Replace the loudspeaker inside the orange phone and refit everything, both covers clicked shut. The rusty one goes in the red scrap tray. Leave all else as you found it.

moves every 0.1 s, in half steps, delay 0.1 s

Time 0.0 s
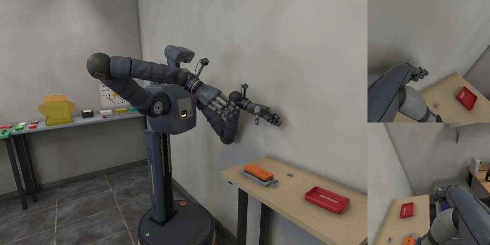C514 R544536444573567512520496402096t515488623i521606624m504606625r487607622l472604602e428494441 L602565491511559420401500486096t515512623i521394624m504394625r487393622l472396602e568607566

hold
R500494500 L500494500
R500480500e500482500 L500480500e501482498
R500464500e500464500 L500464500e500464500
R499454502e500454500 L499454502e500454500
R499454502e499456502 L499454502e501456498
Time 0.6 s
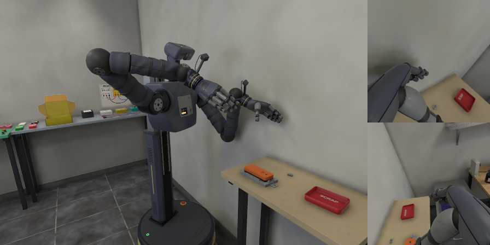C514 R545531444573567512520496402096t515488623i521606624m504606625r487607622l472604602e428490441 L602559491511559420401500486096t515512623i521394624m504394625r487393622l472396602e568603565

R500460500e500458500 L500460500e499460502
R500474500e502468497 L500476500e495472506
R500492500
hold
hold
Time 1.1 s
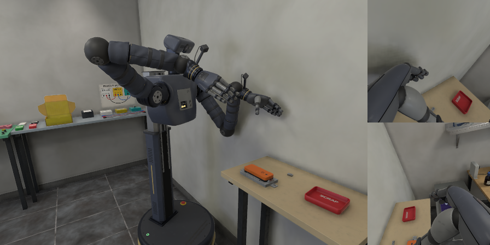C514 R544524444573567512520496402096t515488623i521606624m504606625r487607622l472604602e428481441 L602553491511559420401500486096t515512623i521394624m504394625r487393622l472396602e568595566

hold
hold
B500500498
B499500492
B497500483
B495500473
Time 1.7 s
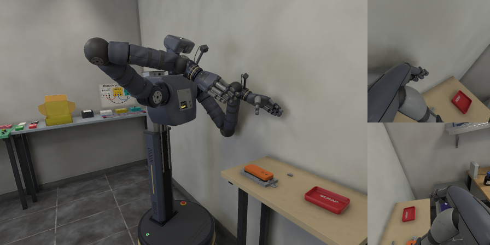C514 R544524444573567512519496402096t515488623i521606624m504606625r487607622l472604602e427481441 L601553490510559420401500487096t515512623i521394624m504394625r487393622l472396602e568595565

L497498498 B494500464
R494498501 B493500455
B491500447
B490501440
L497498500 B489501434
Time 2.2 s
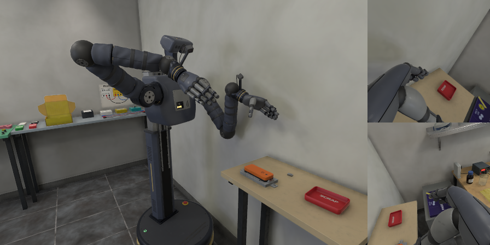C514 R521524437574567500503497400096t515488623i521606624m504606625r487607622l472604602e402482456 L586553473497559419400500503096t515512623i521394624m504394625r487393622l472396602e564595551

B488501429
B488501425
B487501422
R500500500 B487501419
B486501418
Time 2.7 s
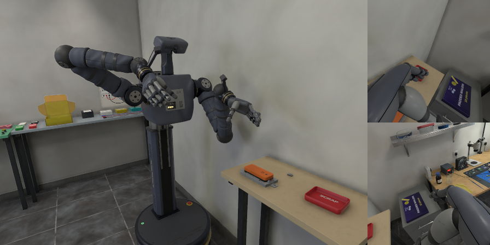C514 R486524434572567482478496402096t515488623i521606624m504606625r487607622l472604602e378482479 L557552453478559423404500528096t515512623i521394624m504394625r487393622l472396602e557595536

B486501418
B486501419
B487501421
B488501424
B488501429
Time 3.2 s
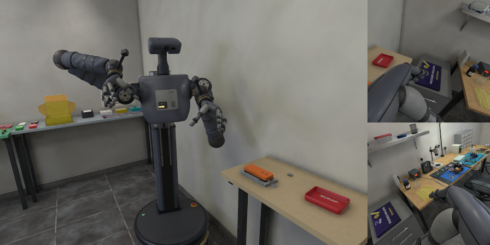C514 R443524443563567461450496414096t515488623i521606624m504606625r487607622l472604602e354482518 L517552440455559433417500555096t515512623i521394624m504394625r487393622l472396602e542595518

B489501434
B490501441
B492501448
B493501456
B494501465
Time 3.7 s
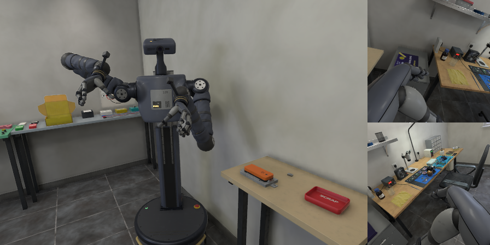C514 R413524459552567447431496428096t515488623i521606624m504606625r487607622l472604602e344482552 L484552438441559445432500573096t515512623i521394624m504394625r487393622l472396602e527595508

L503500500 B495501474
R503500500 B497500483
R504500498 L506500499 B499500492
L504502498
hold
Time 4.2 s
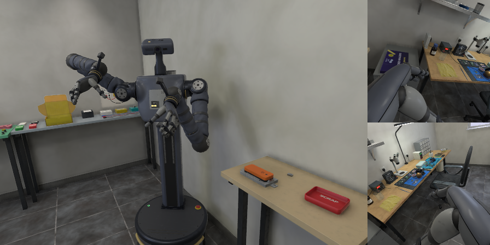C514 R403524466547567443425496434096t515488623i521606624m504606625r487607622l472604602e343482565 L473552439436559451439500579096t515512623i521394624m504394625r487393622l472396602e521595506

hold
hold
hold
Li499500500m500504500
Li498500500m500524497r500516501l500505502
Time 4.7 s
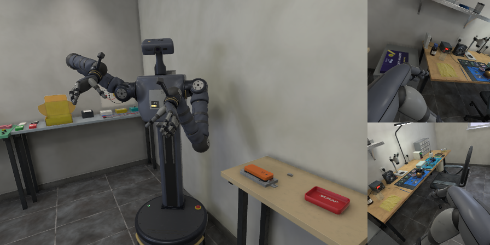C514 R404524466547567443425496434096t515488623i521606624m504606625r487607622l472604602e343481565 L473552439436559451439500579096t515512623i521394624m504394625r487393622l472396602e521595506

Li496500500m501550480r500543492l502529507
Li495500500m502554456r502561465l506557491
Lm502532457r503546448l507557463
Lm501511475l504531455
Ll500507469
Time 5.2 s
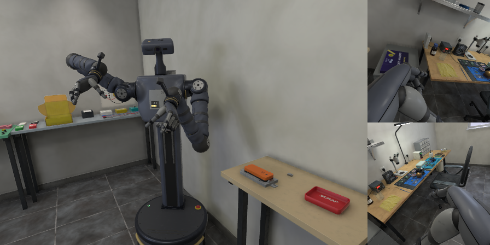C514 R404524466547567443425496434096t515488623i521606624m504606625r487607622l472604602e343481565 L473552439436559451439500579072t515512623i516396624m506454585r489457588l478455592e521595506

Lm500501495l500500490
Lr500499496l501499495
L508502496500496500500
L531510486503486502500r500500498l501500499
L571526472508472506500r500500499l500500499e504514518
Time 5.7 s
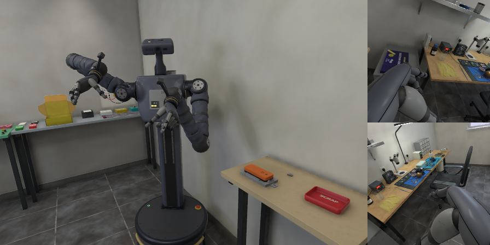C514 R404524465547567443425496434096t515488623i521606624m504606625r487607622l472604602e343482565 L474553439437559450438500578071t515512623i515396624m506456574r490460567l479461560e521595506

L611544463511456509500l500500499e505522532
L649564462514442508500l500499500e508528542
L686582473518430506500e510530549
L712600496522422502500e512530555
L724610529525416497500e513530561
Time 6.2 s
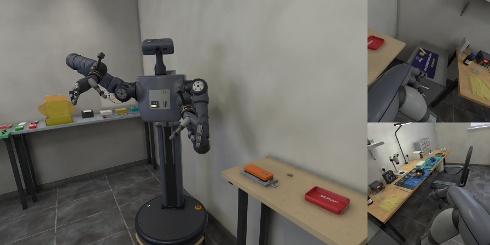C514 R404524465547567443425496434096t515488623i521606624m504606625r487607622l472604602e343482565 L507566430458562434411488545071t515512623i515396624m506456574r490460566l479460560e523601514

L724612562526416493500l500501500e513528564
L710604586526420490500e512524563
L682590602524428486500e511520557
L648570603521440486500e510516549
L609550588518454486500e507510536
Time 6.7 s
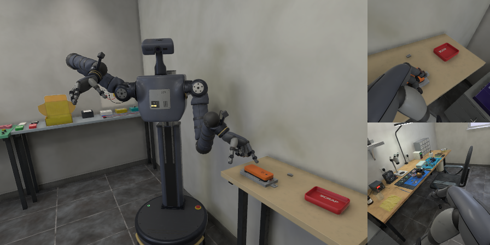C514 R404524465547567443425496434096t515488623i521606624m504606625r487607622l472604602e343482565 L564594446510578438404492473071t515512623i515396624m506456574r490460566l479461560e527607531

L567530560513470490500
L529514531507484495500
L510504510
L502500501
hold
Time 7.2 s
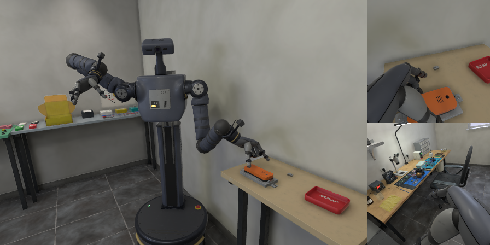C514 R404524465547567443425496434096t515488623i521606624m504606625r487607622l472604602e343482565 L581602461529582450413501451071t515512623i515396624m506456574r490460566l479461560e528609537

Lt500499500i500501500
L498504499t500491501i500509501
L498508499t500487501i500512500
L497514500502500501500t500493502i500501500
L497516500t500484502i500511501m500500498r500500498l500499498
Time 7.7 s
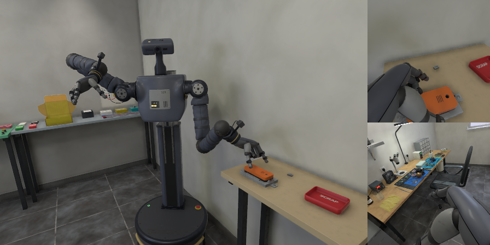C514 R404524465547567443425496434096t515488623i521606624m504606625r487607622l472604602e343482565 L581603461529582450413501451054t515502624i515409627m506456574r490460566l479461560e528609537

L498516499t500496500i500500499m500500501r499500500l500499500
L498514499t500501499i500499499m500500501r500500501
L500510500t500504498i500495498r500500501l500500501
L500504500500502500500t500496500i500504500m500500499
Lt501481500i501518500m500500497r500500497l500500498
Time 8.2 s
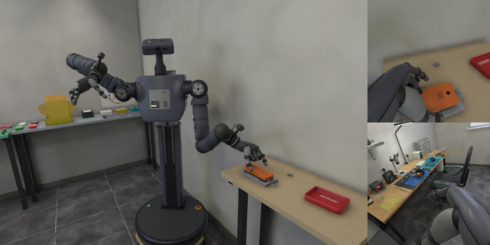C514 R404524465547567443425496434096t515488623i521606624m504606625r487607622l472604602e343482565 L581607460529582451413501451050t515498624i515408626m506456574r490460566l478460560e527609538

Lt500496500i500504500m500500499r500500499l501500500
Lt499503499i499497499m500500501r500500501
L502506501t499499499i499501499
L502518501t500497500i500504500
L502524501t500495500i500505500
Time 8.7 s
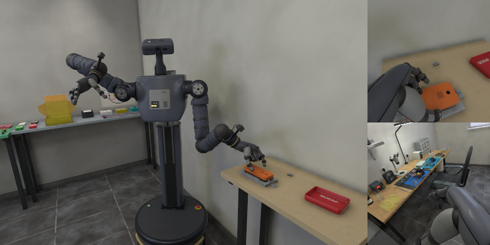C514 R404524465547567443425496434096t515488623i521606624m504606625r487607622l472604602e343482565 L581607460529582451413501451037t515489624i515417625m506456574r490460566l479460560e527610539

L500522500t500496500i500505500
L500514500t500501500i500505500e505502509
L500512500t500494500i501507500r500500499e514500511
L500512500t500480497i502519497m500500498r500500497l500500498e514500508
Lt501467493i504531492m500500497
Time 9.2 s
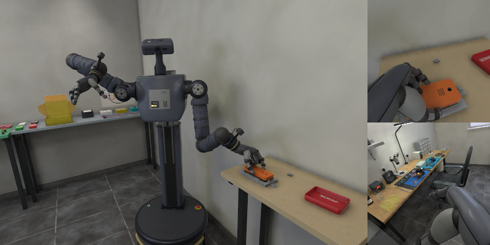C514 R404524466547567443425496434096t515488623i521606624m504606625r487607622l472604602e343481565 L581611461529582450413501451034t516488625i515421626m506456574r490460566l479460560e528610542

Lt501465491i504534490m500500497r500500497l500500497
Lt501464491i503534490m500500497r500500497
Lm500500497r500500497l501500498
Lm500500497r500500497l501499498
Lm500500497r500500497l500499498
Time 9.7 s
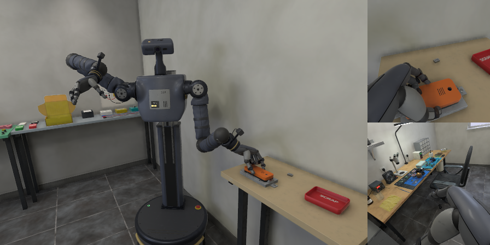C514 R404524466547567443425496434096t515488623i521606624m504606625r487607622l472604602e343482565 L581611461529582450413501451032t517486625i516422625m506456567r490460560l479460554e528610542

hold
L500504500m500500497r500499497l500500498
L500498500e514500501
L501496498m500500497l500499498e518498499
L501494498
L500492500t502464490i504534490m500499498r499499499l500499499
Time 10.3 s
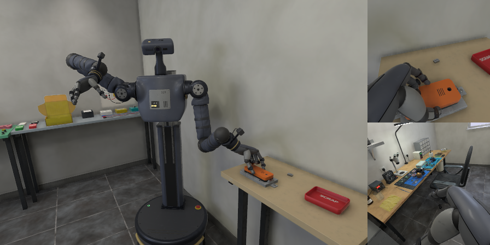C514 R404524465547567443425496434096t515488623i521606624m504606625r487607622l472604602e343481565 L581611460529582451413501451032t516486625i515422625m506456563r490459557l478459552e531610542

L500490500
L499490502
L500494500t502469490i503532489r500498500
L500490500
L500488500
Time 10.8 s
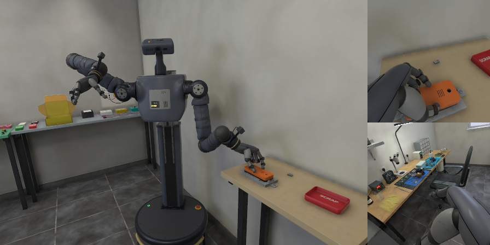C514 R404524465547567443425496434096t515488623i521606624m504606625r487607622l472604602e343481565 L581609461528582451413501451024t517480624i517427625m506455562r490457556l478458551e531610541

L500490500
L500494500t502472492i501527491r500500499
L500488500t501480496i499519495l500500499
L500480500t501486498i498513497
L503476480t501486497
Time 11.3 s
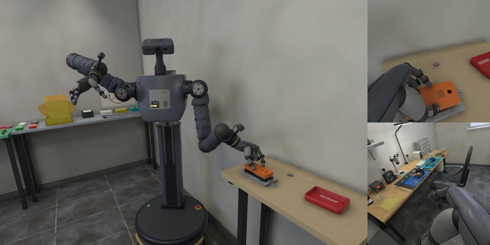C514 R404524465547567443425496434096t515488623i521606624m504606625r487607622l472604602e343481565 L581606461529582451413501451024t515480624i517428625m506455562r490457556l478458551e531609540

L511476450
L518488422i501514497e519478431
L523504406e518472425
L525516397e514468424
L523522396t501483496i502517496e510464426
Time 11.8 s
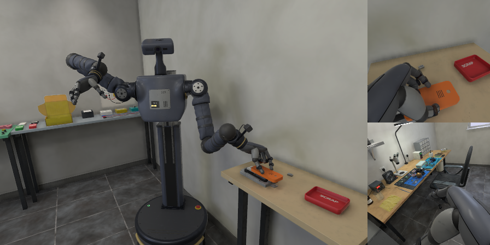C514 R404524465547567443425496434096t515488623i521606624m504606625r487607622l472604602e343481565 L585604443529582451413501451024t515480624i515427625m506455562r490457555l478458550e534605525

L522530400t502479495i503521494e518462432
L521538405t502476494i503524493e518460438
L518544425t502472492i503527491e513466451
L510546452t503469491i504530490
L503540477t503467490i504532489
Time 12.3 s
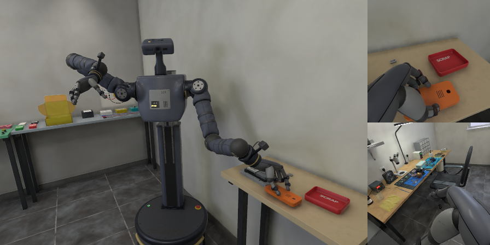C514 R404524465547567443425496434096t515488623i521606624m504606625r487607622l472604602e343482565 L591613419529582451413501451024t515480624i515428625m506455562r490457555l478458550e538595508

L501526493
L500526500
hold
hold
L500526500t501468490
L500520500t501472493i505526492m500500502r500500501l500500501
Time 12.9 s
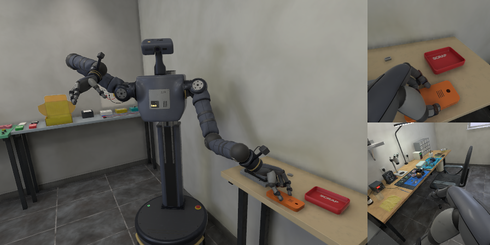C514 R403524466547567443425496434096t515488623i521606624m504606625r487607622l472604602e343481565 L591615417530581450413502451024t517481625i514428625m506455562r490457555l478458550e538593506

L500512500t499490498i502508499m500501506r500503503l500501503
L500500500t498509500i501489501m500502508r500503506l501501505
L500490500t497515500i499483500m500500506r500502509l501502505
L499482502t497518499i499481499m500500506
L499480502t499511499i500491499r500499503l500500502
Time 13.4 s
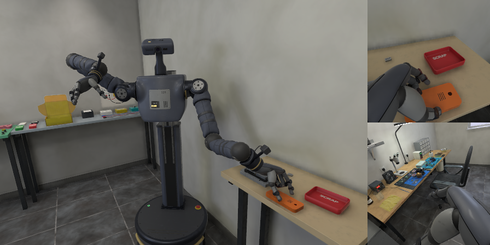C514 R404524465547567443425496434096t515488623i521606624m504606625r487607622l472604602e343482565 L591614417529582451413501451040t515490625i515415626m506456570r490460563l478460556e538593506

L500488503t500503500i500498500m500500503r500500502l500500502
Lt500499500r500500501
Li500501500
Lt500499500l501500501
L499500502t500495500i500504500l501501501
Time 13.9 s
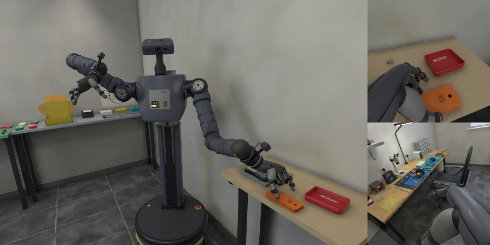C514 R404524465547567443425496434096t515488623i521606624m504606625r487607622l472604602e343481565 L591612417529582451413501451047t515495624i515411625m506456574r490460566l478460558e538593505

L496498512t500487500i500512500
L492494527i500512500
L486492550t501493500i501508500m500500499r500500499
L482488572502500501500t501500500i500502500m500501500r499500500
L475484590t500499500i500503500m500501500r499500500e495540568
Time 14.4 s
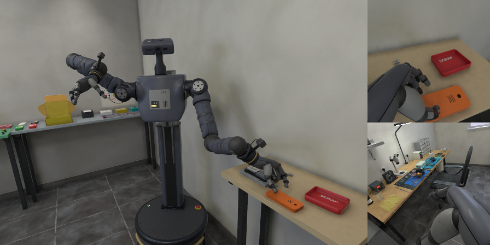C514 R404524465547567443425496434096t515488623i521606624m504606625r487607622l472604602e343481565 L589610425528582451413501451029t515483624i515423625m506456574r490460566l479461559e537596510

L473482599503500500500t500487498i501515497m500500498r500500498l500499499e496538573
L472484603t500498500i500501500m500499500r501500500l500500501e492536575
L472486603504500501500l500500501e489532575
L472490603r500500501e489526578
L475498597e489522578
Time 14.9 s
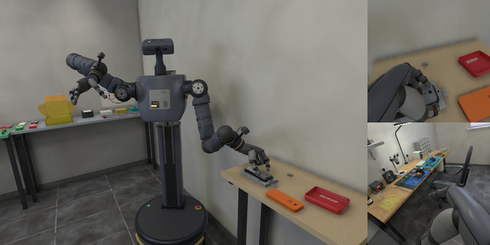C514 R404524465547567443425496434096t515488623i521606624m504606625r487607622l472604602e343482565 L582606452528583452412502452024t515481624i515426625m506456574r490460566l479461560e535606530

L482514575502498501500i500499500e487516569
L487528549e488510554
L493532522
L498526506
L500516500
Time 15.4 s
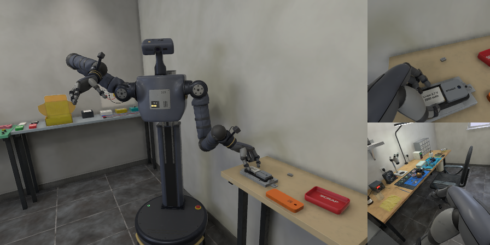C514 R404524466547567443425496434096t515488623i521606624m504606625r487607622l472604602e343481565 L578611466528584453413502451026t515482624i515425625m506456574r490460566l479461560e532610546

hold
hold
hold
Lt500495500i500504500
hold
Lt500495500i500504500
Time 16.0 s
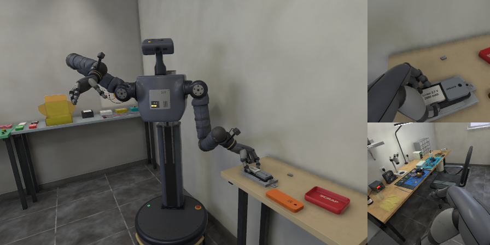C514 R404524465547567443425496434096t515488623i521606624m504606625r487607622l472604602e343482565 L578612466528584453413502451024t515480624i515426625m506456574r490460566l479461560e532610547

Lt500497500
Lt501489498i501511498m500500498r500499498l500500498
Lt501482496i502518496m500500497r500500497l501500497
L500494500t501479495i502520495m500500497r500500497
L499484502m500500497r500500497l501499497
L504472514m500500497r500500497
L516464535t502480495i502518495m500500497r500500497l500500498
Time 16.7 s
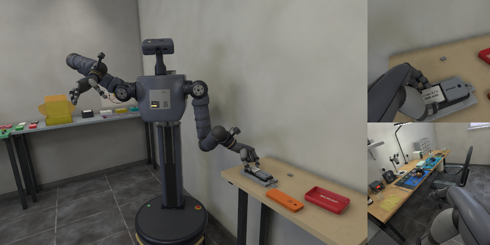C514 R404524465547567443425496434096t515488623i521606624m504606625r487607622l472604602e343482565 L578610466528584453413502451017t515476624i516432625m506456570r490460562l479460556e532610546

L530474559m500500497r500500497l500500498
L541488578m500500497l500500498e522500566
L544510583m500500497r500499497l500499498
L541530578
L529544561m500499498l500499498e500490584
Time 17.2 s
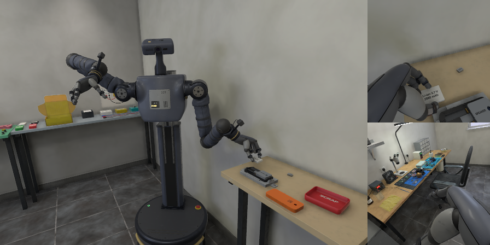C514 R404524465547567443425496434096t515488623i521606624m504606625r487607622l472604602e343482565 L587608484528584453413501451017t515476624i515432625m506456565r490459558l479460553e535610559

L515546532m500499498r499499499e516486566
L506540512e523488541
L503530502e523492523
L500516500r500498499l500499500e514494511
L499506502e506496505
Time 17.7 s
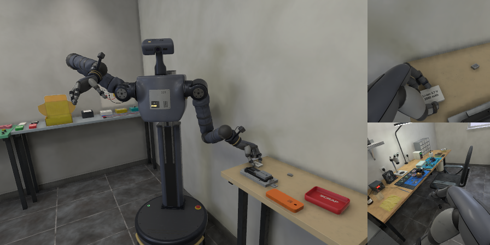C514 R404524465547567443425496434096t515488623i521606624m504606625r487607622l472604602e343481565 L590617491528584453413502451017t516476624i515432625m506455563r490458556l478459551e539607575

hold
hold
Lt498481495
Lt499490498i502509498
L501502498t501500500i500501500e513498500
Lt500502500i500499500e523494503
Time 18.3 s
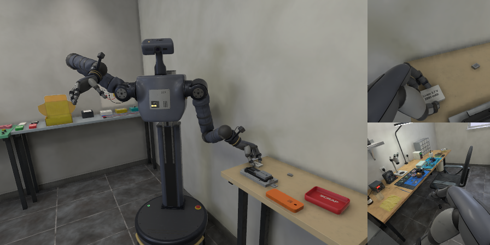C514 R404524466547567443425496434096t515488623i521606624m504606625r487607622l472604602e343481565 L590617491528584453413501451018t517476624i515431625m506455563r490457556l478458551e540607575

L500500497t500503500i500498500e523494503
L500494500t500504500i500497500e518494499
L500484500t499508500i500492500m500501503r500501502l500501501e514498496
L499468492i500494500m500501507r500502505l501502505e510502480
L496452476t498504500i500496500m500502507r500501504l500501503e501510453
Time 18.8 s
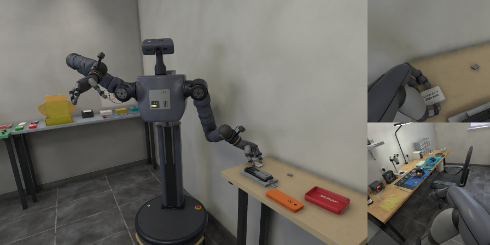C514 R404524465547567443425496434096t515488623i521606624m504606625r487607622l472604602e343482565 L590616491528584453413502451026t517481624i515426625m506455563r490457556l478458551e545606575

L494450452498500499500i500498500m500500506r500502506l501501505e495514425
L491462427m500500505r500501505l501501504e491514404
L486476410497500498500r500501505e495508399
L484488404r500500502l500500502e485504402
L486498405497500498500r500500501l500500501
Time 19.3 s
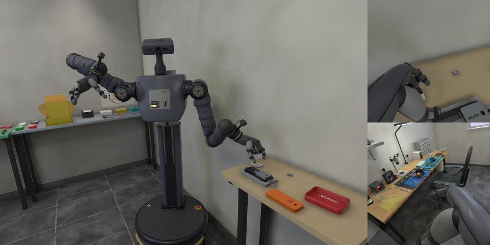C514 R404524465547567443425496434096t515488623i521606624m504606625r487607622l472604602e343481565 L588606476529583452413502451031t515486624i515421625m506457573r490460565l479461558e544608555

L486506408496500499500
L490516426496502499500
L493528454
L495532478498500499500
L498528493
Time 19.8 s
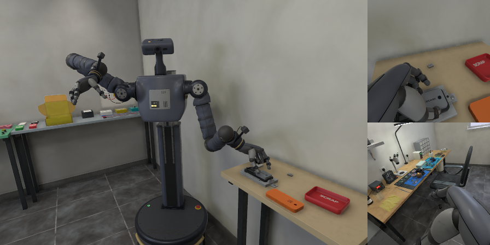C514 R404524465547567443425496434096t515488623i521606624m504606625r487607622l472604602e343481565 L585609455529582450413502451031t515486624i515421625m506457574r490460566l478461559e540607538

L500518500
hold
hold
hold
Li500505500
hold
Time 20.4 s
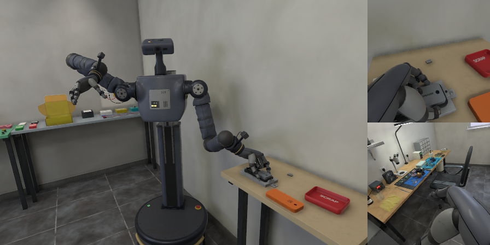C514 R404524465547567443425496434096t515488623i521606624m504606625r487607622l472604602e343481565 L585613454530581450413502451031t515486624i515422625m506457574r490460566l478461559e539608539

hold
Li500505500
Lt500493499i501506499
Lt501480496i502518496m500500498r500500498l500500498
Lt502469492i504529491m500500497r500500497l501500497
Lt502468491i504532489m500500497r500500497
L498498499t502468491i505534488m500500497r500500497l501499498
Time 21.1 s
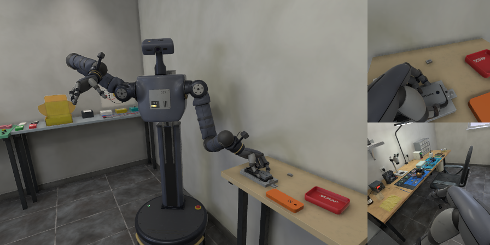C514 R404524466547567443425496434096t515488623i521606624m504606625r487607622l472604602e343482565 L585613454530581450413502451024t516480624i515427625m506457572r490460564l479461557e539608539

L500494500m500500497r500500497l501499498
L501490498m500500497l500500498
L507490498t505464489i488527489m500500497r500500497l500500498
L506492499t513463488m500500497l500500498
L502494501t518465489i490528488m500500497r500499497l500499498
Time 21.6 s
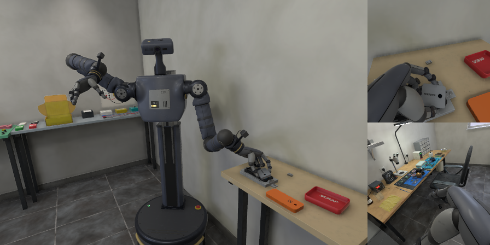C514 R403524465547567443425496434096t515488623i521606624m504606625r487607622l472604602e343482565 L584611454530581450413502451021t507481624i531433625m506456567r490460560l479460554e539608538

L499492502t515472493i497523492m500500497l500499498
L500492500t505481496i502514497r500499498l500499498
L500492500t496484497i502511498m500499498
L502494501t494484497i502512497r499499499l500499499
L500488500t495485497i502514497m500499499e510498497
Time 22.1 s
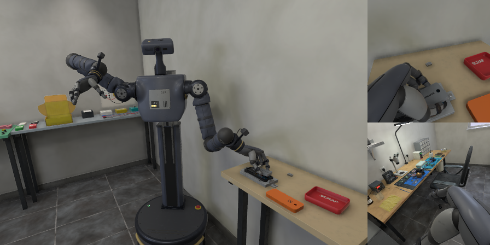C514 R404524465547567443425496434096t515488623i521606624m504606625r487607622l472604602e343481565 L585609454530581450413502451024t523481624i514428625m506456563r490459557l478459551e539608537

L501480498
L513478493
L538482481
L563494471
L581512462
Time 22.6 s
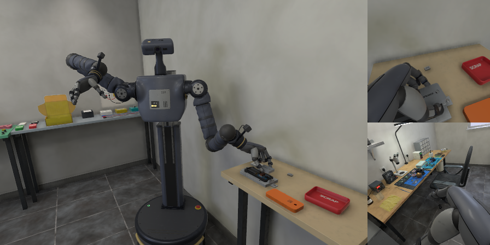C514 R404524466547567443425496434096t515488623i521606624m504606625r487607622l472604602e343482565 L588605452530581450413502451025t519481624i514427625m506455562r490458556l478458551e542606534

L586530458t499484497i503517496r500499500e539480477
L585538460t499481496i504521495e537480478
L570542469t499477494i504524493e528484484
L544542479t500473493i504527492
L523536490t501470492i504530490
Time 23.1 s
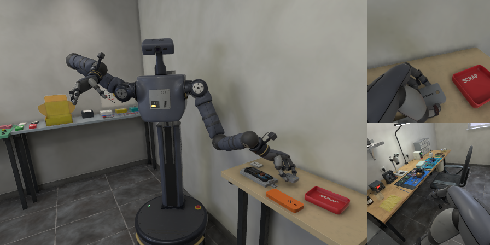C514 R404524465547567443425496434096t515488623i521606624m504606625r487607622l472604602e343482565 L609612442530581450413502451025t517481624i515427625m506455562r490457556l478458550e551601527

L508526496t502467490i505533488
L500516500t501470491i504530490
Lt500479495i500522494r500499499
Lt501479495
L500506500t501476494i503525492
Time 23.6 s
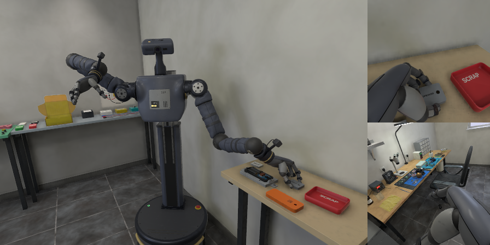C514 R404524466547567443425496434096t515488623i521606624m504606625r487607622l472604602e343482565 L612618441530581450413502451024t517480624i516427625m506455562r490457556l478458550e551601527

Lt501472492i504529491
Lt500474493i503525493
Lt499486499i501512499m500500502r500500501
Lt498505502i500493502m500501506r500501502l500501501
Lt498522501i500476500r500502506l501503503
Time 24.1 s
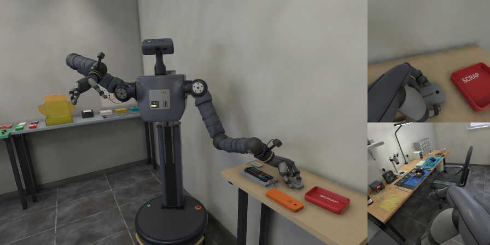C514 R404524466547567443425496434096t515488623i521606624m504606625r487607622l472604602e343482565 L612617441530581449413502451025t517481625i515426626m506455563r490457556l478458550e552601527

Lt498527499i500472498m500501508r500501506l501502504
Lt498523498m500500506r500501504l501501505
Lt497514497i500489497m500500505r500500502
Lt496512496r500500502
Lt496510496r500500502l500500502
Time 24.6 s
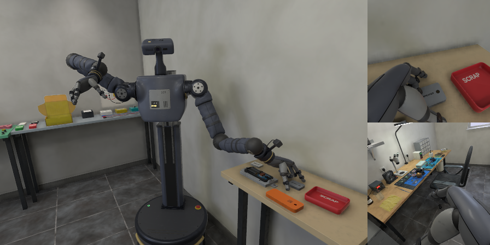C514 R404524465547567443425496434096t515488623i521606624m504606625r487607622l472604602e343482565 L613618441530581450413501451066t518507625i515397624m506456573r490459562l479461556e552601527

Lr500500502
Ll500500502
Lr500501501
Lt499496502i500502501r500501501
L500492500t500481504i500516502r500501501
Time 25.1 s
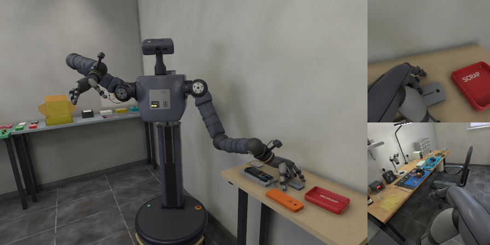C514 R404524465547567443425496434096t515488623i521606624m504606625r487607622l472604602e343482565 L612618441530581450413502451077t515517621i515394623m506457574r490459565l478461559e551601527

L499480502t500478500i500518498
L492472504t500483499i500513496
L481468508503500500500t501491493i501511485
L469472514506500502500t501490486i501511485
L464480517508500503500t501489486i501510489
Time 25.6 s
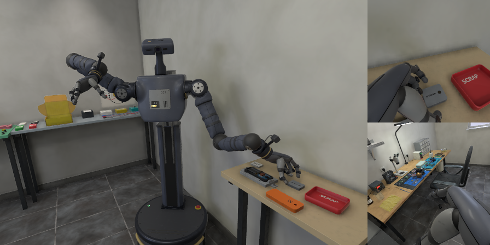C514 R404524465547567443425496434096t515488623i521606624m504606625r487607622l472604602e343482565 L608612443529582452413502451036t516490617i516421611m506457574r490460566l478461559e550601526

L462488519508500503500t501489490i501510496
L461490520506500502500t500495497i500501499e491506508
L460492519506500502500t500490497i501508497m500500498r500500498l501500499e491506508
L460494519508500503500t500497499i500503500m500500501r500500501l500500501e488506506
L460496519508500503500m500500501r500500501e485506506
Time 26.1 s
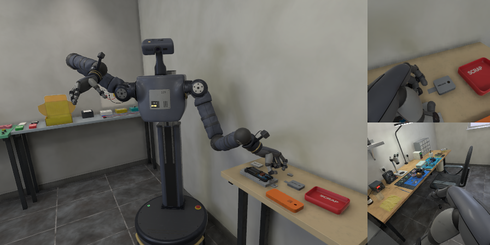C514 R404524465547567443425496434096t515488623i521606624m504606625r487607622l472604602e343481565 L599609447528586456413503451018t516477606i517431606m506456573r490460565l479461559e548602528

L460498519508500503500t501501500r500500501e485506506
L460502519508500503500t500498499i500503499m500500499l501500500e476510504
L460504519509500502500t501492498i502509497m500500497r500500497l501500498e469510504
L464512517t500499500i500501500m499500500r500500499l501500500
L470524515504500501500t500501501i499496501m500500501r500500501
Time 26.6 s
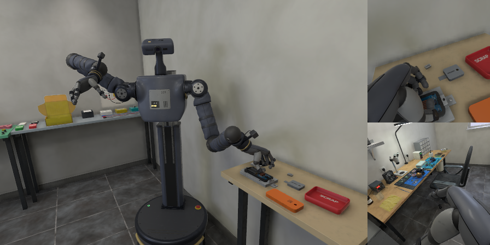C514 R404524465547567443425496434096t515488623i521606624m504606625r487607622l472604602e343482565 L588610453526589462413505451011t517473605i518437606m506457572r490460565l479461559e542605530

L481530511i499494502l500500501
L492528504502498501500
L500520500
hold
L500502500
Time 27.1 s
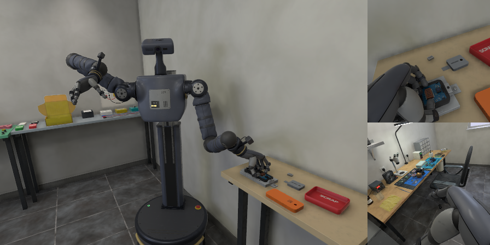C514 R404524465547567443425496434096t515488623i521606624m504606625r487607622l472604602e343481565 L585616455525590464413505451016t517475606i517431608m506457574r490460566l479461560e539606533

hold
Li500501500
L500502500t500495500i500505500
L500504500
Li501505500
L500504500t500501501i501505500
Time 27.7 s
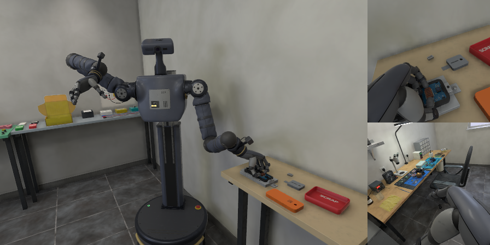C514 R404524466547567443425496434096t515488623i521606624m504606625r487607622l472604602e343481565 L584616454525590464413505451011t517471606i517435608m506457574r490460566l479461560e538606533

Lt500499499i501504498r500500499
Lt501492496i502510494m500500497r500500497l500500498
Lt501484493i503516490
Lt501484493i503517490m500500497r500500497l501500497
L500502500t501482492i503519489m500500497r500500497
L500500500m500500497r500500497l501500498
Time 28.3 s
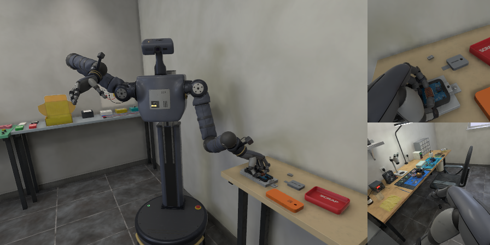C514 R404524466547567443425496434096t515488623i521606624m504606625r487607622l472604602e343481565 L584616455525590464413505451010t518471606i518435608m506457571r490460563l479461557e538606533

L501498498m500500497r500500497l500500498
L501496498i501519489m500500497r500500497l500500498
L502494497
L501494498m500500497r500499497l500499498
L501492498
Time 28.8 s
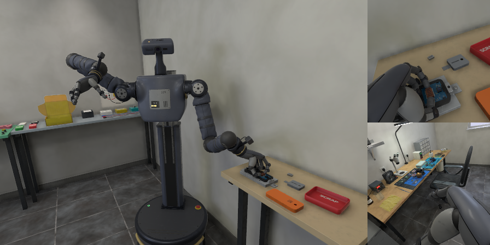C514 R404524465547567443425496434096t515488623i521606624m504606625r487607622l472604602e343481565 L584616455525590464413504451010t518471607i519436609m506456566r490460559l479460554e538606533

L501490498
L501484498m500499498r499499499l500499498
L501474498t502480489i502518489
L510468490503506500500
L527464475506514499500t502488494i501509496m500499500r500498499e515488471
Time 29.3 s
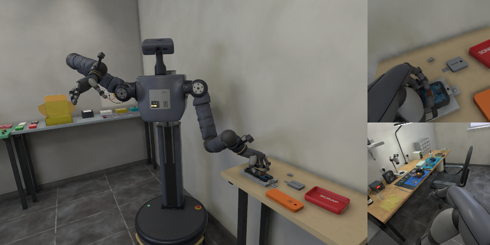C514 R404524465547567443425496434096t515488623i521606624m504606625r487607622l472604602e343481565 L584613454525590464413505451000t518463603i520448603m506456563r490459557l478459551e539606531

L545472456507524498500t501490496i501509497e519484466
L557486443507532498500t501489495i501510496
L550494453507526498500t499502503i499501504m500502512r500503510l501502509
L523498477t500499503
L504500495500504500500t500497502
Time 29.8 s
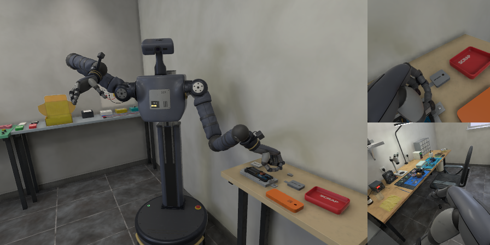C514 R404524465547567443425496434096t515488623i521606624m504606625r487607622l472604602e343481565 L595607444519592465405508470000t518460605i520449606m506456566r490458558l479460553e546602524

Lt501496498i501503498m500499502
Lt501497498i501503498m500500497r500500497l500500497
Ll500500497
L499500502t500498499i500502499r500500498l500500498
L492500507500496500500t500504500i499495500m500500501r500500501l500500501
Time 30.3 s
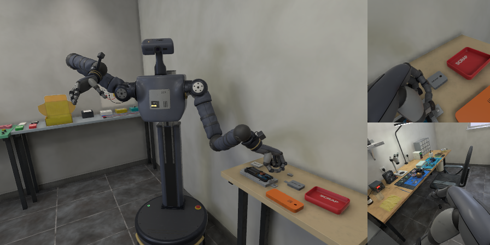C514 R404524465547567443425496434096t515488623i521606624m504606625r487607622l472604602e343481565 L596607443519592465405508471000t518460607i520449608m507457572r490460563l479461557e546601524

L485502516497492500500t500511501i498486500m500500502r500500502l500500502
L473504527496486502500t500515500i498483500m500500502r500500502
L463506537494480501500t499511500m500499502r500500502l500500501
L457514542494476501500t499506500i499494500
L459522539493476502500t500502500
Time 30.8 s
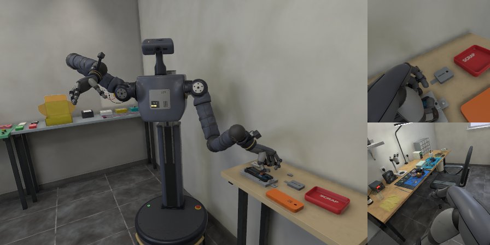C514 R404524465547567443425496434096t515488623i521606624m504606625r487607622l472604602e343481565 L591608448522591464408507462014t517474607i517432608m507457573r490460565l478461559e541604527

L472530526496484502500l501500501
L486532514499492502500
L496528505
L500520500
hold
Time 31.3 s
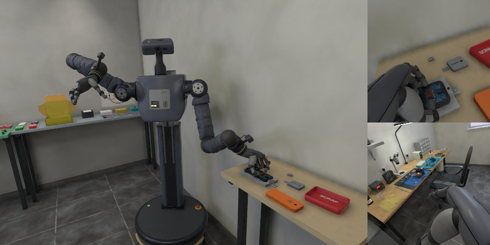C514 R404524465547567443425496434096t515488623i521606624m504606625r487607622l472604602e343481565 L584616455525590464413504451017t517475607i517430608m507456574r490460566l479461560e534607532

L500502500
hold
Lt499501500
Lt500495500i501505500
L502504501
L502506501t500496500i500505500
Li499500500
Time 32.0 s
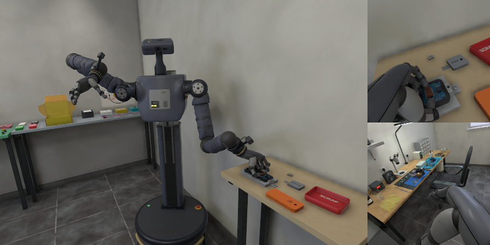C514 R404524466547567443425496434096t515488623i521606624m504606625r487607622l472604602e343481565 L584616455525590464413504451012t518472606i518434608m507456574r490460566l479461560e534607532

Lt499500499i500503498m500500499l500500499
Lt500494497i502509496m500500497r500499498l500500498
Lt500487495i503515493r500500497l500500497
Lt501484494i503516492m500500497r500500497
Lt501482493i503518491m500500497r500500497l501500497
Lt501482492m500500497r500500497
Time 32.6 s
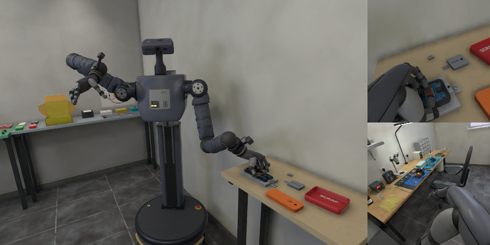C514 R404524466547567443425496434096t515488623i521606624m504606625r487607622l472604602e343481565 L584616455525590464413504451011t518472606i518436607m507456571r490460563l479461557e534607532

L501504498m500500497r500500497l501499498
Lm500500497r500500497l500500498
hold
L502502497m500500497r500499497l500500498
L502500497
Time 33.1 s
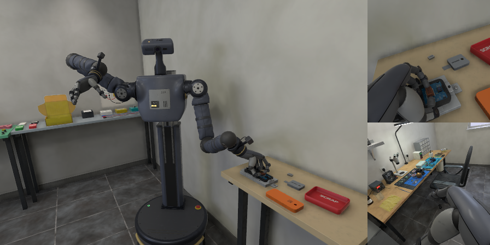C514 R403524466547567443425496434096t515488623i521606624m504606625r487607622l472604602e343481565 L584616455525590464413504450010t519471606i520436608m507456566r490460559l479460554e534607532

L502498497
L502496497t500482491m500499498r499499499l500499499
hold
L503494500t501480490i501516492r500498499l500499499e510498500
L502494501t501483492i500513494l500499499
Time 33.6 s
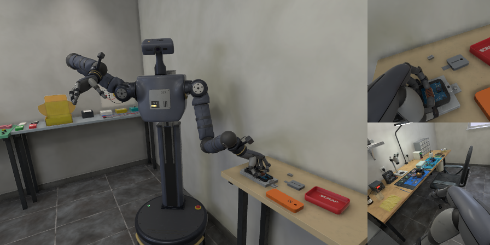C514 R404524465547567443425496434096t515488623i521606624m504606625r487607622l472604602e343481565 L584616455525590464413504451009t518471607i520439607m507455563r490459557l478459552e534607532

L502494501t501488494i500509496m500500499r500499499
Lt500491495i500508496r499499499
L498496499
L498496499t500493497i502508496
L500492500
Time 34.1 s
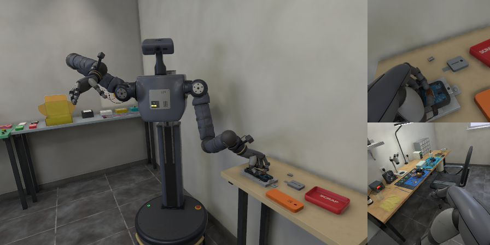C514 R404524465547567443425496434096t515488623i521606624m504606625r487607622l472604602e343481565 L584615455525590464413504451006t519468605i518438609m507455562r490457555l478458551e535607531

L502484501
L508474493501504498500
L523468477504512498500
L539468460506520499500
L555480446507528498500t500495498i501510494m500500501
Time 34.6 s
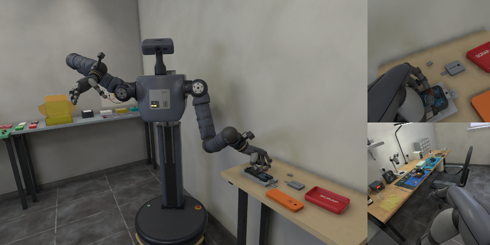C514 R404524466547567443425496434096t515488623i521606624m504606625r487607622l472604602e343481565 L586610453524590464411506454006t519468605i519438609m507455562r489457555l478458551e537605529

L563492440508534496500t500494498
L567500438508536496500t500492497i502512492
L565504437508536496500t500490496i503514491e559470480
L564506438508536496500t500488495i503516490
L564506438508536496500t501487494i504517488
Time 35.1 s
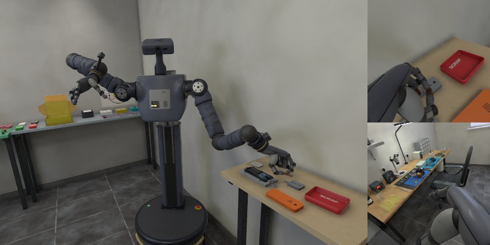C514 R404524465547567443425496434096t515488623i521606624m504606625r487607622l472604602e343481565 L602607437516593466402510483006t519468605i518438609m507455563r489457555l478458551e551598521

L563506435507536498500t501485493i504519487
L563506435508536496500
L563508435508536496500t500485494
L562516437508536496500
L557526443507532498500
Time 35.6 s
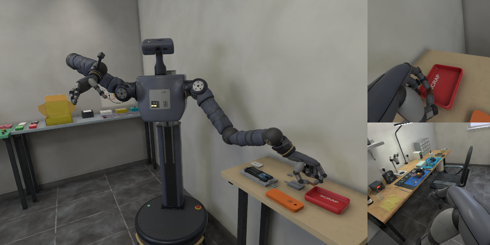C514 R404524465547567443425496434096t515488623i521606624m504606625r487607622l472604602e343481565 L619609420508595470402513516006t519467605i519437610m507455563r489457555l478458551e563587513

L545534456504524498500
L525538474501514498500
L509536489
L500530497t500487495i503519486
L497520500t500492498i502515489m500500499
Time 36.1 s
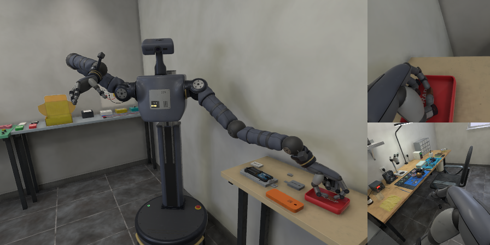C514 R404524465547567443425496434096t515488623i521606624m504606625r487607622l472604602e343481565 L629618410504596473407513534006t519467605i519437610m507455563r489457555l478458551e567576505

Lt499497500i501511492
L499508502t500495499i503513491
Lt500491497i503513491
Lt500488495i503514491m500500501
L500502500t500492497i501509495
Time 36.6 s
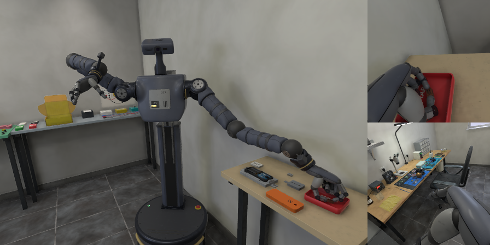C514 R404524466547567443425496434096t515488623i521606624m504606625r487607622l472604602e343481565 L628620410504596472407514534007t519469607i519439608m507455562r489457555l478458551e567577505

Lt500499499i500502499m500500499
L500500500t500501500i499499500m500500499
Lt500503501i499498500
L500494500t500504500i500496500
L500482500t499506500i499493500m500501502r500501501l500501501
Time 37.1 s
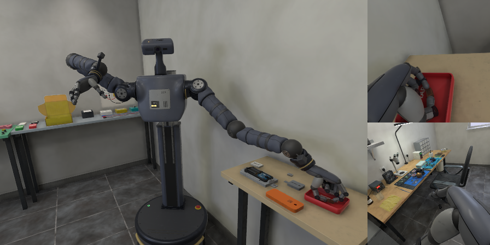C514 R404524465547567443425496434096t515488623i521606624m504606625r487607622l472604602e343481565 L628620410504596472407514534010t519471607i518437608m507455562r489457555l478458551e567577505

L499472512503504500500t499507501i499492500m500502506r500501502
L495466539506510499500t499505500i499495500m500501509r500501505l501502505
L490468568507518501500m500500508r500501504l501501504
L485476590509524502500t499500499m500500506r500501506l501501506
L482488603512528501500r500501505e537536608
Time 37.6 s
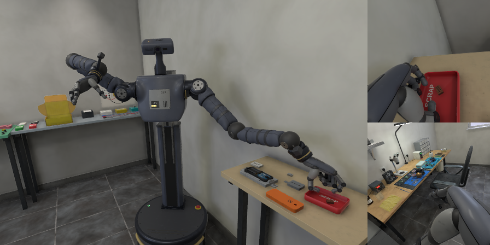C514 R404524465547567443425496434096t515488623i521606624m504606625r487607622l472604602e343481565 L627613418502597475410513541021t517478607i517428608m507457570r490459560l478460555e570582513

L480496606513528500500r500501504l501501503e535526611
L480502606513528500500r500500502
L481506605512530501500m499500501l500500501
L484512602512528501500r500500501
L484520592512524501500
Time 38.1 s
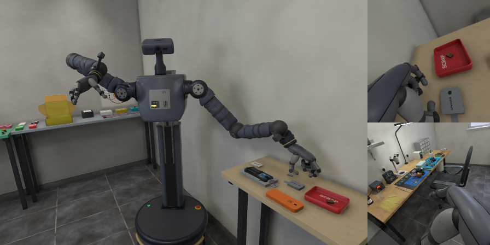C514 R404524465547567443425496434096t515488623i521606624m504606625r487607622l472604602e343481565 L622613446497599485423507564020t517478606i517428608m506457574r490460565l479461559e578589542

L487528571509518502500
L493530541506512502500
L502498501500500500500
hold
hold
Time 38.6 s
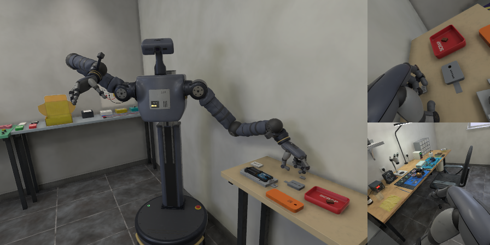C514 R404524465547567443425496434096t515488623i521606624m504606625r487607622l472604602e343481565 L620615457496599490430504571020t517478606i517428608m506457574r490460566l478461560e578590552

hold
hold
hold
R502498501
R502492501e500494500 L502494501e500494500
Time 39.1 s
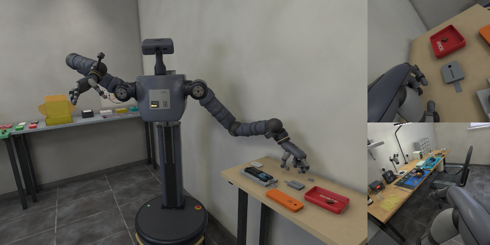C514 R404524465547567443425496434096t515488623i521606624m504606625r487607622l472604602e343481565 L619615457496599490430504571020t517478606i517428608m506457574r490460566l478461560e578590552

R500480503e499482502 L500482500e500482500
R500468503e499468502 L500468500e500468500
R500456503e499460502 L500456500e500460500
R502446501e502456504 L502448501e503454500
R502450501e500456503 L502450501e503456500
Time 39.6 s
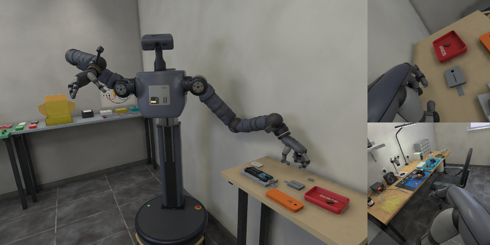C514 R404516465547567443425496434096t515488623i521606624m504606625r487607622l472604602e343475565 L619607457496599490430504571020t517478606i517428608m506457574r490460566l478461560e578584552

R502454501e502458501 L502454501e503456500
R503460502e500460500 L503462502e499460502
R503460502e500460500 L505460504e500460500
R503460502e500460500 L505460504e500460500
R503458502e500460500 L503460502e500460500
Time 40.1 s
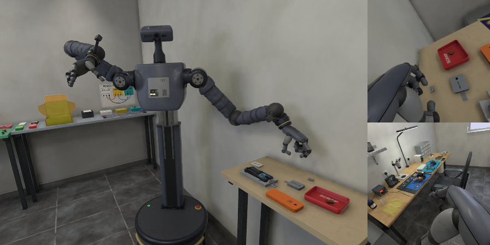C514 R403504465547567443425497434096t515488623i521606624m504606625r487607622l472604602e343464566 L619595457496599490430504571020t517478606i517428608m506457574r490460566l478461560e578573552

R502460504e500460500 L503460502e500460500
R502460504e500460500 L503460502e499460502
R503460502e498460499 L502462501e499460502
R503458502e498460499 L502460501e502458501
R502462504e498462499 L500464503e499460502
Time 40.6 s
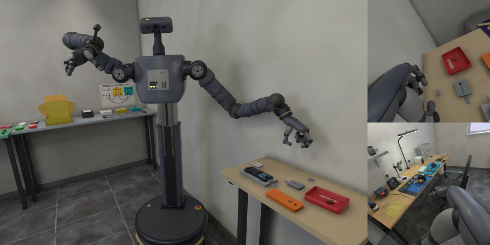C514 R404494465547567443425497434096t515488623i521606624m504606625r487607622l472604602e344453565 L619585457496599490430504571020t517478606i517428608m506457574r490460566l478461560e578562552

R500472503e497464498 L502472501e496462502
R502486504e497480498 L502488501
hold
hold
hold
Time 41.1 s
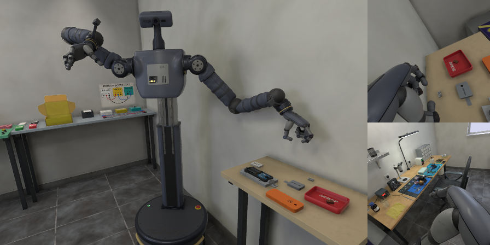C514 R404489466547567443425497434096t515488623i521606624m504606625r487607622l472604602e343446565 L620580457496599490430504571020t517478606i517428608m506457574r490460566l478461560e578555552

hold
L504508498501502498500
L509520495502502497500
L520540490507502495500
L528558487510504490500
L534574483513504487500
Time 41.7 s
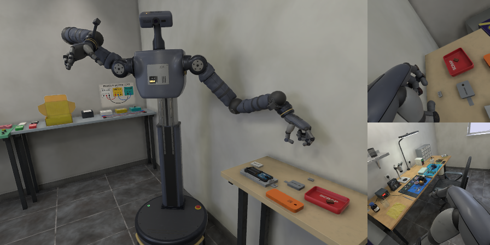C514 R404489466547567443425496434096t515488623i521606624m504606625r487607622l472604602e343446565 L622585456498600493431504572020t517478606i517428608m506457574r490460566l478461560e578555551

L539584482514504486500
L540588481514504486500
L540588481512506484500
L532582485510504487500
L523570490507502491500
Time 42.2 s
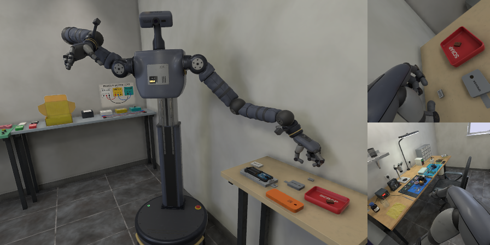C514 R404489466547567443425496434096t515488623i521606624m504606625r487607622l472604602e343446565 L632607452510599505435503576020t517478606i517428608m506457574r490460566l478461560e578554540

L512550494505502494500
L505532497
L501514498
L500504500
hold
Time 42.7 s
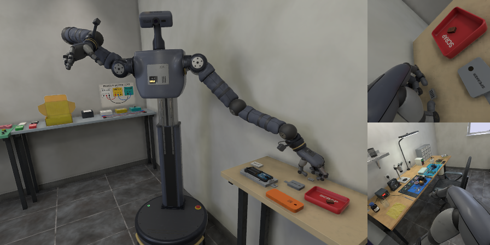C514 R404489466547567443425496434096t515488623i521606624m504606625r487607622l472604602e343446565 L636619450515598509436502577020t517478606i517428608m506457574r490460566l478461560e575553533

hold
L497506500t501495500i501505500
L497510500
L499510502i500505500
L499506502t500498500i500505500
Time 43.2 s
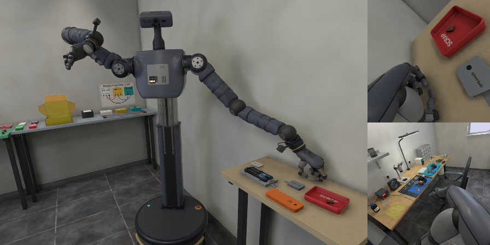C514 R404489466547567443425496434096t515488623i521606624m504606625r487607622l472604602e343446565 L636620451515598509436503577014t517474606i518433608m506457574r490460566l478461560e575554533

L500504500i500505500
L500502500t500498500i501505500
Lt500497500i501505500
Lt500496500i500506500
Lt500499499i500502498
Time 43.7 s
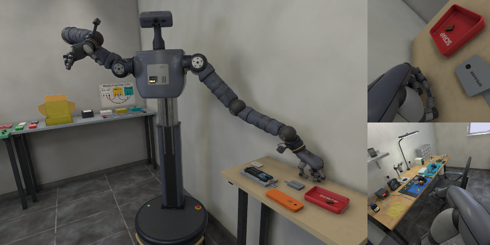C514 R404489466547567443425496434096t515488623i521606624m504606625r487607622l472604602e343446565 L636621451515598509436503577008t517471607i518439609m506457574r490460566l478461560e575554532

L499498502t501496497i501505496m501500498r500500498l501500498
L499488502t501492496i502508495m501500497r500500497
L496476499500498500500t501492496i502509495m500500497r500500497l501500497
L483466502500486500500t500491496i502511495m500500497r500500497
L465462503500474500500m500500497r500500497l501499497
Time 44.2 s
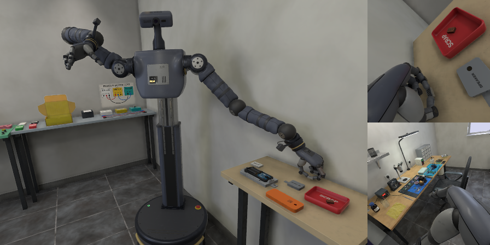C514 R404489466547567443425496434096t515488623i521606624m504606625r487607622l472604602e343446565 L635618451515598509435503576007t518470607i519438608m506457571r490460563l479461557e575554534

L453470504500468500500m500500497r500500497
L452480503500464500500m500500497r500500497l500500498
L452488503500462500500m500500497r500499497l500500498
L450490502500460500500
L452492506502460501500m500500497r500499498l500499498
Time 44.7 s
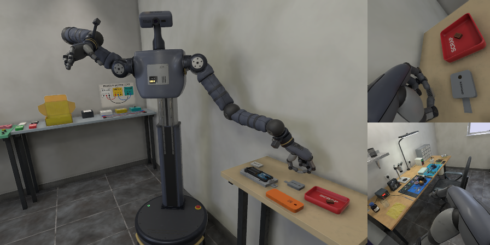C514 R404489466547567443425496434096t515488623i521606624m504606625r487607622l472604602e343446565 L623612452511599513414503551007t518470607i519439608m506457566r490459558l479460553e568560534

L452492506502462501500
L453494504502462501500
L453494501500462500500m500499499r500499499l500499499
L452494503501462498500
L453492504503462500500
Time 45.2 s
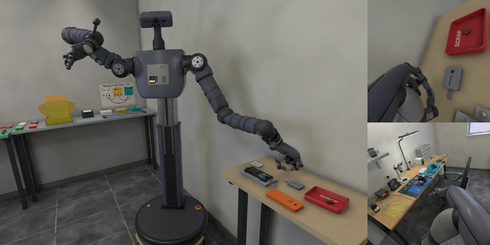C514 R404489466547567443425496434096t515488623i521606624m504606625r487607622l472604602e343446565 L610610453506599516402503517008t518470607i519439608m506456563r490458557l478459551e558563528

L453492504502462501500t500491495m500499499r499499499
L453492504502462501500
L452492506500462500500
L452492506500462500500
L451494504502462501500
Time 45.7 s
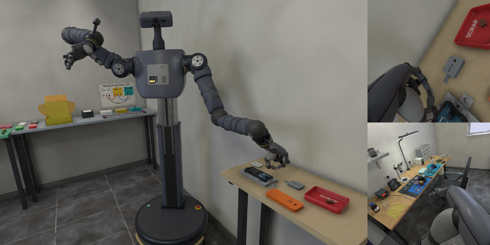C514 R404489466547567443425496434096t515488623i521606624m504606625r487607622l472604602e343446565 L597608455500599517402503482008t518470607i519438609m506455562r490457556l478459551e548564520

L451498504502464501500
L453508504500466500500
L459518503500470500500
L475524503502480501500
L489526501502490501500
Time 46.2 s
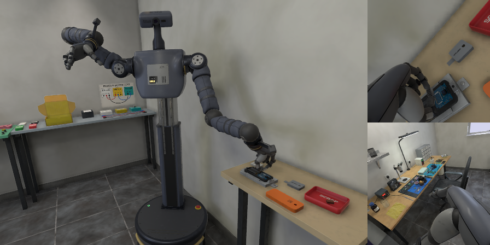C514 R404489466547567443425496434096t515488623i521606624m504606625r487607622l472604602e343446565 L584609456494599516412502453008t518470607i519438609m506455562r490457556l478459551e539563513

L497518500
hold
hold
hold
L500504503500502500500
L500508503
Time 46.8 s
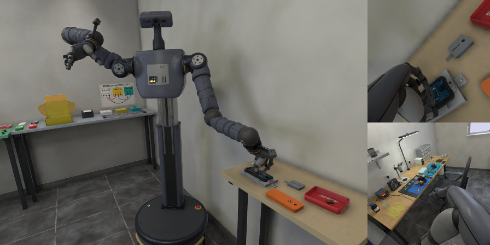C514 R404489466547567443425496434096t515488623i521606624m504606625r487607622l472604602e343446565 L584612456493598516413502451008t518470607i519438609m506455562r490457556l478459551e538562512

L500508503
L500508500
L500508500
L500508500
L500510500
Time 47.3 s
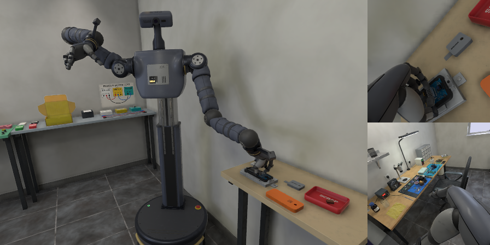C514 R404489466547567443425496434096t515488623i521606624m504606625r487607622l472604602e343446565 L584615456494598517413502451008t518470607i519438609m506455562r490457556l478459551e538562512

L500510500
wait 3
Lt500495498i501506498
L500506500t501500500i500501500
L500504500t500502500i500499500
L502502501t500503500i500497500
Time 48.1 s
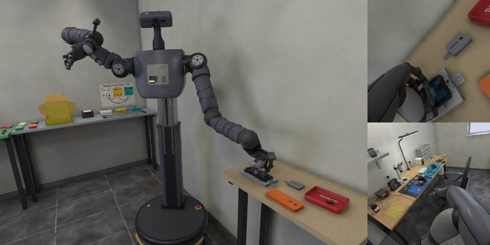C514 R403489466547567443425496434096t515488623i521606624m504606625r487607622l472604602e343446565 L584615456494598516413502451008t518470607i519438609m506455562r490457556l478459551e538562512

L500492503t500505501i500496500
L497482500t499508500i499491499m500501503r500501502l500501501
L480480490t499505500m500501506r501503503l501503503
L468486480i498496499r500502506l501502505
L472504483m500500506r500501504
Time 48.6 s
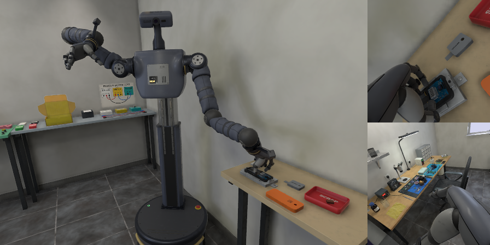C514 R404489466547567443425496434096t515488623i521606624m504606625r487607622l472604602e343446565 L582613455493598516413502451020t517478607i518429608m506456565r490459558l478460552e537562512

L485522490m500500506r500500503
L492530497t500499500m500500505r500500502l500500502
L500530500r500500502
L499534502r500500502l500500502
L497536498500502503500i499499504m500500501r500500502
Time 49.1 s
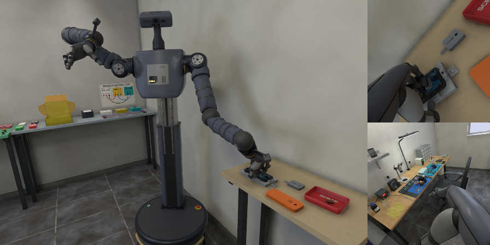C514 R403489466547567443425496434096t515488623i521606624m504606625r487607622l472604602e343446565 L579615453495599516413503451019t517477607i517430604m506456574r490460563l478461557e535561509

L497536498i499498506r500500502l501500502
Li499498507r500500502
Li499498508
Li499497509
L497534498t499505500i498491509
L497526498t498512507i497480515
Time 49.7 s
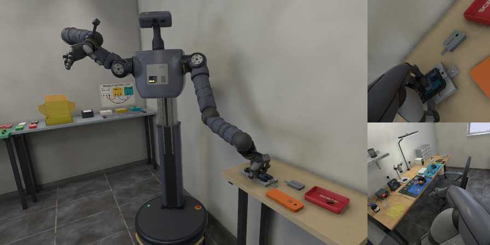C514 R403489467547567443425496434096t515488623i521606624m504606625r487607622l472604602e343446565 L579616453497599516413505451019t517477607i517430604m506456574r490460566l479461560e535561509

L498512499i497480514
L502490501499502507500i497481512e509506512
L513476506498500506500i498482507
R510498497 L537472498487498497500i500488502
L555472488476498489500i501501498
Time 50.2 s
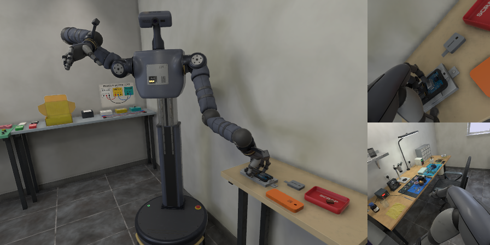C514 R403489465547567443425497434096t515488623i521606624m504606625r487607622l472604602e343446565 L579612452496599515412504452040t515489614i514411618m506456574r490460566l479461560e536562511

L559484483470498484500i501507497
L560498481468498482500i500507498
L560506479468498482500i500504499
R500500500 L564508479468498482500i500502499
R502500501 L564510479468500482500
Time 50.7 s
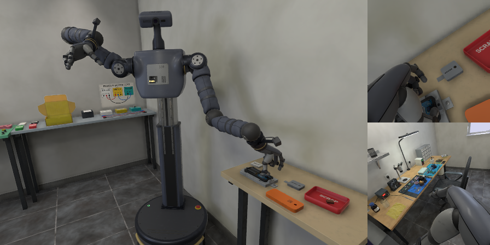C514 R404489465547567443425496434096t515488623i521606624m504606625r487607622l472604602e343446565 L597609446511598486414502449038t515489614i515416615m506456574r490460566l479461560e542564516

L563512481468500482500
L556520483470498484500
L548528484474498485500
L530532491485498490500
L514528496494500495500
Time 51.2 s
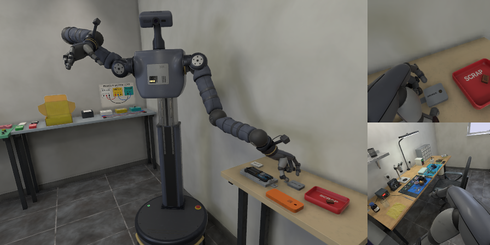C514 R404489466547567443425496434096t515488623i521606624m504606625r487607622l472604602e343446565 L612614440525589462415501447037t515489614i515417614m506456574r490460566l479461560e546564519

L503516500
hold
R500500500
hold
hold
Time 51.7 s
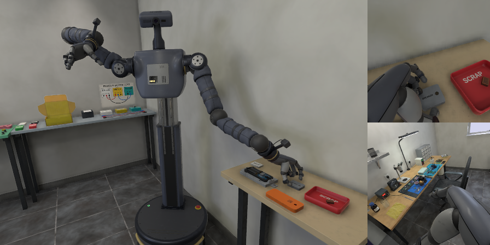C514 R404489466547567443425496434096t515488623i521606624m504606625r487607622l472604602e343446565 L613616440526588461415502448037t515489614i515417614m506456574r490460566l479461560e547564519

hold
hold
L498500499
hold
R499500502
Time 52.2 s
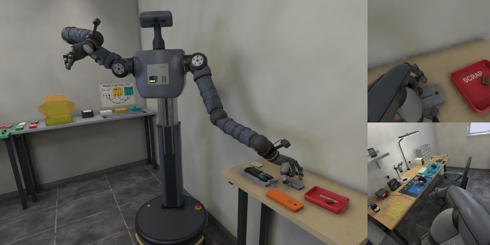C514 R404489466547567443425496434096t515488623i521606624m504606625r487607622l472604602e343446565 L613616440526588461415502448037t515489614i515417614m506456574r490460566l479461560e547564519

hold
hold
L501512498500498500500t501496493i501505493
L503522500
L503520500500498500500t501496495i501504495
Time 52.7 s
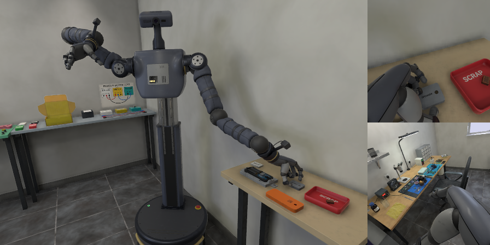C514 R404489466547567443425496434096t515488623i521606624m504606625r487607622l472604602e343446565 L613619440526588461415502447031t516485608i516422609m506456574r490460566l479461560e547563518

L501512498t500496498i500504499
L500506500t500495499i500505500
Lt501495499i501505500
Lt500499500i500501500
L500502500t500497499i500504498m500500499r500500499l500500499
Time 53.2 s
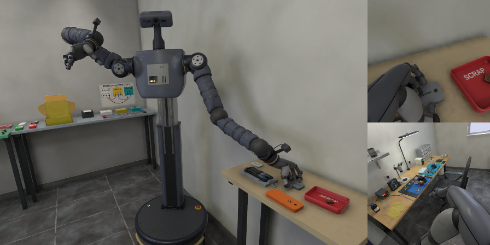C514 R404489466547567443425496434096t515488623i521606624m504606625r487607622l472604602e343446565 L613621440526588461416502446025t516481607i516426608m506456574r490460566l479461560e547562517

Lt500493498i501507497m500500497r500500497l500500497
L500498500t501490498i502510497l501500497
L499488502m500500497r500500497
L492474504t500489497m500500497r500500497l501499497
L470458512500502500500i501510497m500500497
L445450525500504500500m500500497r500500497l500500498
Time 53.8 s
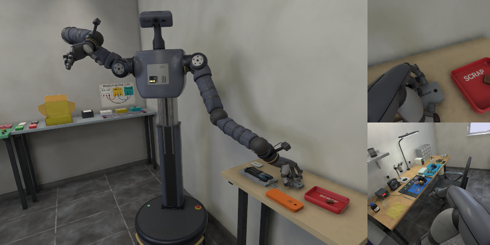C514 R404489466547567443425496434096t515488623i521606624m504606625r487607622l472604602e343446565 L613618440526588461416501446024t517481607i517426608m506456570r490460562l479461556e546563518

L422456541500504500500i501511496m500500497r500500497l500500498e467538565
L409468545500504500500e479534575
L409486545500506500500m500500497r500499498l500499498e493524573
R503498500 L418500540e496516563
L446516526500504500500e495510539
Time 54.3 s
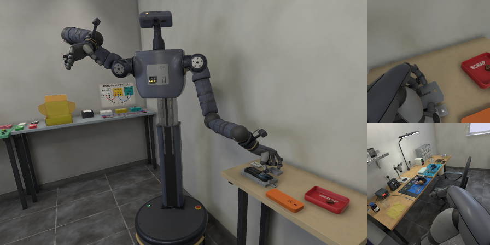C514 R403489466547567443425496434096t515488623i521606624m504606625r487607622l472604602e343446565 L593608450525588460414502450024t516480607i516426608m506456566r490460558l479460553e540572535

L474524513m500499498r499499499l500499499e494506518
L493518502t501491498i502509497
R498500499 L497508500t500495499i501506498r500499499l500499499
L498500499t500496499i500505498r500499499
Li500505498r500498499
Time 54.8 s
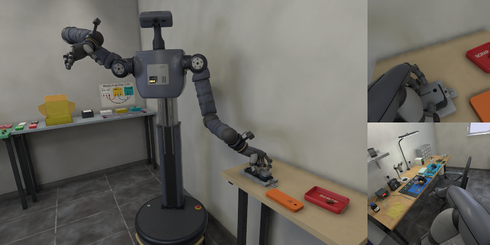C514 R404489465547567443425496434096t515488623i521606624m504606625r487607622l472604602e343446565 L585612453524588460413502451025t516480607i517426608m506455563r490459557l478458551e539573540

hold
hold
hold
L502500501
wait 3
L500502497501506493500
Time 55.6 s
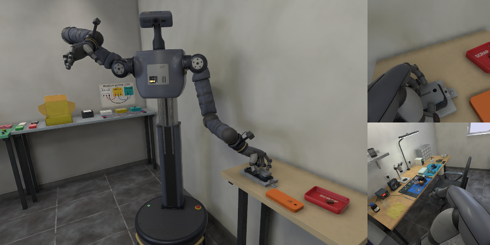C514 R404489466547567443425496434096t515488623i521606624m504606625r487607622l472604602e343446565 L585612453524588460413501451025t516480607i516426608m506455563r490457556l478458551e539573540

L500506497500510487500
L498508499500508490500
L500508500
L501508498
L500508500
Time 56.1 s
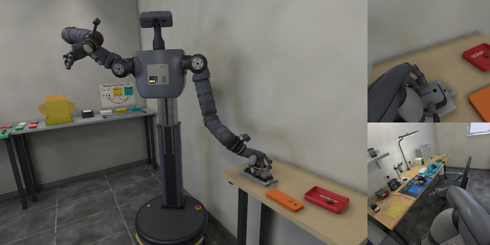C514 R404489466547567443425496434096t515488623i521606624m504606625r487607622l472604602e343446565 L585614453528587458411507456025t516480607i516426608m506455563r490457556l478458551e539573542

L500508500
L502510501
Lt500495499
L502508501500500500500t500494499i501507499
Lt500493498i501507498
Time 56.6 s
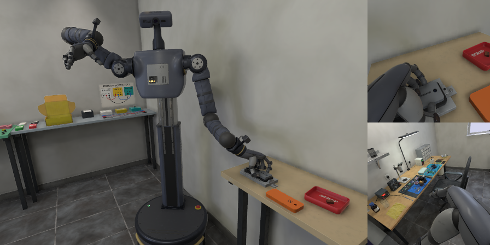C514 R403489466547567443425496434096t515488623i521606624m504606625r487607622l472604602e343446565 L585615453528586458411507456025t517481607i516426607m506455563r490457556l478458551e539573542

Lt500492498i501508498
Lt500489497i502511496
L502510501t501482495i503517494l500500501
L503512500t501481494i503518493
L501514498
L503518500
L503526500l501500499
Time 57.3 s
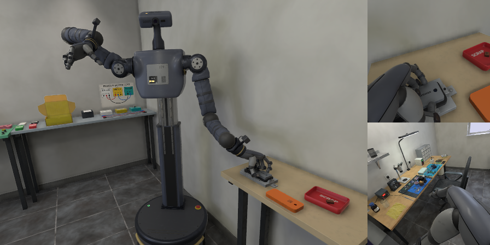C514 R403489466547567443425496434096t515488623i521606624m504606625r487607622l472604602e343446565 L585615453528586458411508456025t517480606i517426607m506455563r490457556l478458551e539573542

L503536500
L501544498
L501550498
hold
hold
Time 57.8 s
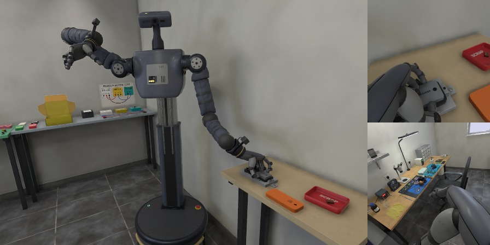C514 R402489467547567443425496434096t515488623i521606624m504606625r487607622l472604602e343446565 L585616453529585457411508456025t519480606i518425605m506455563r490457556l478458551e539573541

L503532500
L503522500
L503510500
L503500500
L501500498
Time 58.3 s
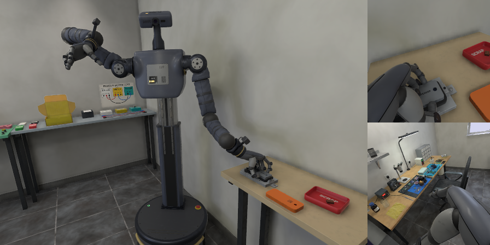C514 R403489466547567443425496434096t515488623i521606624m504606625r487607622l472604602e343446565 L585616453528586458411508456025t518480607i517426606m506455563r490457556l478458551e539573542

hold
R500500500 L500502500
L502502501
L500502500
L502502501
L503498500
L503494500e508498499
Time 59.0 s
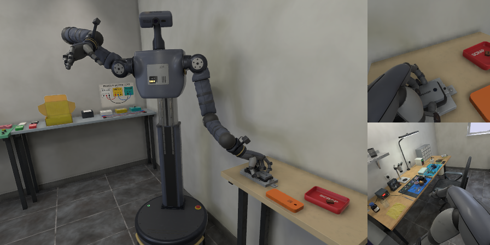C514 R404489466547567443425496434096t515488623i521606624m504606625r487607622l472604602e343446565 L585615453528586458411507456025t518480607i517426607m506455563r490457556l478458551e539573542

Lt501480493
L501494498
R502500501
hold
Lt501485495i502514494
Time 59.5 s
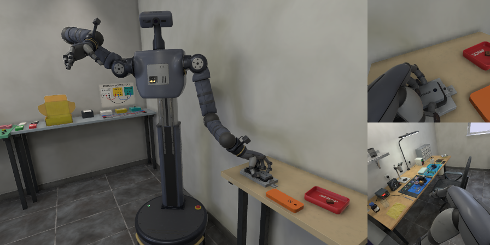C514 R404489465547567443425496434096t515488623i521606624m504606625r487607622l472604602e343446565 L585615453528587458411507456025t517480608i517426608m506455563r490457556l478458551e540573542

Lt501495499i501505499
L502498501t500501500i500499500
R499500502 L500498500t500502500i500498500
L500496500t499503500i500496500
L500488500t499504500i499495501
R500500500 L501478506t499505502i499495503m500501505r500502504l500502504
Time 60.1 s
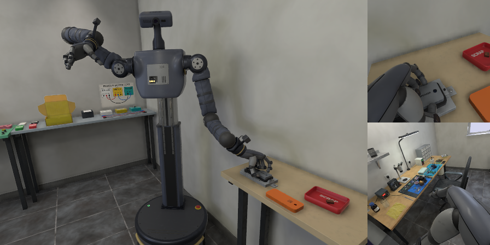C514 R404489466547567443425496434096t515488623i521606624m504606625r487607622l472604602e343446565 L585614453528586458411507456028t517483608i516424608m506455563r490457556l478458551e540573542

L504472531500498503500m500501506r500501503l500501503
L507472559501494506500m500500506r500502507l500502505
L510484584502492507500m500500506r500500504e511504570
L515496598502492507500m500500505r500500504l500500502e526498584
L516508602502492507500r500500502l501500502e528490591
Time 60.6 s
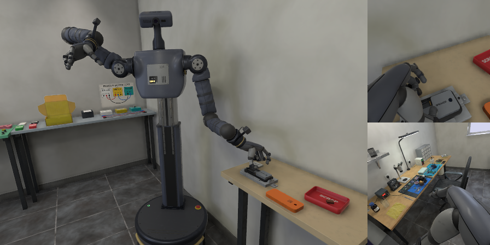C514 R403489466547567443425496434096t515488623i521606624m504606625r487607622l472604602e343446565 L587608467526588460412504452035t516488610i515419610m506456572r490459563l478461556e542574556

L513518600502490507500t500499500m500500502r500500502e513488587
L510530587502492507500l500500502e499490573
L510538569501494506500r500501501l500500502e493492558
L505538539500496503500r500501501e501494534
L502530517r500501501e510496513
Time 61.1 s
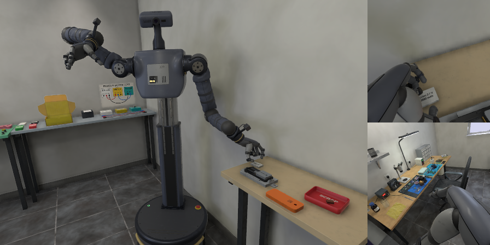C514 R404489466547567443425496434096t515488623i521606624m504606625r487607622l472604602e343446565 L590614488524590462415500447034t516487610i515419610m506456574r490459565l478461559e543571572

L502516504e509498502
L500506500
L500500500
R500500500
hold
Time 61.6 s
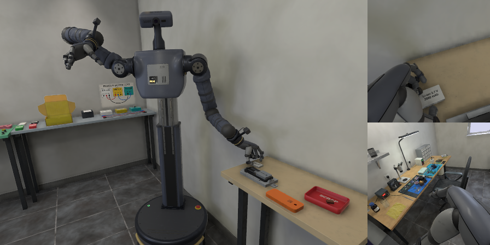C514 R404489466547567443425496434096t515488623i521606624m504606625r487607622l472604602e343446565 L590618490524590463416500446034t516487610i515419610m506456574r490460566l478461559e545571574

hold
L500506497t501496497i501505497
L500512497
R499500502 L498514496t500496498i500504498
L498510499t500495499i500505500
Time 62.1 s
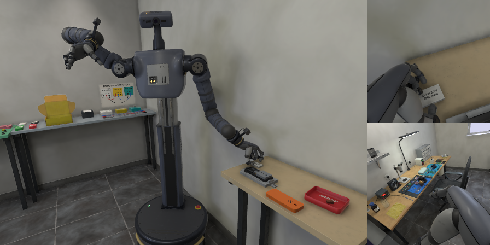C514 R404489465547567443425496434096t515488623i521606624m504606625r487607622l472604602e343446565 L590619490524590463416500446029t516484607i516423608m506456574r490460566l478461559e545571574

L500506500t500495499i500505500
R500500500 L500504500i501505500
L500502500t501498500i501505500
Lt501498500i501505500
Li500505500
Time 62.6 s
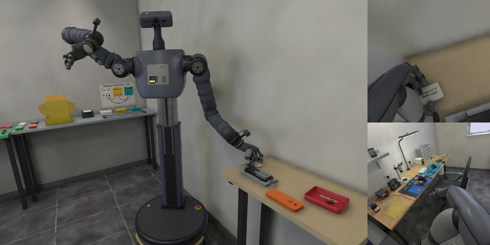C514 R404489466547567443425496434096t515488623i521606624m504606625r487607622l472604602e343446565 L590621490524590463416500446019t517478606i517430608m506456574r490460566l478461559e544571573

Lt500499500i500502499
Lt500495498i501504497m500500497r500499498l501500498
L500500500t500491497i502508496r500500497
L500490500t500491497i502509496m500500497r500500497l501500497
L498476496t500490497i501512496m500500497r500500497
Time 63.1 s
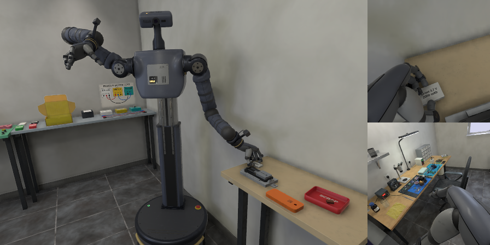C514 R404489466547567443425496434096t515488623i521606624m504606625r487607622l472604602e343446565 L590621490524590463416500446018t517477607i518431608m506456572r490460564l479461558e544571573

L490460477t500494498i501508498m500500497r500500497l500500498
L477448454500502500500t500495498i501506498m500500497r500500497l500500498e505506461
L465452432500504500500m500500497r500500497l500500498e503508441
L459466417500506500500m500500497l500499498e494510427
L459484417500506500500m500500497r500499497l500499498e487508423
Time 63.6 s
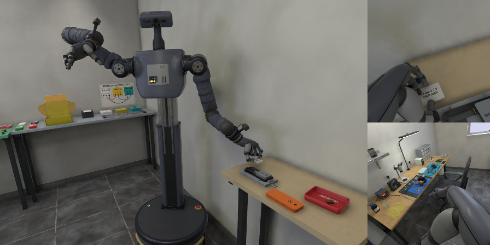C514 R404489466547567443425496434096t515488623i521606624m504606625r487607622l472604602e343446565 L586611481523590462415500447018t517477607i518432608m506456567r490460560l479461554e545572566

L464500429500506500500e485506435
L476512456m500499498l500499498e490502461
L489520481m500499498r499499499
R502498501 L498514496
R502500501
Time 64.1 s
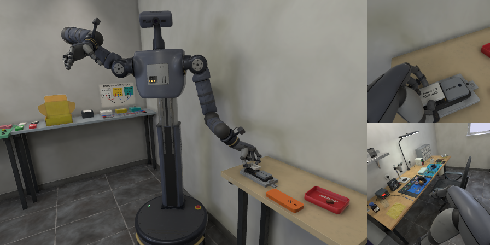C514 R404489465547567443425496434096t515488623i521606624m504606625r487607622l472604602e343446565 L578611466522590462413500451018t517477607i518432608m506455563r490459557l478459551e542574552

L500500500r500498499
hold
hold
L499504502500502500500
L500508503
L500510503
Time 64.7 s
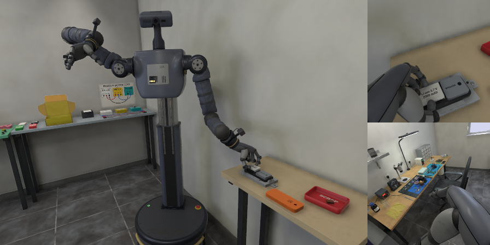C514 R404489465547567443425496434096t515488623i521606624m504606625r487607622l472604602e343446565 L578612466522590461413500451018t517477607i518432608m506455563r490457556l478459551e541574552

L502508501
L500508500
L500508500
L500508500
L500508500
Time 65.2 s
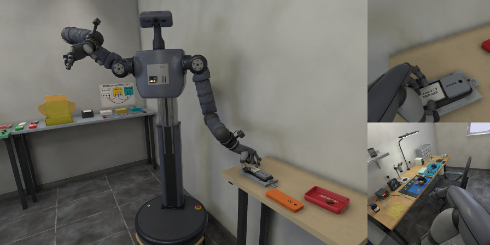C514 R404489465547567443425496434096t515488623i521606624m504606625r487607622l472604602e343446565 L578615466521590461413500451018t517477607i518432608m506455563r490457556l478459551e541574553

Li501507497l500499500
Lt500494498i501508497
R501500498 L500506500t500493497i501510496
Lt499492497
Lt499491497
Lt500493501i500506503
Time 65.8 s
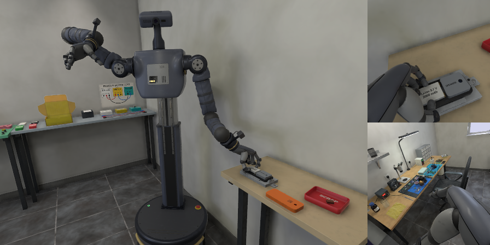C514 R404489466547567443425496434096t515488623i521606624m504606625r487607622l472604602e343446565 L578615466522590461413500451018t518476607i517431608m506455563r490457556l478458551e541574553

L500506500502500501500t501503512i498492515m500501503r500501501l500501500
Lt499518518i497474517m500501506r500502503l501502502
Lt496530514i497463511m500499507r500501505l501501503
Lt500527505i498463505m500500506r500501505l501502507
Lt499518498i501481498m500500505
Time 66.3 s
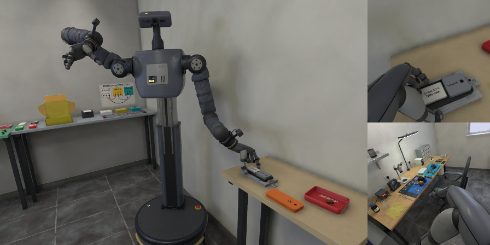C514 R402489467547567443425496434096t515488623i521606624m504606625r487607622l472604602e343446565 L577615467522590462413500451055t515500625i514404626m506455569r490458560l478459554e541574553

L506502499t500509498i501495499m500501504r500500502
Lm500500502r500500502l500500502
Lm500500502r500500502
L498494499t500489502i500506502r500501503
L501486496i500512502
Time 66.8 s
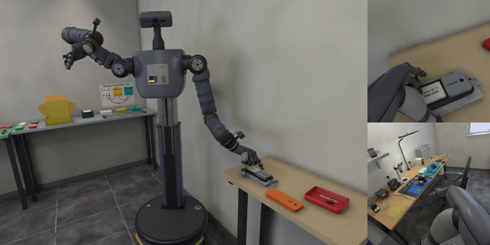C514 R403489466547567443425496434096t515488623i521606624m504606625r487607622l472604602e343446565 L578615466521590462413500451069t515510624i515396624m506456574r490459564l478461559e541574553

L503472487t500488500i500512501
L509458466497500498500t500497500i500504500
R499500502 L513456441494500498500t500498500i500503500
L517470414492500497500t500497500i500504500m500500499e512488423
L521486399491500495500t499500500i500501500m499500500
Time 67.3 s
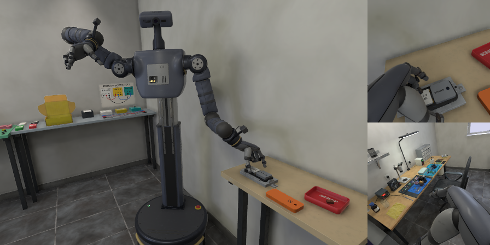C514 R404489466547567443425496434096t515488623i521606624m504606625r487607622l472604602e343446565 L580607457522589459413499451052t515499625i515408626m506456575r490460566l478461559e542573546

R501500498 L524494395492500494500t500497500i500503500
L524500395491500495500t500489500i500511500m500500497r500500498l501500498
L523502396491500495500t500499500i500501500m501500500r500500501l501500500
R499500502 L521510402491500495500i500496500r500500501l500500501
L519522411492502497500m500500502
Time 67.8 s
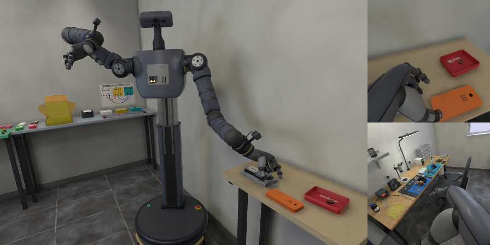C514 R404489466547567443425496434096t515488623i521606624m504606625r487607622l472604602e343446565 L586606429526584453413500451043t515493625i515414626m506456573r490460565l479461559e542566521

L514530430494502498500
L508530461
L504524488498500499500
L500514500
hold
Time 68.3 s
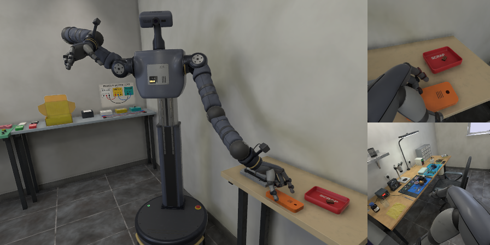C514 R404489465547567443425496434096t515488623i521606624m504606625r487607622l472604602e343446565 L589613416528582450413500452049t515497625i515410626m506456575r490460566l478461560e541557505

L497500500
hold
hold
L502508501
L503516502t500497500i500503500
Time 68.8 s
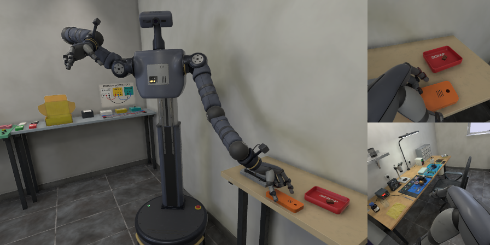C514 R404489465547567443425496434096t515488623i521606624m504606625r487607622l472604602e343446565 L589613416528582450412500452049t515497625i515410626m506456575r490460566l478461560e541557505

L503518502
L502514501t500497500
L500510500t500497500i500503500
L498506499t500497500
Li500503500
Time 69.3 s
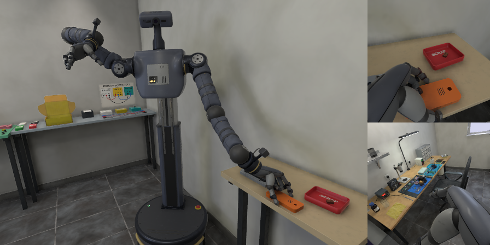C514 R404489466547567443425496434096t515488623i521606624m504606625r487607622l472604602e343446565 L589617416528582450412500452043t515493625i515414626m506456575r490460566l478461560e540556504

L500500500t500497500i500503500
Li500503500
Lt500497500i500504500
Lt500497500
Lt500497500i500504500
L500490503t500497500i500505500
L499478504i500503499
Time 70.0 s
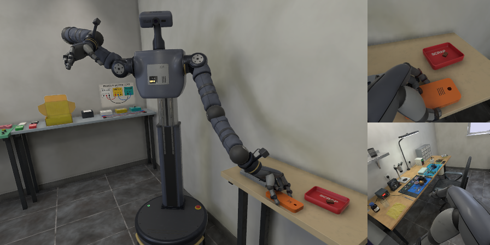C514 R404489466547567443425496434096t515488623i521606624m504606625r487607622l472604602e343446565 L589617416528582450412500452036t515489625i515419626m506456575r490460566l478461560e540556504

L498462522t501490499i501509499m500500497r500500498l500500498
L493452541t501483498i501516498r500500497l501500497e514536560
L488456567t501481497i501518497m500500497r500500497e515546581
L484464584t501480497i502520497m500500497r500500497l501499497e512546591
L481478595m500500497r500500497
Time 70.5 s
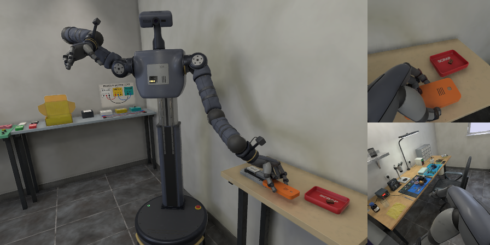C514 R404489465547567443425496434096t515488623i521606624m504606625r487607622l472604602e343446565 L588608425528582450412500452033t515487625i515421625m506456572r490460563l479461557e543563516

L480484596i503520496m500500497r500500497l500500498
L482494598m500500497r500500497l500500498
L483498596
L485508587m500500497r500499497l500499498e502514585
L487518571e501508570
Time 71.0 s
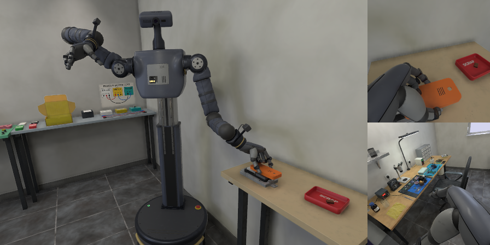C514 R404489466547567443425496434096t515488623i521606624m504606625r487607622l472604602e343446565 L583604450527582450412500452033t515487625i516422625m506456567r490460559l479460554e543572542

L492524542m500500497l500499498e499504543
L496524518m500499498r499499499
hold
L500506500
L500500500r500499499l500499499
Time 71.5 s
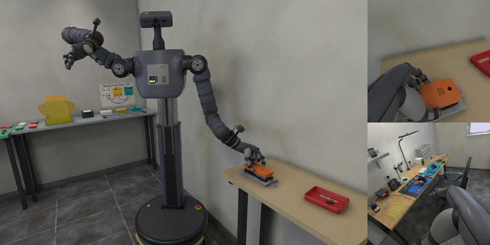C514 R404489466547567443425496434096t515488623i521606624m504606625r487607622l472604602e343446565 L581609461528582450412500452033t515487625i516422625m506455563r490458557l478459551e543574553

hold
hold
hold
L498504499500498500500
L498510499
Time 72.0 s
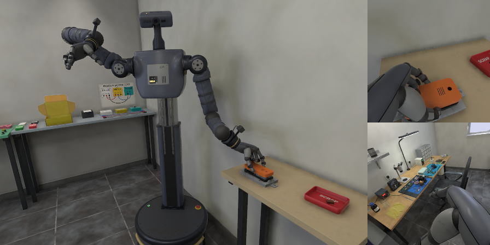C514 R404489466547567443425496434096t515488623i521606624m504606625r487607622l472604602e343446565 L581609461528582450413500452033t515487625i516422625m506455563r490458556l478458551e543574553

L500510500
L500508500
L500508500
L500508500
L500508500
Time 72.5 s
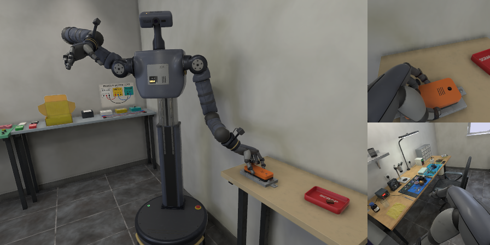C514 R404489466547567443425496434096t515488623i521606624m504606625r487607622l472604602e343446565 L581611460528582450413500451033t515487625i516422625m506455563r490458556l478458551e542574552

L500510500
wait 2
L500506500
hold
Lt502476495i501523495r500499500
L500508500t503466492i503533491l500500501
L500510500t503465491i503534490
L500514500
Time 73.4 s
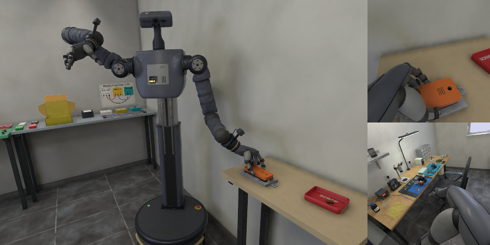C514 R404489466547567443425496434096t515488623i521606624m504606625r487607622l472604602e343446565 L581612460528582449413500451033t516486624i515422625m506455563r490457556l478458551e542574552

L500518500i504535490l501500500
L500522500
L502528501
L503534500
L503540500
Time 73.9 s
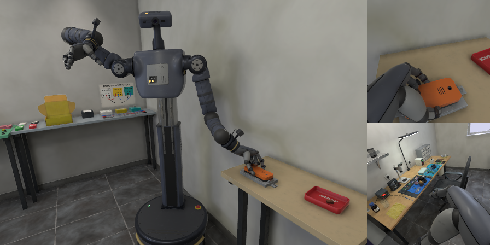C514 R403489466547567443425496434096t515488623i521606624m504606625r487607622l472604602e343446565 L581613461529581449413500451032t517486624i516422625m506455563r490457556l478458551e542574553

L501546498
L501550498
L501552498
L501550498
L501540498
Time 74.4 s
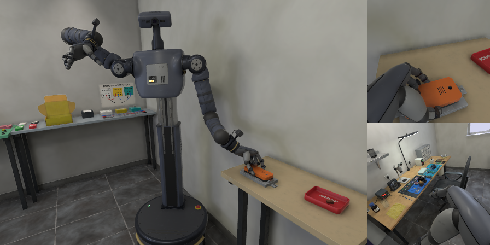C514 R402489467547567442425496434096t515488623i521606624m504606625r487607622l472604602e343446565 L581613461529581449412501452032t518486624i516422625m506455563r490457556l478458551e542574552

L501526498
L501514498e503500500
L502504497
L501504498
hold
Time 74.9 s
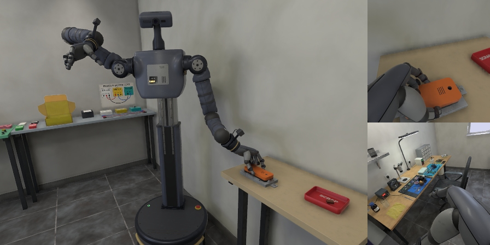C514 R404489466547567443425496434096t515488623i521606624m504606625r487607622l472604602e343447565 L581612461528582450413500451032t516486624i516422625m506455563r490457556l478458551e542574552

hold
L501500498
L501494498
hold
L502496501
R499500502
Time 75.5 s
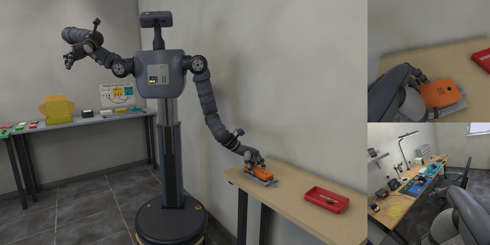C514 R404489465547567443425496434096t515488623i521606624m504606625r487607622l472604602e343446565 L581612460528582450413500451032t515486624i515422625m506455563r490457556l478458551e542574552

hold
Lt503473495i503527494
Lt501491499i501509499
L500498500t500501500i500499500
Lt500502500i500498500
L499496502t500502500i500497500
L499484502t501503500i500496500
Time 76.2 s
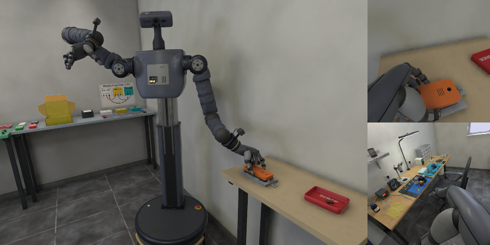C514 R404489466547567443425496434096t515488623i521606624m504606625r487607622l472604602e343446565 L581611460528582450413500451037t514489624i515419625m506455563r490457556l478458551e542574552

L498472503t501510499i500489500m500501505r500502503l500502502
L492452514t500516500i500482500m500502507r500501503l500501503
L483436528t500514500i500486500m500501507r500502506l500501504e504498521
R499500502 L476434540t500507500m500500506r500501504e502498530
L474442546l501503504e497500533
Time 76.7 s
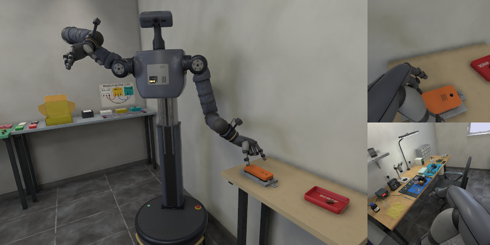C514 R404489465547567443425496434096t515488623i521606624m504606625r487607622l472604602e343446565 L579599464528582450413500451062t515506624i514400625m506457571r490459561l478459555e543574555

L479460540r500500502l501502503e496500528
L486474524m500500501r500500502l501501503
L494488511r500500502
L498498503r500500502
hold
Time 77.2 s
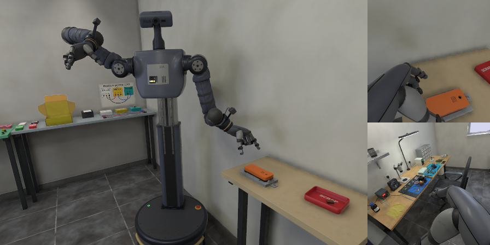C514 R404489466547567443425496434096t515488623i521606624m504606625r487607622l472604602e343446565 L575591472528582450413500451062t515506624i514400625m506457574r490459564l479461559e542573561

Ll500500501
hold
hold
hold
hold
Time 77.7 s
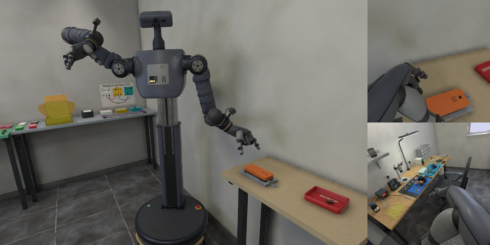C514 R404489466547567443425496434096t515488623i521606624m504606625r487607622l472604602e343446565 L575591472528582450413500451062t515506624i514400625m506457574r490459566l479461560e542573561

hold
hold
hold
hold
hold
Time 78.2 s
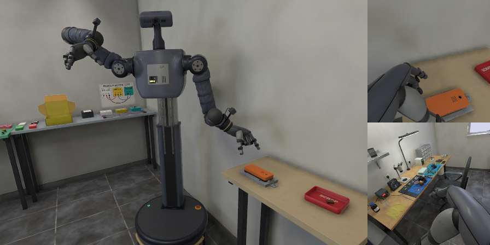C514 R404489466547567443425496434096t515488623i521606624m504606625r487607622l472604602e343446565 L575591472528582450413500451062t515506624i514400625m506457574r490459566l479461560e542573561

done
